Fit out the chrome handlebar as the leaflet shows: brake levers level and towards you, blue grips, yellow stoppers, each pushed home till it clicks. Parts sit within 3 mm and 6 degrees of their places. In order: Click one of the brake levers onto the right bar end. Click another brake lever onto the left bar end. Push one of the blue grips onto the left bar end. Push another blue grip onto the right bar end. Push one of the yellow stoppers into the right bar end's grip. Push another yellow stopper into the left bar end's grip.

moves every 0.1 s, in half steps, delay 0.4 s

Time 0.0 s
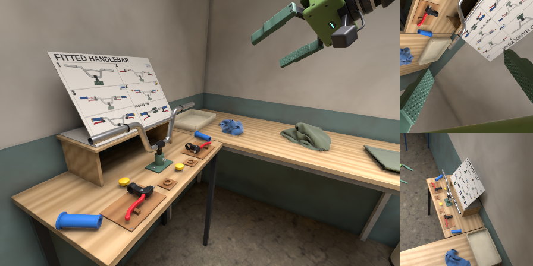C522 R540495368441553561420463453104e636364306

hold
R496512509499504497500
R489530527499508494500
R479552546498514489500
R475568563498520484497
R471580572497524483500
R470586576495526482500
R470586574495526482500
R469584571494526484500
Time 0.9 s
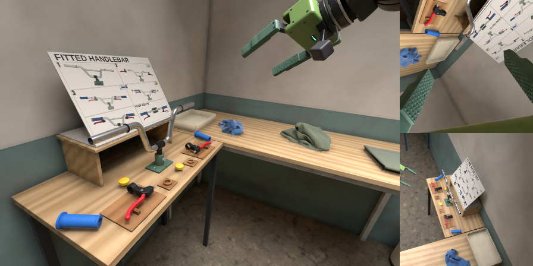C522 R537502375449557564414468460102e628367310

R470584574493524486500
R468584575492524487497
R468584572491524489500
R467584570491524489497
R469584571490524491500
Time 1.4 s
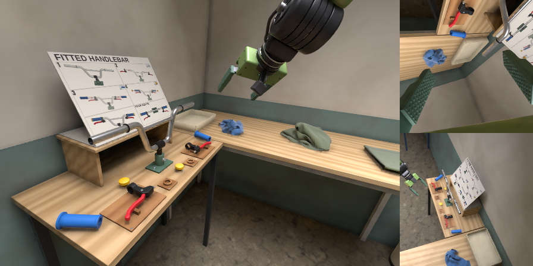C522 R529525395474566570403481483101e601382325

R466586571489524495500
R465586570488522497500
R466584569485522497500
R464584567484520499497
R463584569484520502500
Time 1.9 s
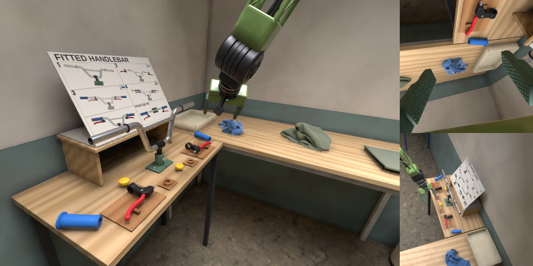C522 R520548415497574567401490507097e579402341

R463584569483520503500
R462584566484518506500
R464580565484516509500
R465574559484514509500
R471556546487510508500
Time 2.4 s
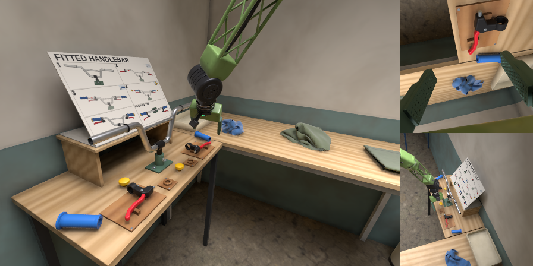C522 R510571434511583554404494528094e565425360

R480538530491506506500
R489520517497504505500
hold
hold
R500498500
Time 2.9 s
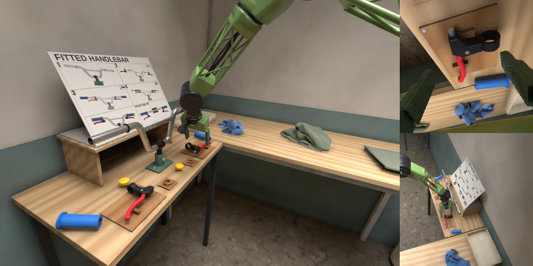C522 R502590448512591541409494541094e558447376

hold
R497510501
R493522503
R489534505
R488538507
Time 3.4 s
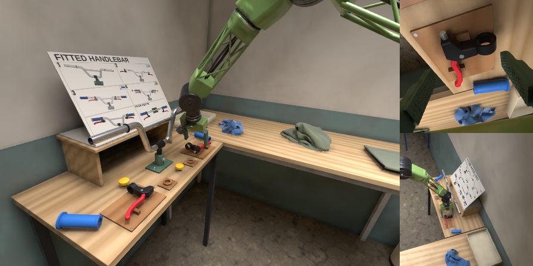C522 R501592450511591540410493543094e558450378

R489534505
R492528504500498500500
R495516504
hold
hold
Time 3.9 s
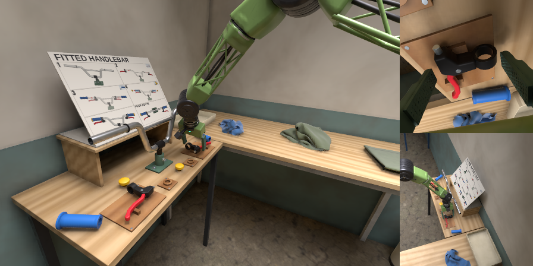C522 R498599451511591540410493543094e555456379

R500500500500500500474
hold
hold
hold
hold
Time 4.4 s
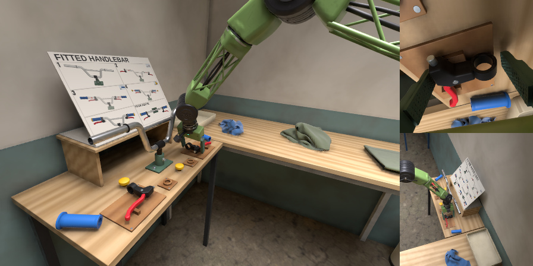C522 R498602452511591540409493542094e554460380

hold
hold
hold
R510474500500502500500
R521446505501504503500
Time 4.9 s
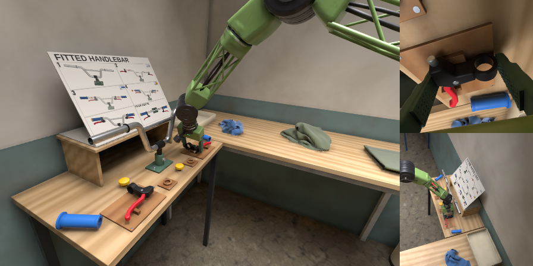C522 R497602452511591540409493542079e554460380

R536426525503508507500
R544422549505514511500
R551418564507520514500
R553414567508520517500
R554414570508518517500
R548416571507516514500
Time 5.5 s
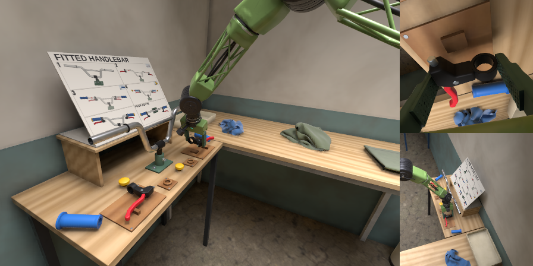C522 R502593454510591540411490545079e559451380

R532414567507512507500
R512416561506504502500
R482434541501492491500
R458454522497482483500
R440478503493476478500
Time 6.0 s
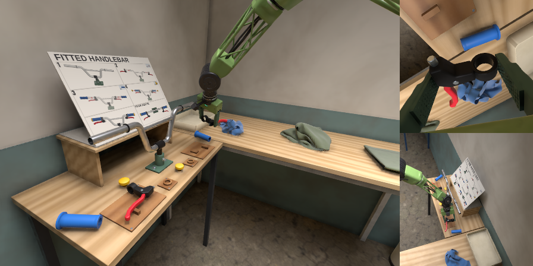C522 R515570472504589545422475558079e575436386

R437490494490476479500
R447498489491480482500
R462502491493484488500
R482502495
hold
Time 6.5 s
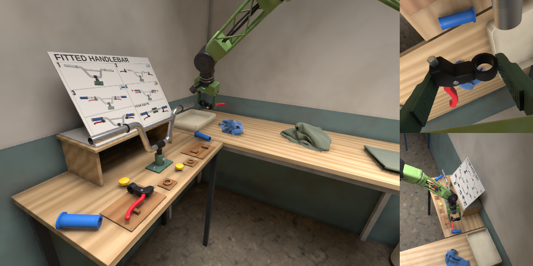C522 R509555481508589545415483550079e575436387

hold
hold
R497500491499500502500
R491498482
R488498478
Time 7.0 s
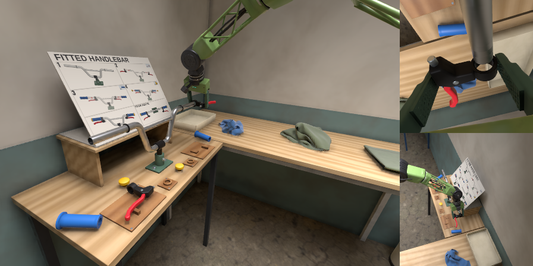C522 R501555479512590541409493541079e570442386

R488500475
R480500458
R473498440
R468500430
R466500429
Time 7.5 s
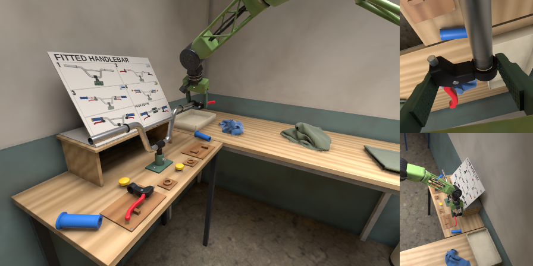C522 R499555476511591541409493541079e569441384

R469500435
R475498444
R481498460
R487500472
R490500479
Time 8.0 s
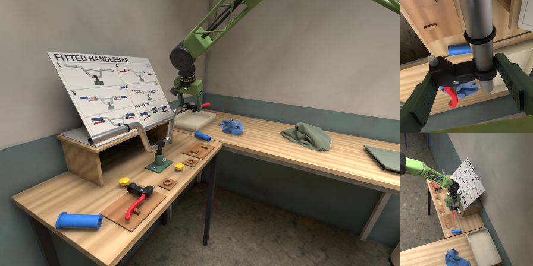C522 R491555459511591541409492541079e565438376

R490500479
R492500480
R494500484
R498500492
R499500497
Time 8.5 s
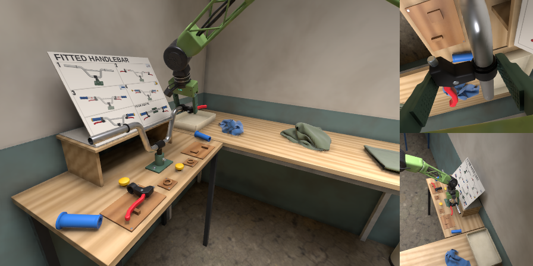C522 R488555452511591541409492541079e562436370

R502500501
R502498504
R502498504
R501498503497500501500
hold
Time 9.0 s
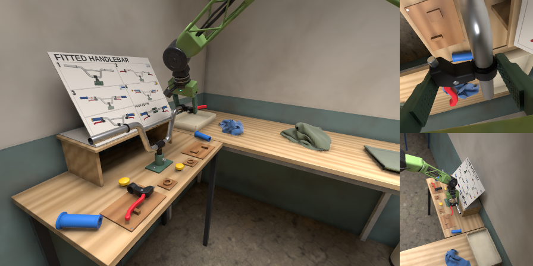C522 R488555451511590542409492541079e561437370

hold
R502498504500500500521
hold
R502500504
hold
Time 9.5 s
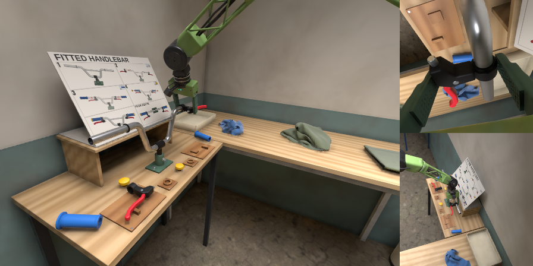C522 R488555451511591540409493541079e562437370

hold
hold
R503470502
R505442496
R507444461502502501500
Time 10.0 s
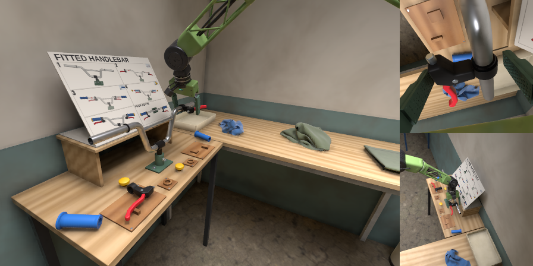C522 R488555452511591540409493541100e562437371

R501472423501504503496
R495494393501504503500
R496504381499504504495
R493516375498504503500
R489522377498504503500
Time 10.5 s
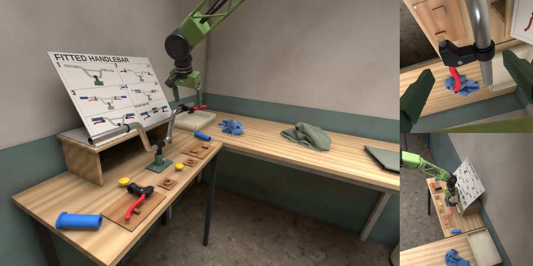C522 R489546447511591540410492542100e565430367

R481532381498504503500
R475542384496502502500
R466556393496500499500
R461568401496498499497
R454576411496498499500
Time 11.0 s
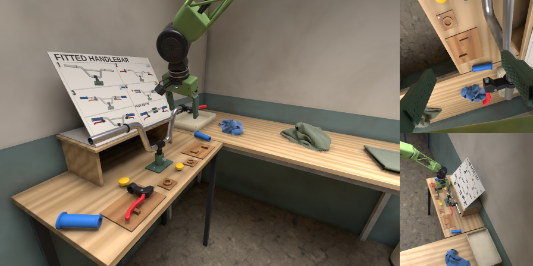C522 R487549415508591540412488545095e563420350

R451582419495498497500
R447586425495496497500
R447588428
R450584430497498501500
R452578436496496499500
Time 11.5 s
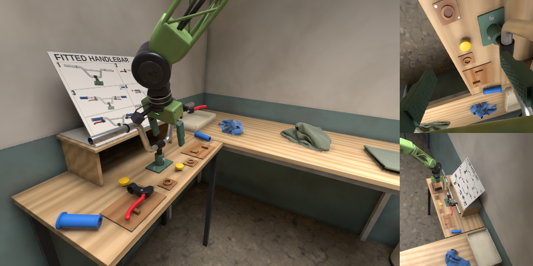C522 R477566388508593537411490545092e552426337

R463560451
R477540470
R488518485
hold
R501500498
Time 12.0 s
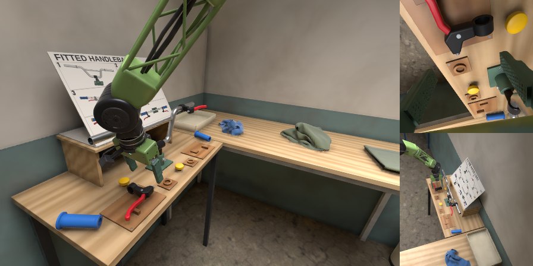C522 R464588369509594534410493543092e537445328

hold
R500504500
R495514504
R489528505
R489538505
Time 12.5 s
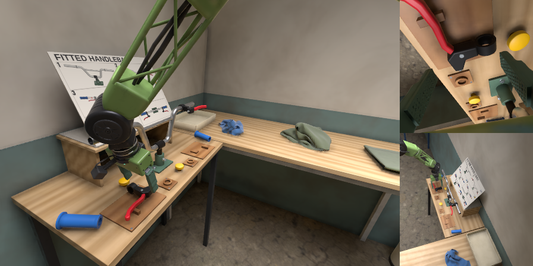C522 R462592366509594534410493543092e534449325

R489538505
R489530505
R492526504
R496514502
hold
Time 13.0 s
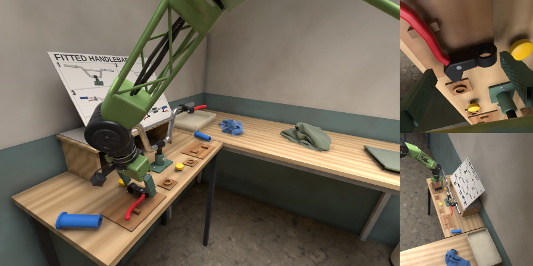C522 R460598367509594534410493543092e531454326

hold
R500500500500500500476
R500500500
hold
hold
hold
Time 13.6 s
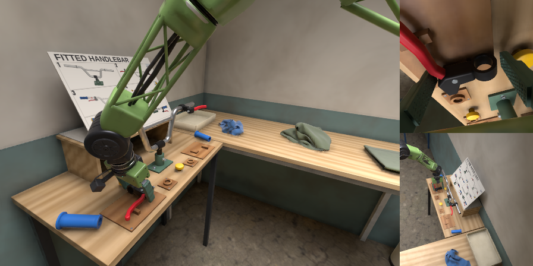C522 R458602368509594534410493543092e529459327

hold
hold
hold
R504476493500498500500
R508452484500496500500
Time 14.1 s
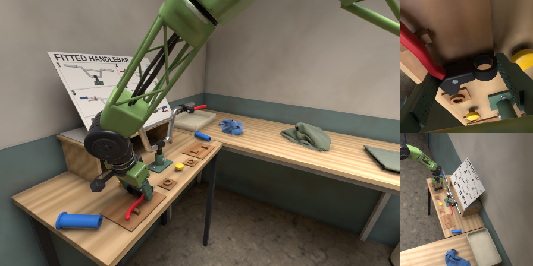C522 R458603368509594534410493543079e529459327

R501436460500486500500
R485434439503478499500
R477432424503472499500
R472430421503472499500
R467426427504478501500
R462420438503486502500
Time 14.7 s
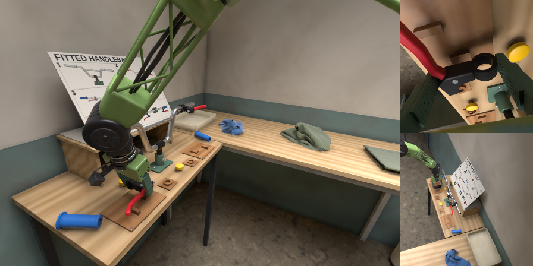C522 R459594364507594534408493538079e532451324

R457414464502502501500
R453416490500518500500
R456430511496528499500
R463442523496532499500
R472458524496526499500
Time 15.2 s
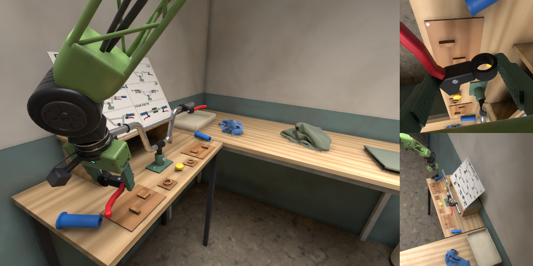C522 R451575345498592538402491517079e537438308

R480474518497518501500
R491488510499510502500
hold
hold
hold
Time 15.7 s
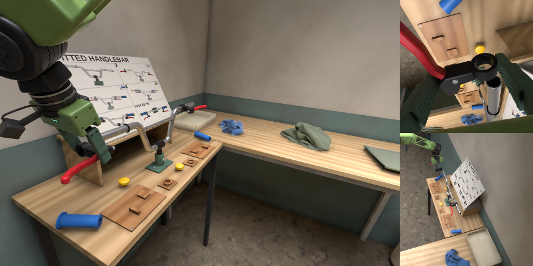C522 R440557347507593535408493539079e535440310

R506498509
R509498518498500499500
R512498522
R512500525
R519500540
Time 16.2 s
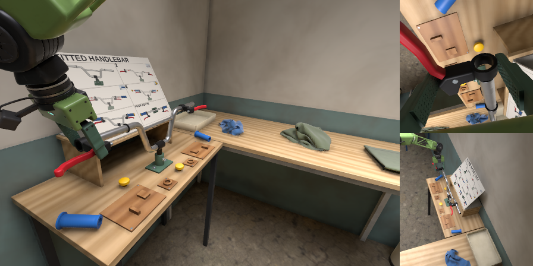C522 R439555348508594534410492543079e535442311

R527500560
R532500570
R534500571
R531498565
R526498554
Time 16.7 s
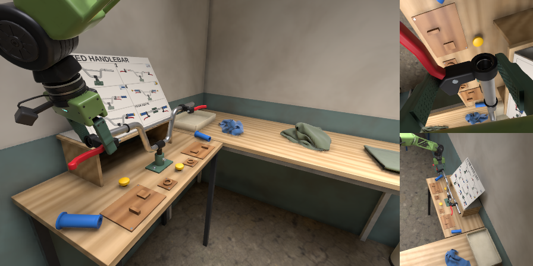C522 R443555355508594534410493543079e537440315

R519498540
R513500528
R510500521
R509500518
R509500518
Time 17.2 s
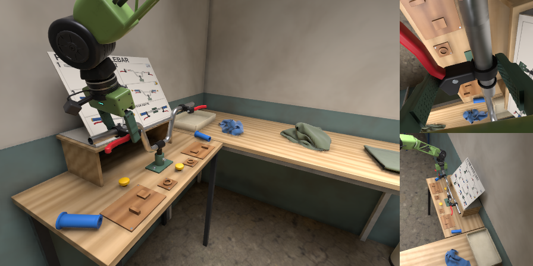C522 R451555372508594533410493543079e541436325

R507500514
R504500505
R502500501
R499500497
R499500494
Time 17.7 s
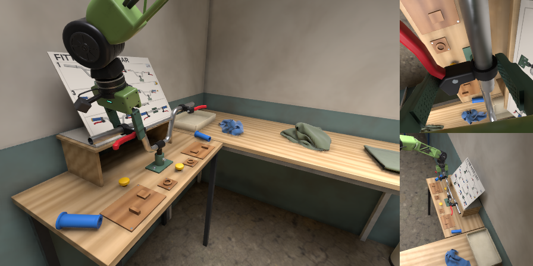C522 R452555376508594532410493542079e543435328

R498500496
R499500497
hold
hold
R499500497500500500521
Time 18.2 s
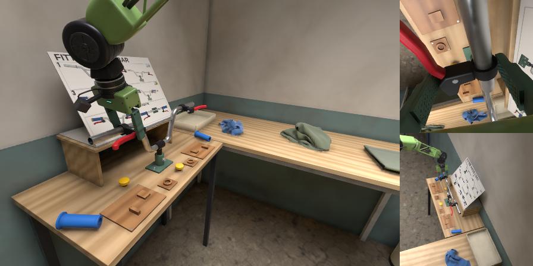C522 R452555376508594533410493543079e542436328

hold
hold
hold
R500500500
hold
hold
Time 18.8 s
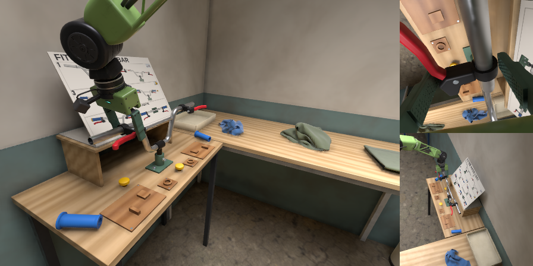C522 R452555375508594533410493543091e542436327

hold
R497476491
R495452482
R496446481
R496462488
R497480493
hold
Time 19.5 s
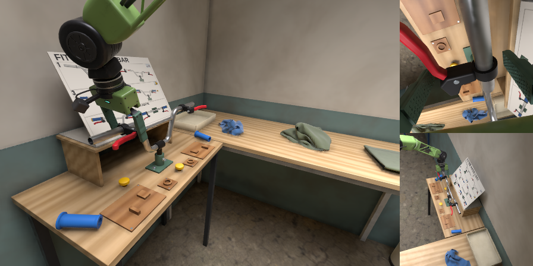C522 R452554374509594533410493543100e542435326

hold
hold
hold
B500500501
B500500511
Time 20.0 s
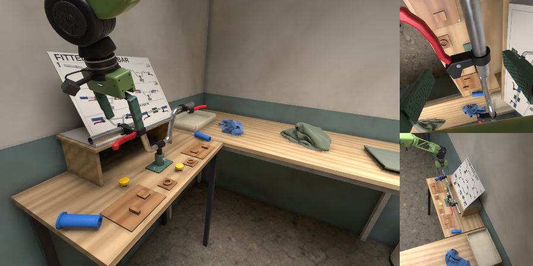C522 R451545371508594533410493543100e545431324

B500500527
B500500541
B500500543
B500500532
B500500514
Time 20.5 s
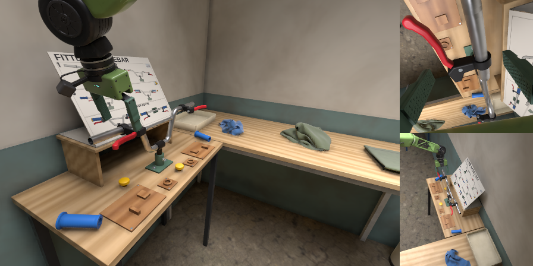C522 R449545366508594533409493541100e544431322

hold
hold
hold
hold
hold
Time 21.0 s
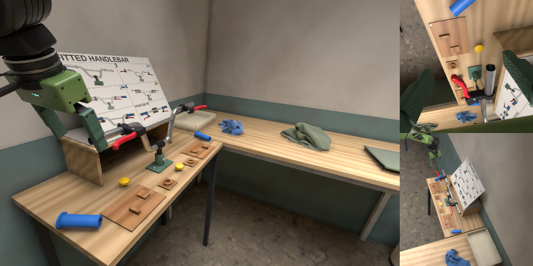C522 R442545339504594534405493531100e540431304

R502514489498506511497
R506530477494514523490
R508544467488524535500
R508556460484530545491
R508564460479534549500
R505568465472538549492
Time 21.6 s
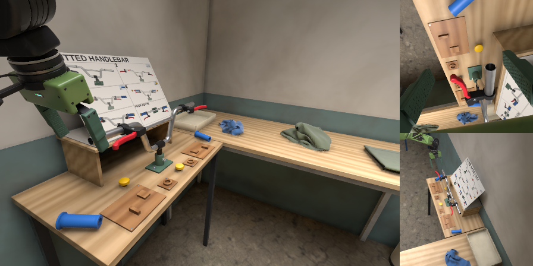C522 R442546339502594533406490533100e541430304

R501570477468538548500
R497566486465536544492
R496550495470528533500
R496536502478520522500
R495530504484516516500
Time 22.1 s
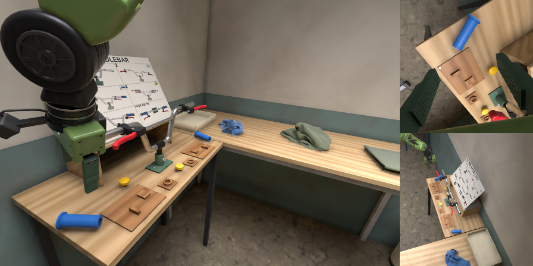C522 R444561329473594522429465561077e545424304

R495530504485516514500
R498528503484514516491
R492538512475520522500
R484556520465526527500
R480568530459528528494
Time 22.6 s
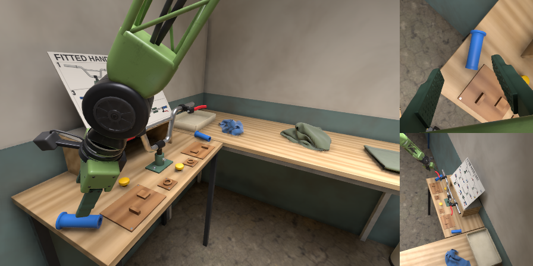C522 R442574328451587510457466583069e543428309

R478560536460526526500
R482546534468520522500
R485534526477514516500
R490518515486508510500
R496508507494502506500
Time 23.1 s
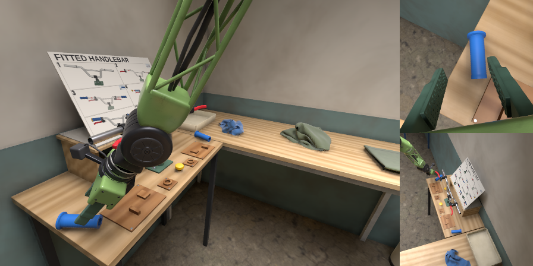C522 R439586332436577501481483597054e538439318

R499502502499500502497
hold
hold
hold
hold
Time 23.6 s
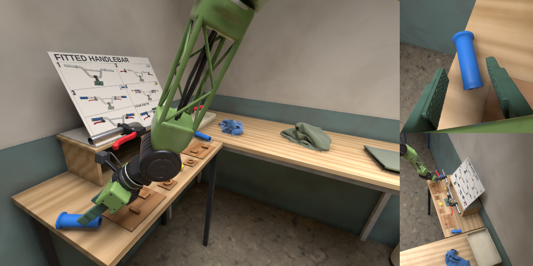C522 R436594338427568495493500600054e534449327

R486514500
R469528499
R461540498
R461534498
R468530498
R472526498
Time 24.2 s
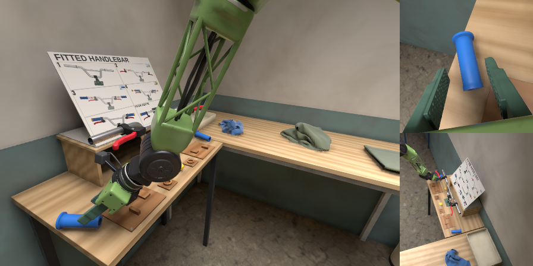C522 R435595338426568495494500600051e533450326

R484514499
hold
R500498500501498503500
hold
R500502500500500500500
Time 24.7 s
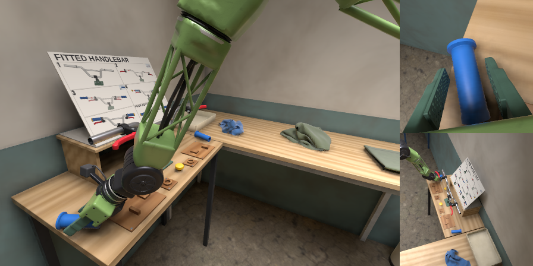C522 R425604337427568495494500600051e528461326

R500498500500500500469
hold
R500500500
hold
hold
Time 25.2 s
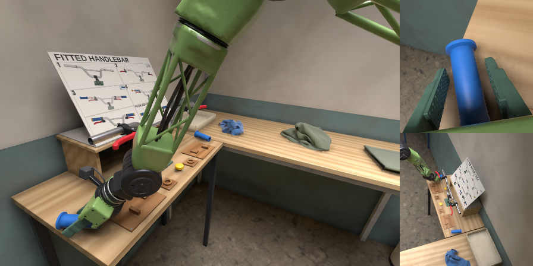C522 R425605337426567495493500600051e527462326

hold
hold
hold
R519482501
R536464500497504498500
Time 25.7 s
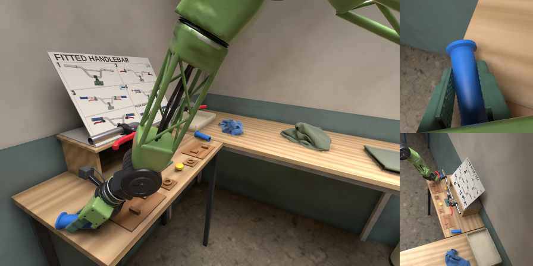C522 R425605337426567495493500600030e527462326

R538450494486516488500
R526454486477528480500
R514460483477536477500
R508464484478540478500
R504470483479540481500
R503468485480538487500
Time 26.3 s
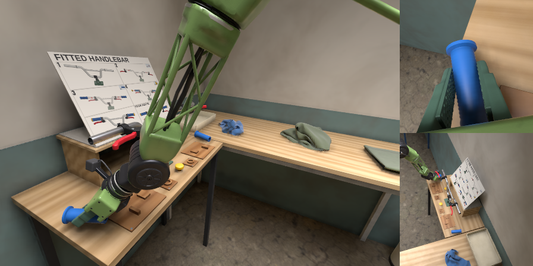C522 R430598337428569495498505600030e531454325

R503470485482536490500
R502470487484536492500
R501472491490536491500
R502476494495536487500
R503476495499538487500
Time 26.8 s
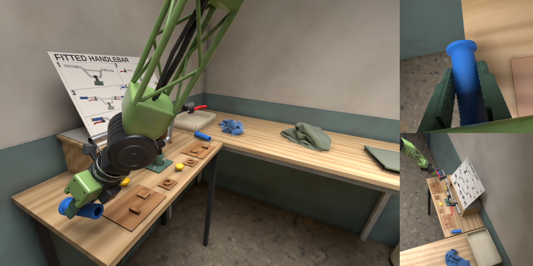C522 R433589332441580503534522591030e535443317

R503472499501540488500
R499468504503546492500
R498468503503548495500
R497468508504548498500
R498466513506554502500
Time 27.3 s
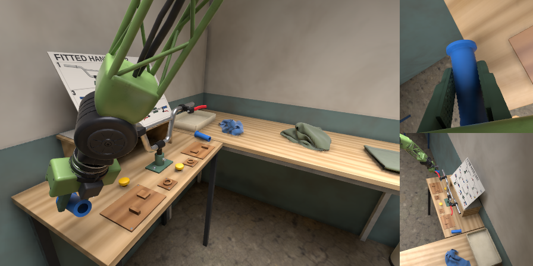C522 R434582330451586513564525573030e537438310

R498464518511558505500
R496462524516562508500
R494460530519564511500
R494460534523564516500
R493460539525562520500
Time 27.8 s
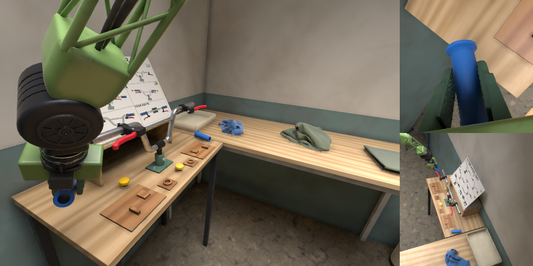C522 R433573332465587535590521537030e537436301

R492462540528560523500
R493464539528556523500
R496472531525544520500
R497480522519530515500
R497490512
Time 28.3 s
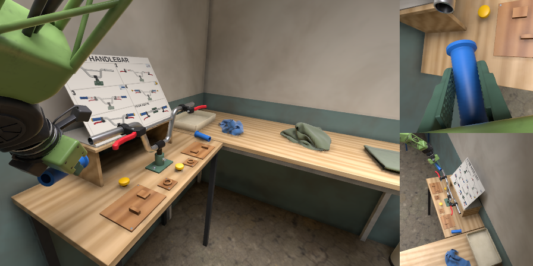C522 R432562340484576564594531486030e532442295

R499498504503504502500
hold
hold
R503500509
R507500519
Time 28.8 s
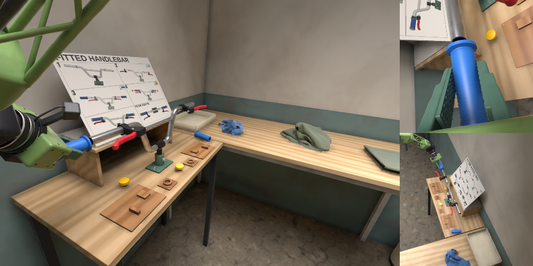C522 R431555347498561579579550463030e527451293

R509500523
R510500524
R517502536
R525502553
R531500565
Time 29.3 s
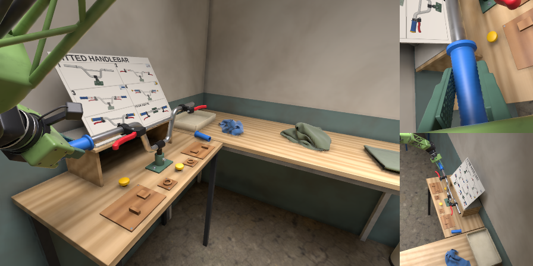C522 R431555349498561579578550463030e528451294

R532500567
R525500556
R519502540
R514502526
R512500522
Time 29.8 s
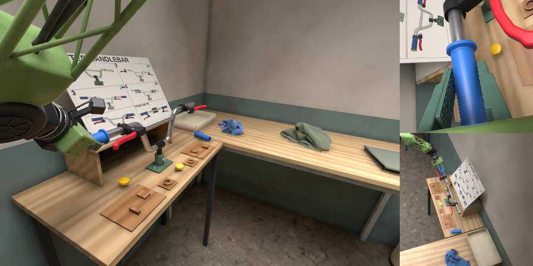C522 R437555361498561579578550463030e530447301

R509500523
R510502524
R512502522
R509502518
R505502511
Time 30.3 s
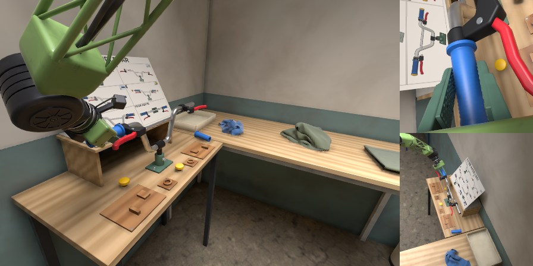C522 R442555371498561579578550463030e532444307

R502502504
R500502500
R499502497
R498502499
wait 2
R500502500500500500522
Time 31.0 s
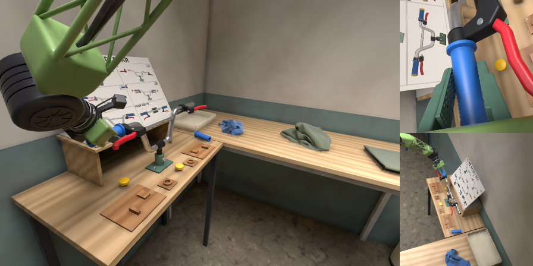C522 R442555371498561579578550463030e532444307

hold
hold
hold
hold
hold
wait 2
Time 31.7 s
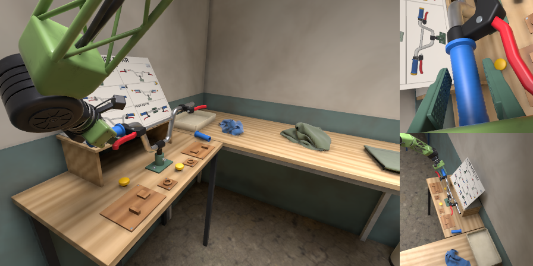C522 R441555370498561579578550464051e532445307

R495488475
R493476457498498499500
R500464468491488492500
R511462502482476483500
R522462539477464480500
R527464557475456480500
R529464568476452482500
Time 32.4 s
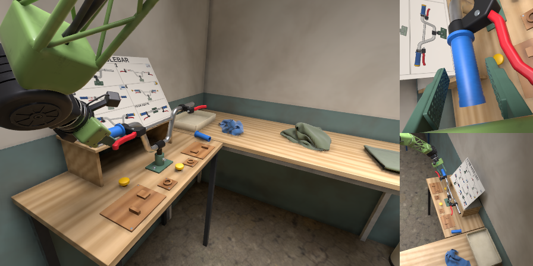C522 R440552364497562578580549464052e533443304

R529462568480450487500
R527462567484448492500
R528458570489448495500
R526458568494450498500
R523464562499454502500
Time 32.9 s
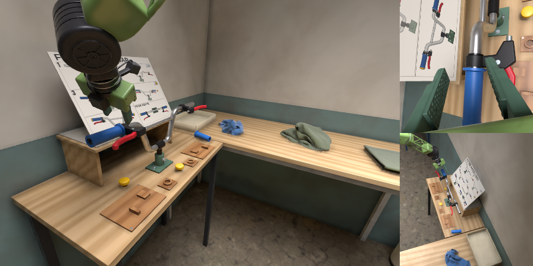C522 R446542377484577561595528490052e546426315

R521466555502460504500
R515476542502472504500
R508482527502482504500
R504494512502490501500
hold
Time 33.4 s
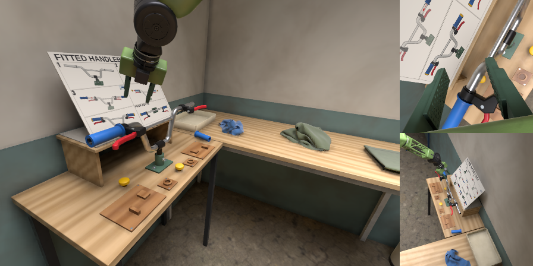C522 R453532394462581544591526532052e563412331

R500500500
hold
B500500499
B500500491
B500500477
B500500461
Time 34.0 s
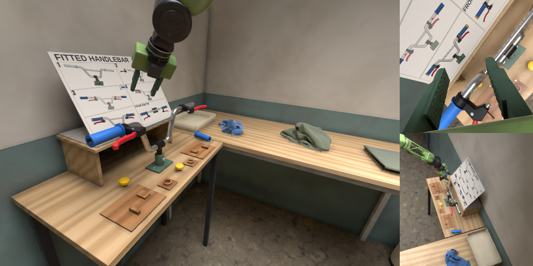C522 R455529399455580540586527543052e568409336

B500500447
B500500437
B500500431
B500500430
B500500433
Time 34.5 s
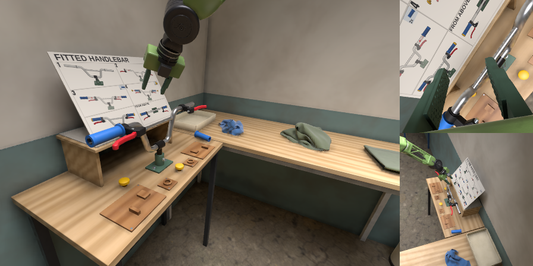C522 R463529414458580543589527537052e572409344

B500500441
B500500452
B500500466
B500500482
hold
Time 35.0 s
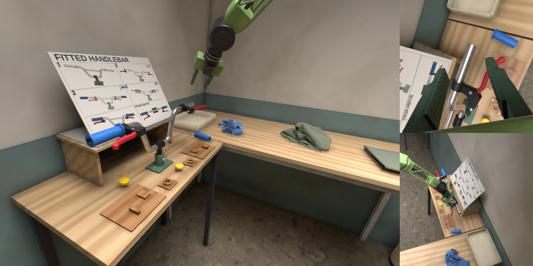C522 R503529467470580552595527514052e591409372

hold
hold
hold
R500504500500498500500
R496522499499490497500
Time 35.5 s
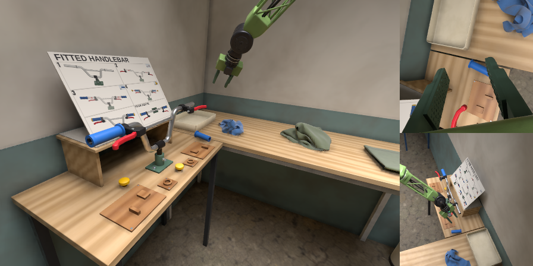C522 R524529487475580555596527504052e602409383

R492546502502482494500
R484574502504472491500
R483594500503462488500
R482606502506458487500
R482606502508458488500
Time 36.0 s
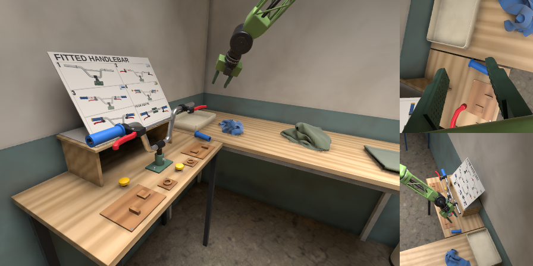C522 R524530487474580554596526507052e601410384

R482586498507466493500
R488560499507474497500
R491546499506478499500
R491548499507480500500
R487556501508478498500
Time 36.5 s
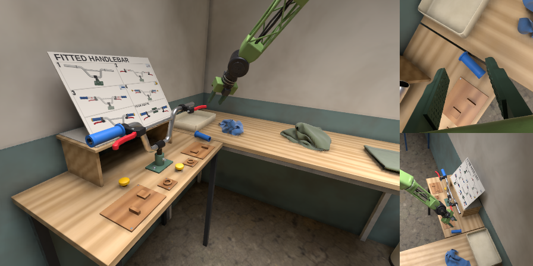C522 R519555487466581548591515539052e595423394

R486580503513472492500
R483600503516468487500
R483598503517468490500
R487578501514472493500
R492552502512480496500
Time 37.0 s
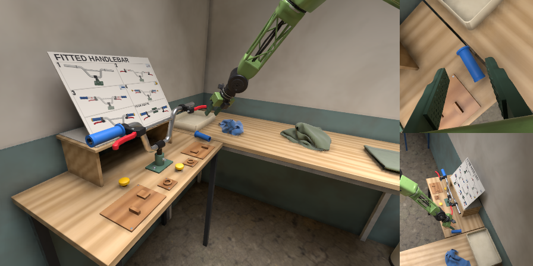C522 R516570487457579545580510559052e592433401

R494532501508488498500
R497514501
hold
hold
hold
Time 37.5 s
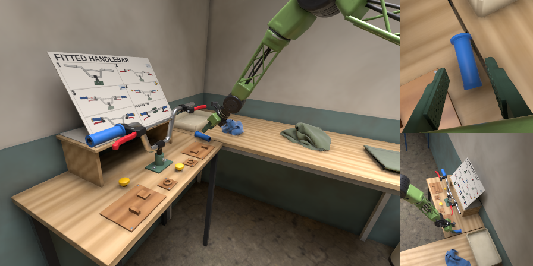C522 R512592488453577543562494578052e586450408

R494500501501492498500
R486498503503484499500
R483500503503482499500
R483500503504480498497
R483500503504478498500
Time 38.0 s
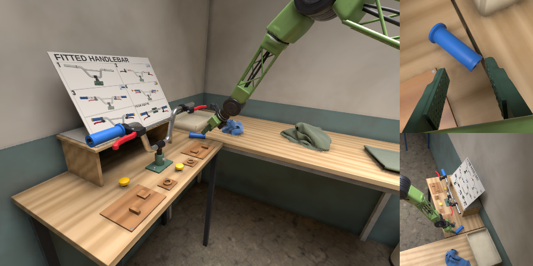C522 R512594488452576543560493580052e585451409

R483498503504478498500
R482500502504478498500
R481500504505478496500
R482500505504476493500
R481500504504476493497
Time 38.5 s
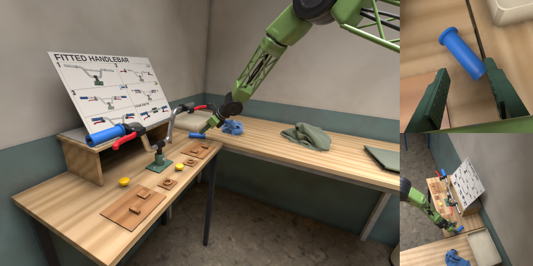C522 R507594489446576536544489589049e586453411

R479500503504476493500
R481500504506474492500
R482500505508474488500
R482500505506476487500
R485502504505482489500
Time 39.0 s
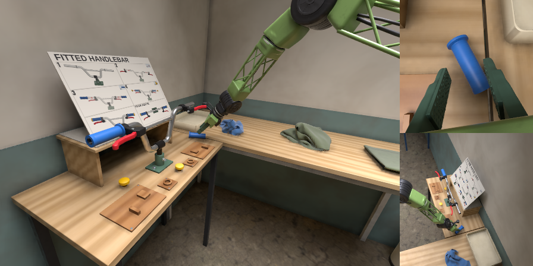C522 R502594490442577527523483596046e586457413

R492502504506488492497
R496500502503494495497
hold
hold
hold
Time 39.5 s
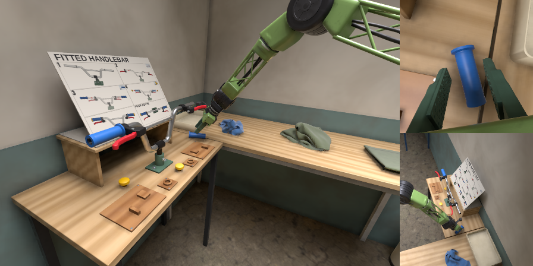C522 R498594491446581520502477597046e584461414

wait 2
R494514501
R489530505
R487540505
R488536507
R489532505
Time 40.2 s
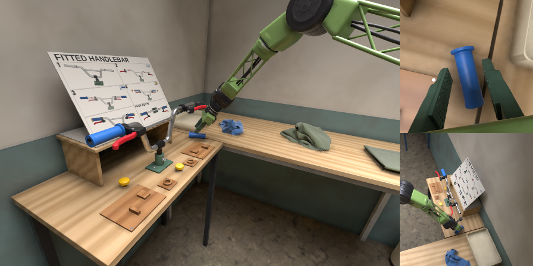C522 R497594491446582520500476597043e584461414

R492524504
R496514502
hold
hold
R500500500500500500477
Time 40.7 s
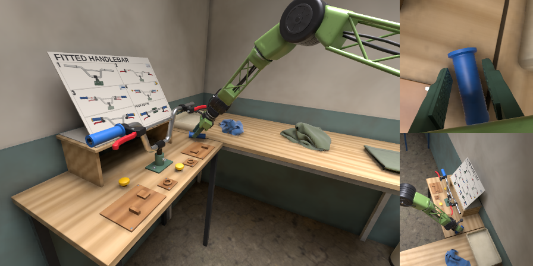C522 R494603492446582520500476597043e581469416

R500500500
hold
hold
hold
hold
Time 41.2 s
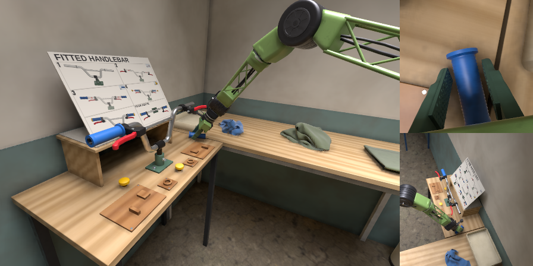C522 R494604493446582520500476597040e580471416

hold
hold
R507474497500496500500
R513446492502490501500
R513416487503472502500
R506404487504452501500
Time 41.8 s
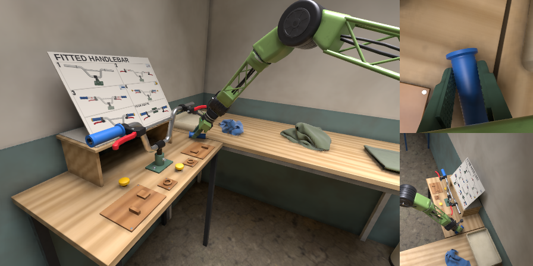C522 R494604493446582520500476597030e580471416

R506394487507438500500
R507386486509432501500
R507386486510430500500
R506390487512430501500
R500412483511432502500
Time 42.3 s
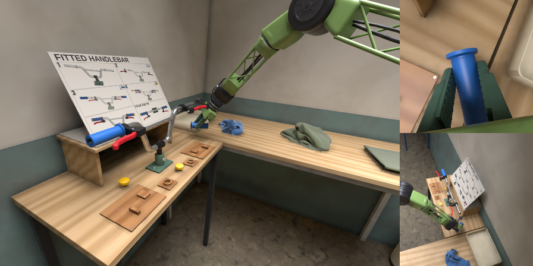C522 R496586490442581509475473593030e586461416

R492436480508436506500
R483466482504448508500
R484486484502464508500
R491498492499480504500
hold
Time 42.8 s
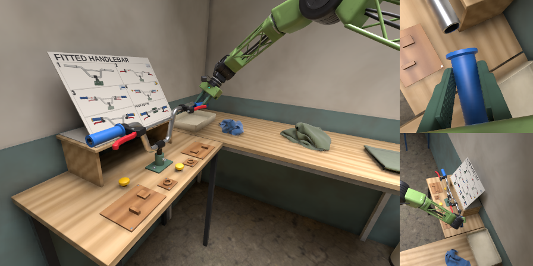C522 R497559486445581481427464558030e593452416

hold
hold
hold
hold
R494500491
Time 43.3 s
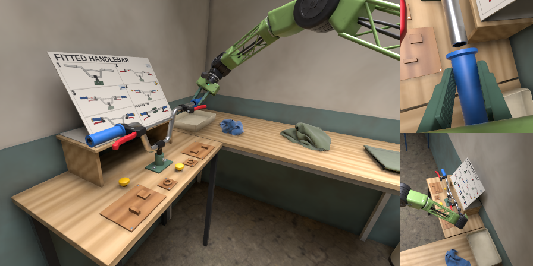C522 R495555483447579469417460539030e591458418

R490500483
R488500478503502499500
R490500479
R485498466500500500500
R475500452
R471500439
R469500435
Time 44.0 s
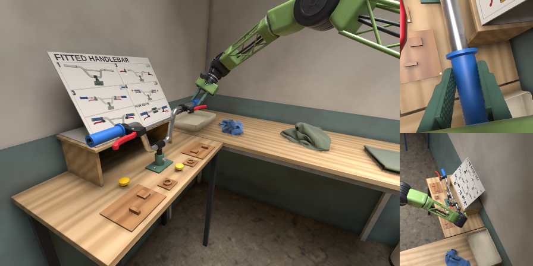C522 R493556481447579470417460539030e590456416

R472500442
R479500457
R486500471
R488500478
R489500481
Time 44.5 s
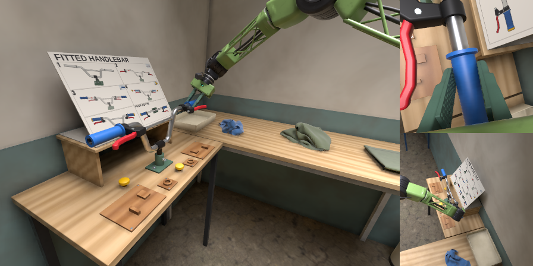C522 R487556467447579470417460539030e586450409

R490500479
R490500479
R492500483
R495500489
R498500496
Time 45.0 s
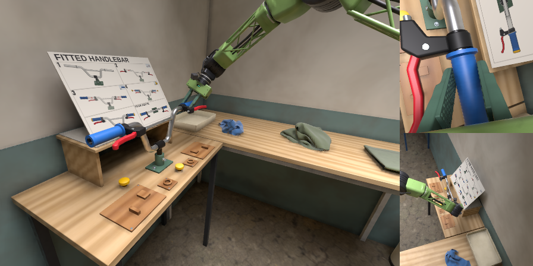C522 R484555460447580471417460540030e584446404

R499500502
R501500503
R501500503
R499500502
hold
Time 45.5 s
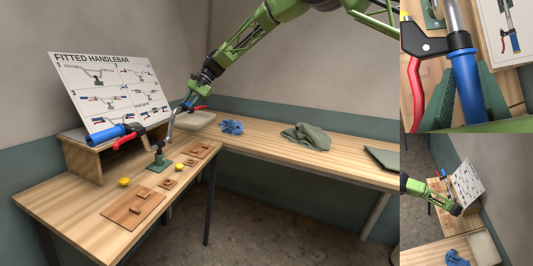C522 R484555460447580471417460539030e583446404

hold
R499500502499500502522
hold
hold
hold
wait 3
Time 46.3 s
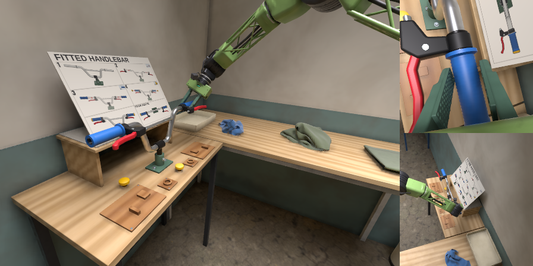C522 R484555460447579471418459539042e584447405

hold
R507474504
R514450505501500498500
R520442482504504498500
R518456452508510498496
R514466422516516498500
R511480406524516497497
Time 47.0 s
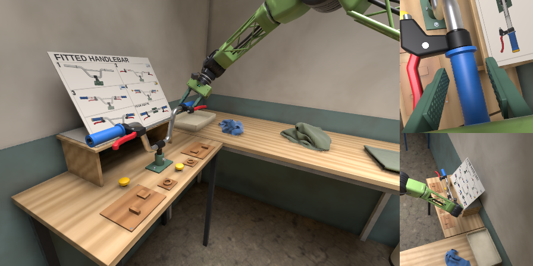C522 R484554461447579470418459539052e584446405

R508506399533510494500
R507528404540502491500
R505554417547492488500
R504578430552480484500
R500594440552472480500
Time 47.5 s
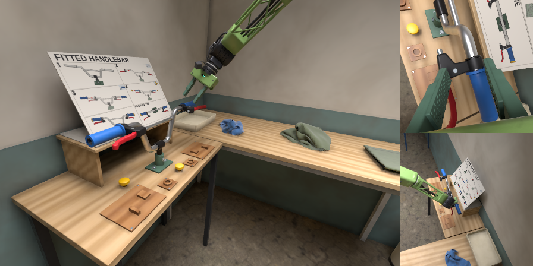C522 R489543447445582485421456543047e589424389

R498596446548468479500
R497582457543470483500
R500568468539476485500
R500560471538480487500
R500568464541476482500
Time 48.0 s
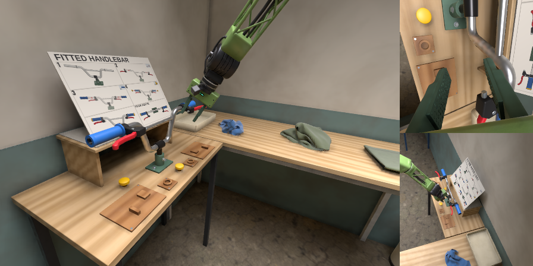C522 R490559425454587517413452513047e580416369

R499582456548468479500
R495584453549466478500
R494578455545468480500
R496560466536476483500
R497542476524484490500
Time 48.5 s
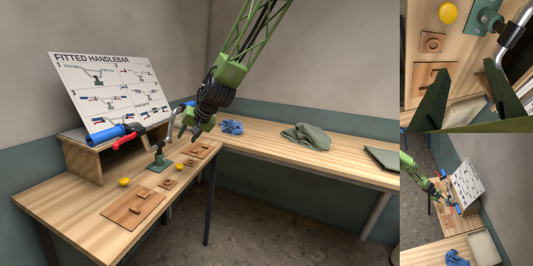C522 R489578415461583539408468475047e565426361

R499522487513490495500
R501510496
hold
hold
R497502501
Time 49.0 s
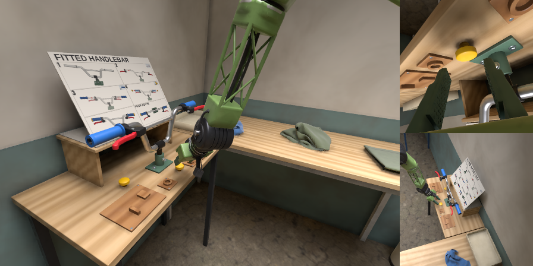C522 R488595405461572557416497446047e549441353

R492512509
R488524518
R486530524501500498500
R484530523
R485526522
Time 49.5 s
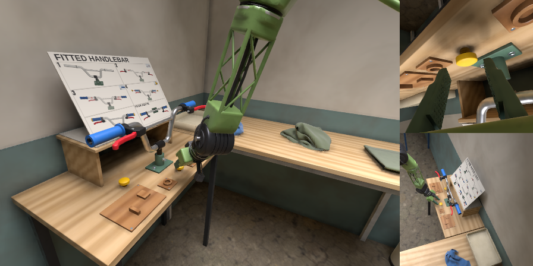C522 R488597405460571558417499444047e548442352

R488520518
R493510510
R499504502
hold
hold
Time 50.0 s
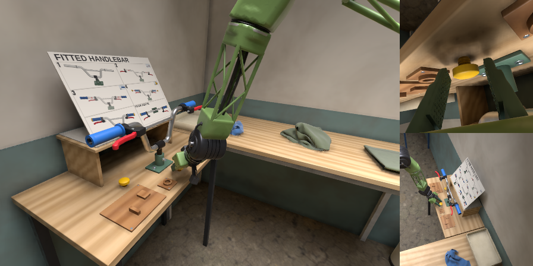C522 R484604410461571558417500444047e545450356

hold
R500500500500500500476
hold
hold
hold
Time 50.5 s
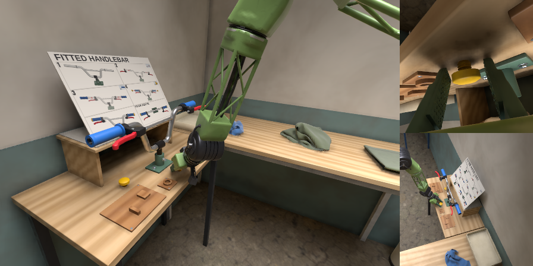C522 R484605411461571558417500444047e545452357

hold
hold
hold
hold
R511480491499502502500
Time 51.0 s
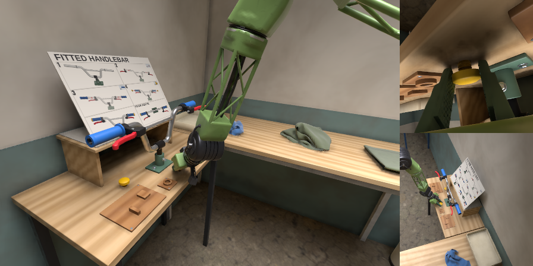C522 R484605412461571558417500444033e545452357

R524460485494504501500
R539454514483512503500
R548462554469522506500
R554464580463526509500
R554458587460528509500
R555462590459528511500
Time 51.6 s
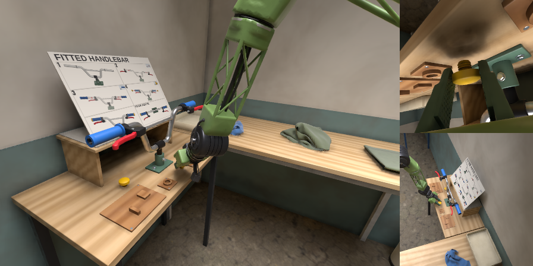C522 R487600410461572557416498446033e547447356

R555462590461528512500
R553460589461528515500
R552458588461528515500
R552458591461526515500
R547456592460524516500
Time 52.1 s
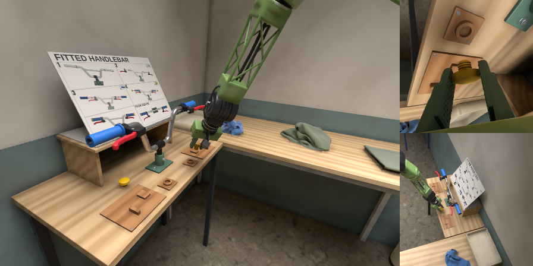C522 R501590432467586538407476474033e565434373

R538452591457522517500
R523450591454518522500
R498448585452512528500
R472446577450504531500
R446444562452494535500
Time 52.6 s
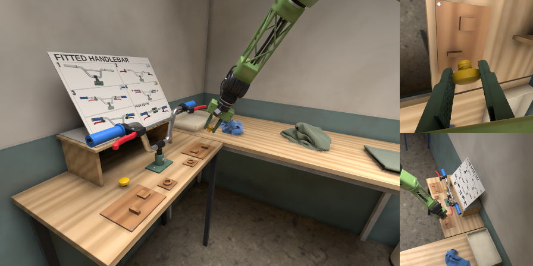C522 R515578456461591514409460509033e586430392

R426446549457486539500
R417454533465480537500
R419464520474478535500
R433474510483482529500
R453482505488486521500
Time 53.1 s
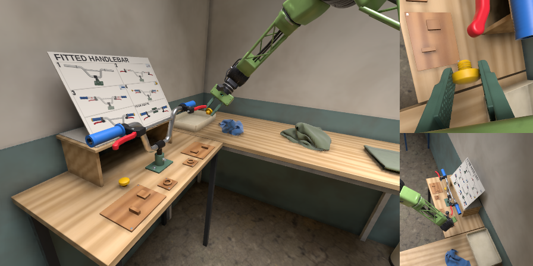C522 R509563476440577478421448534033e599441413

R474490499
R488500499498498506500
R495502497501500503500
hold
hold
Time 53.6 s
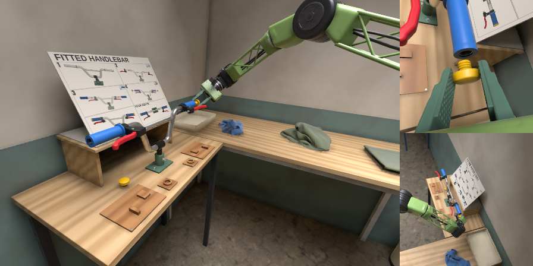C522 R493555480430555455430437532033e595465424

R496500492
R491500484
R489500481
R491502482501502498500
R489502481
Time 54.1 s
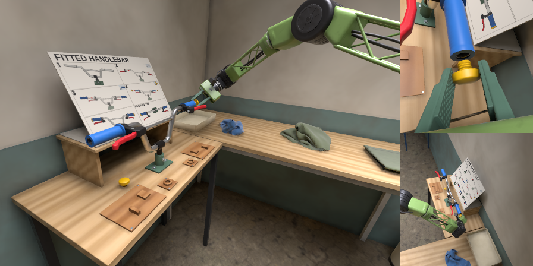C522 R492555480429554455431436532033e594466424

R488500478
R490500479
R488500475
R488500475
hold
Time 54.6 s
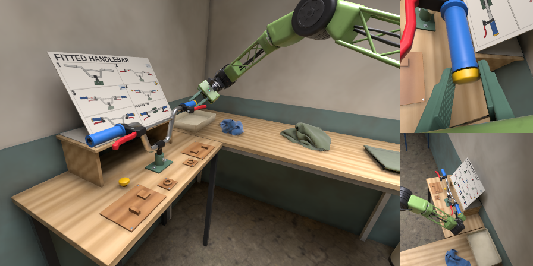C522 R490555475429555456430436533033e592463422

R495500487
R497500493
R500500500
R501500503
R499500502
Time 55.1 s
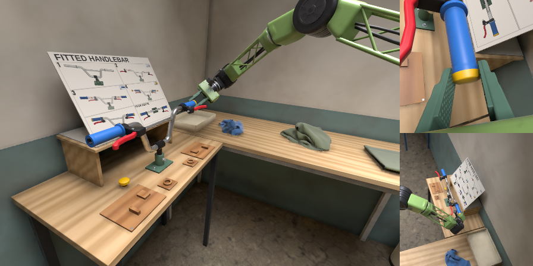C522 R490555475428555457431436533033e592461421

hold
R497500501500498500500
hold
R499500502500498500522
hold
R499500502500500500500
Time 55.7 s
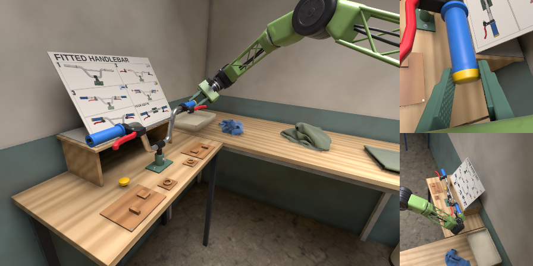C522 R490555475429555456430436533033e592463421

R500500500
hold
hold
R521484512
R542472524499502502500
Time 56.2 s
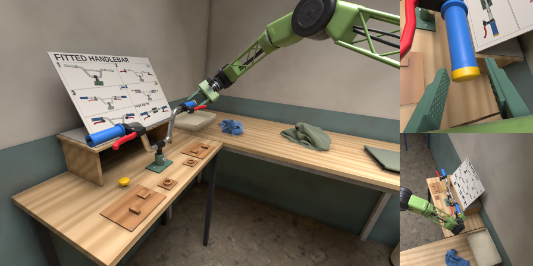C522 R490555475429554455430436533055e592463422

R555478515491516503500
R554498495481530504500
R550516476474542502500
R549528470472550498500
R551540464470556494500
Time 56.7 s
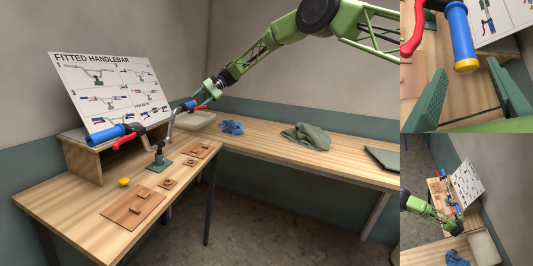C522 R496551479428553456432436535055e595461423

R556544460472560491500
R562550458474562485500
R568552457474562478500
R568556459476560474500
R566550460481554475500
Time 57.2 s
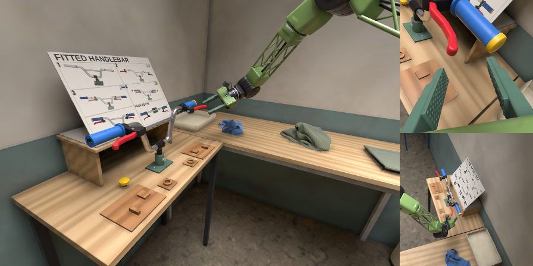C522 R509558471413546480457450575055e605445419

R550538469485538480500
R532526478490524486500
R513514492496512492500
R502504497
hold
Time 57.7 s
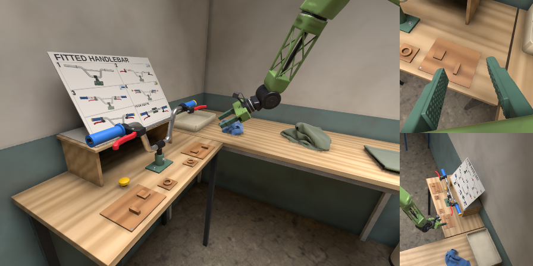C522 R527572460422561515497473596055e606430409

hold
R500500500
hold
B500500504
B500500515
B500500531
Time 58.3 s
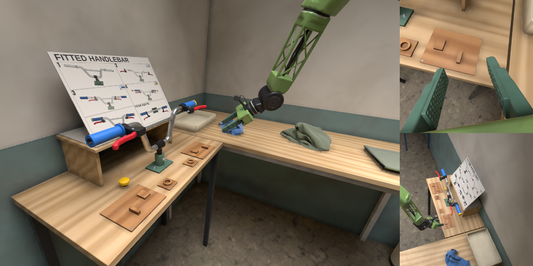C522 R530574458426565519503476597055e605428406

B500500547
B500500558
B500500566
B500500570
B500500569
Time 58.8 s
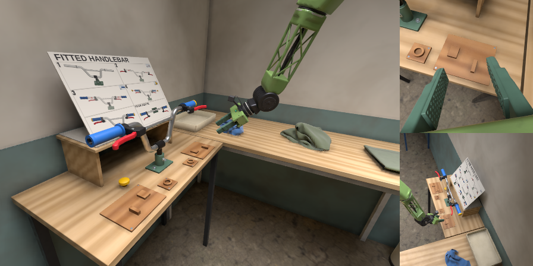C522 R519574448425565514497476597055e599428402

B500500564
B500500555
B500500543
B500500527
B500500511
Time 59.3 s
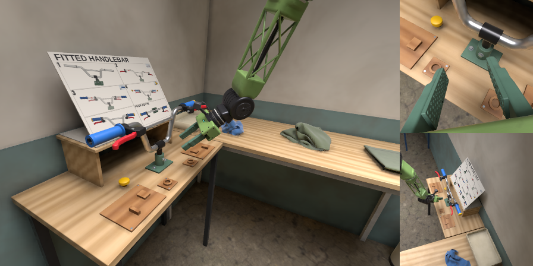C522 R484574399424565495473476593055e573428375

hold
hold
R481518504495512497500 B500500501
R458538508490526493496
R434558508486540493500
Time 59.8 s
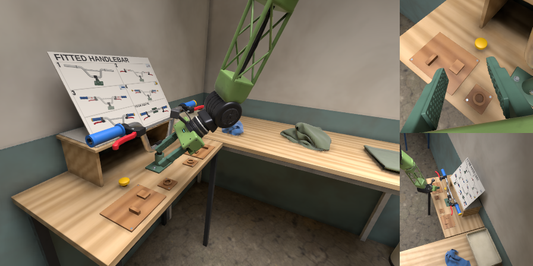C522 R472574375425565487463476590055e561428358

R423568513481550492493
R421572514478552493500
R426566513479548495500
R446548509485536497500
R465532505491524499500
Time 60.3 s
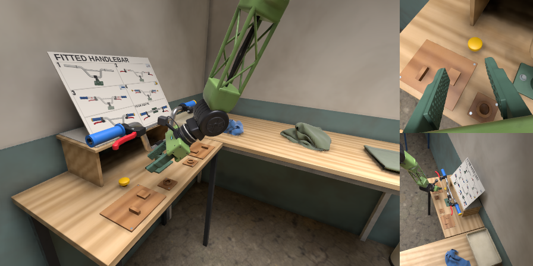C522 R462583376426568497483485597049e555435355

R482514502496514499500
hold
hold
hold
hold
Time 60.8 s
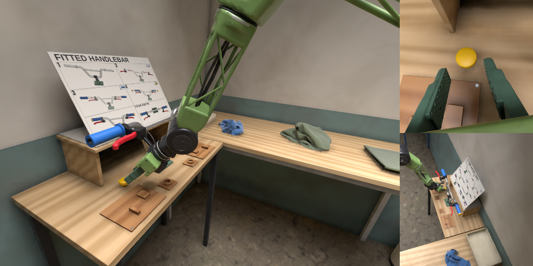C522 R447596379430571511515500599047e542449349

hold
R501500503
hold
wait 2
R489512502
R476524503
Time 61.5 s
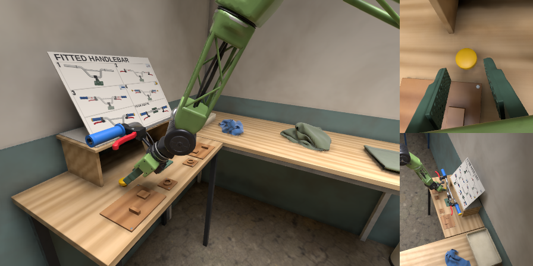C522 R447597379431571512516500599047e541450349

R469532503
R471528504
R475526505499500502500
R481520504
R489512502
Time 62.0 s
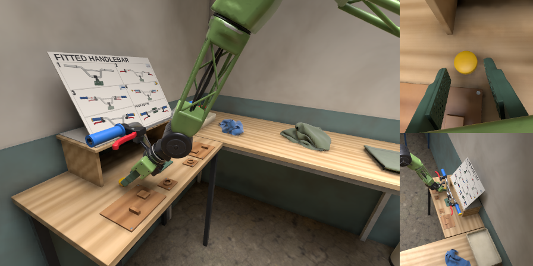C522 R443600379431571511516500599047e540453349

hold
R500500500
R502498501502500501475
hold
R500500500
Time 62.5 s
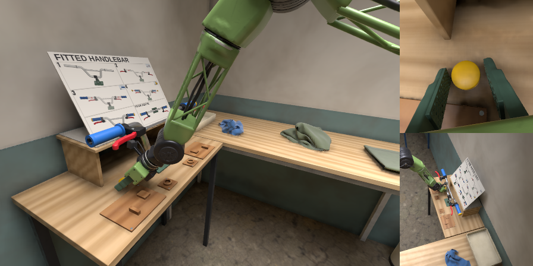C522 R438605380430571511516501599047e536461350

hold
hold
hold
hold
hold
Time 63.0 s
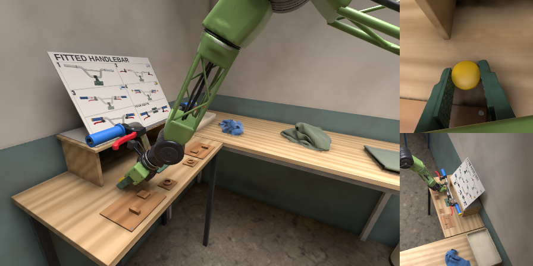C522 R438605380430570512516500599033e536461350

R517480492500498500500
R533460479501496498500
R534448446502488497500
R523452412504478498500
R518454391507472497500
R517452386507470497500
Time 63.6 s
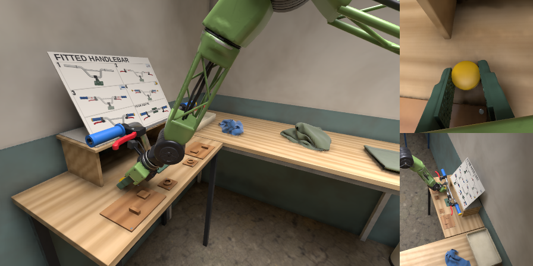C522 R439604380430570511516500599033e537459349

R515454382507470497500
R515454382508468498500
R512450385514464493500
R507446396522462488500
R496444420537462481500
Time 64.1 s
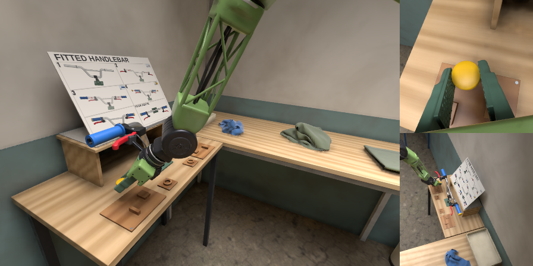C522 R446590357430571501497495600033e541443338

R486448452550466473500
R479454488559474470500
R473462518563482468500
R468466541565492469500
R463464555566498470500
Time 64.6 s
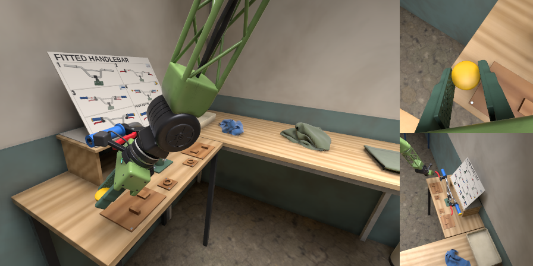C522 R449577330437578494464478591033e545428320

R463464562566504470500
R466466564565508472500
R467466562567510473500
R470462559566514474500
R474468545554514481500
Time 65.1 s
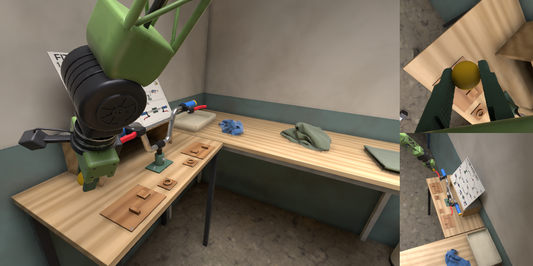C522 R442566335460586532440449562033e544426304

R480478533539512488500
R489488519523508494500
hold
hold
R502500501
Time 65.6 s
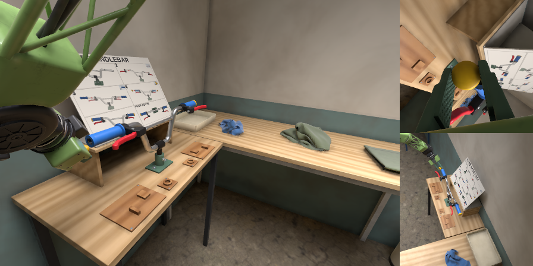C522 R433557350484562577431437536033e532443295

hold
hold
R504502508
R508502517
R510500521
R509500518
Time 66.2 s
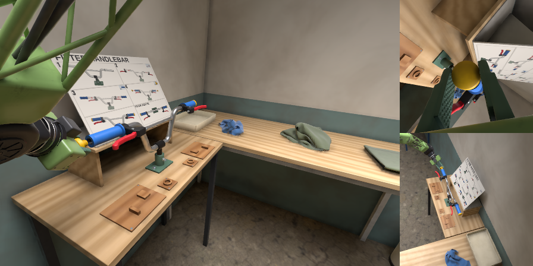C522 R432555352488554583430436532033e529448294

R509500518
R512500522
R510500524
R512500525
hold
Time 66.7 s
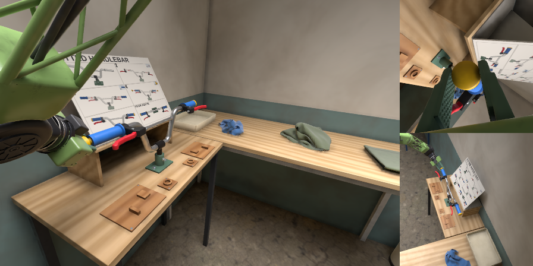C522 R434555356488554583430436532033e530447297

hold
R507500512
R502500504
R501500498
R499500497
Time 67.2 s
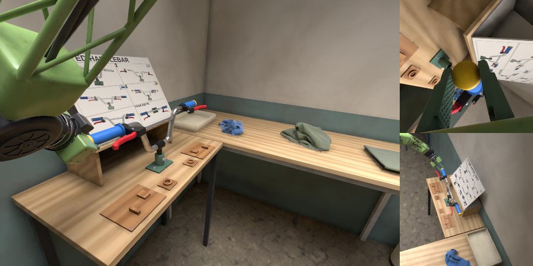C522 R435555357487555583430436531033e531445298

R498500499
R500500500
hold
hold
R498500499500502500522
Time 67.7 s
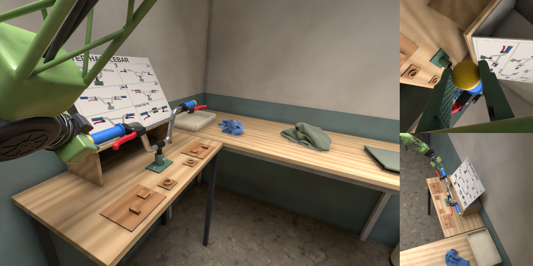C522 R435555357488555583430436532033e530446298

hold
R499500497500500500500
hold
hold
hold
R507488490
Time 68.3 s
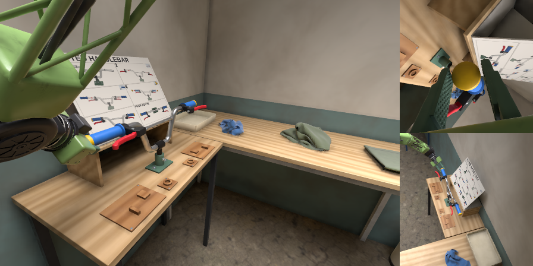C522 R434555357488554583430436532046e530446297

R519462472
R530436455500500500525
R537424445
R534428446500500500540
R529440454500500500534
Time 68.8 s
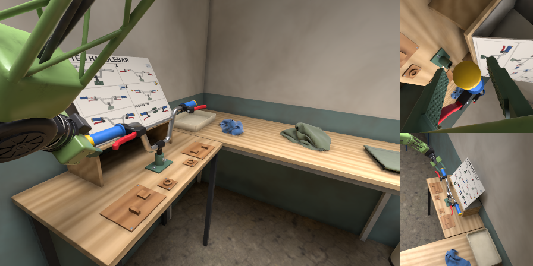C522 R435554356488554583430436532055e531445297

R519462472
R509484487
hold
hold
hold
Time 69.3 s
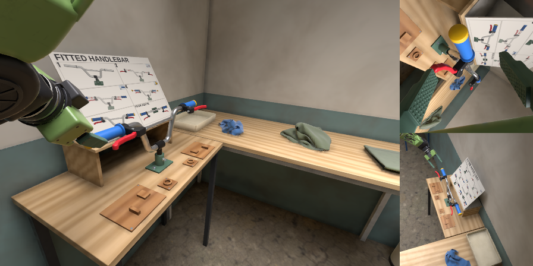C522 R443537343487554583430435531098e541429289

hold
hold
hold
hold
hold
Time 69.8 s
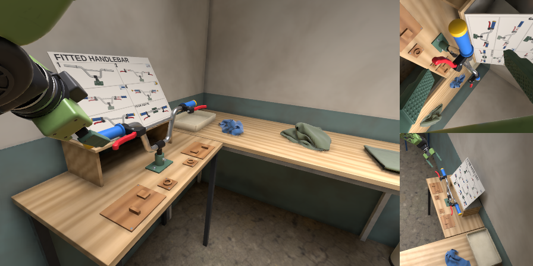C522 R444534342488554583430436532104e542427288

hold
hold
hold
hold
hold
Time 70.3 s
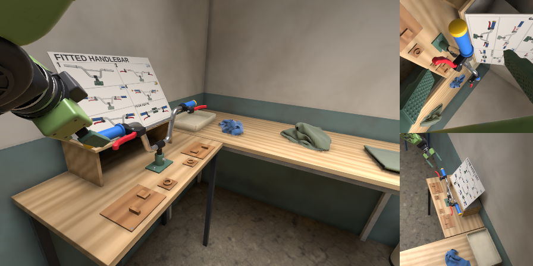C522 R444535342488554583430436532104e542427288

done
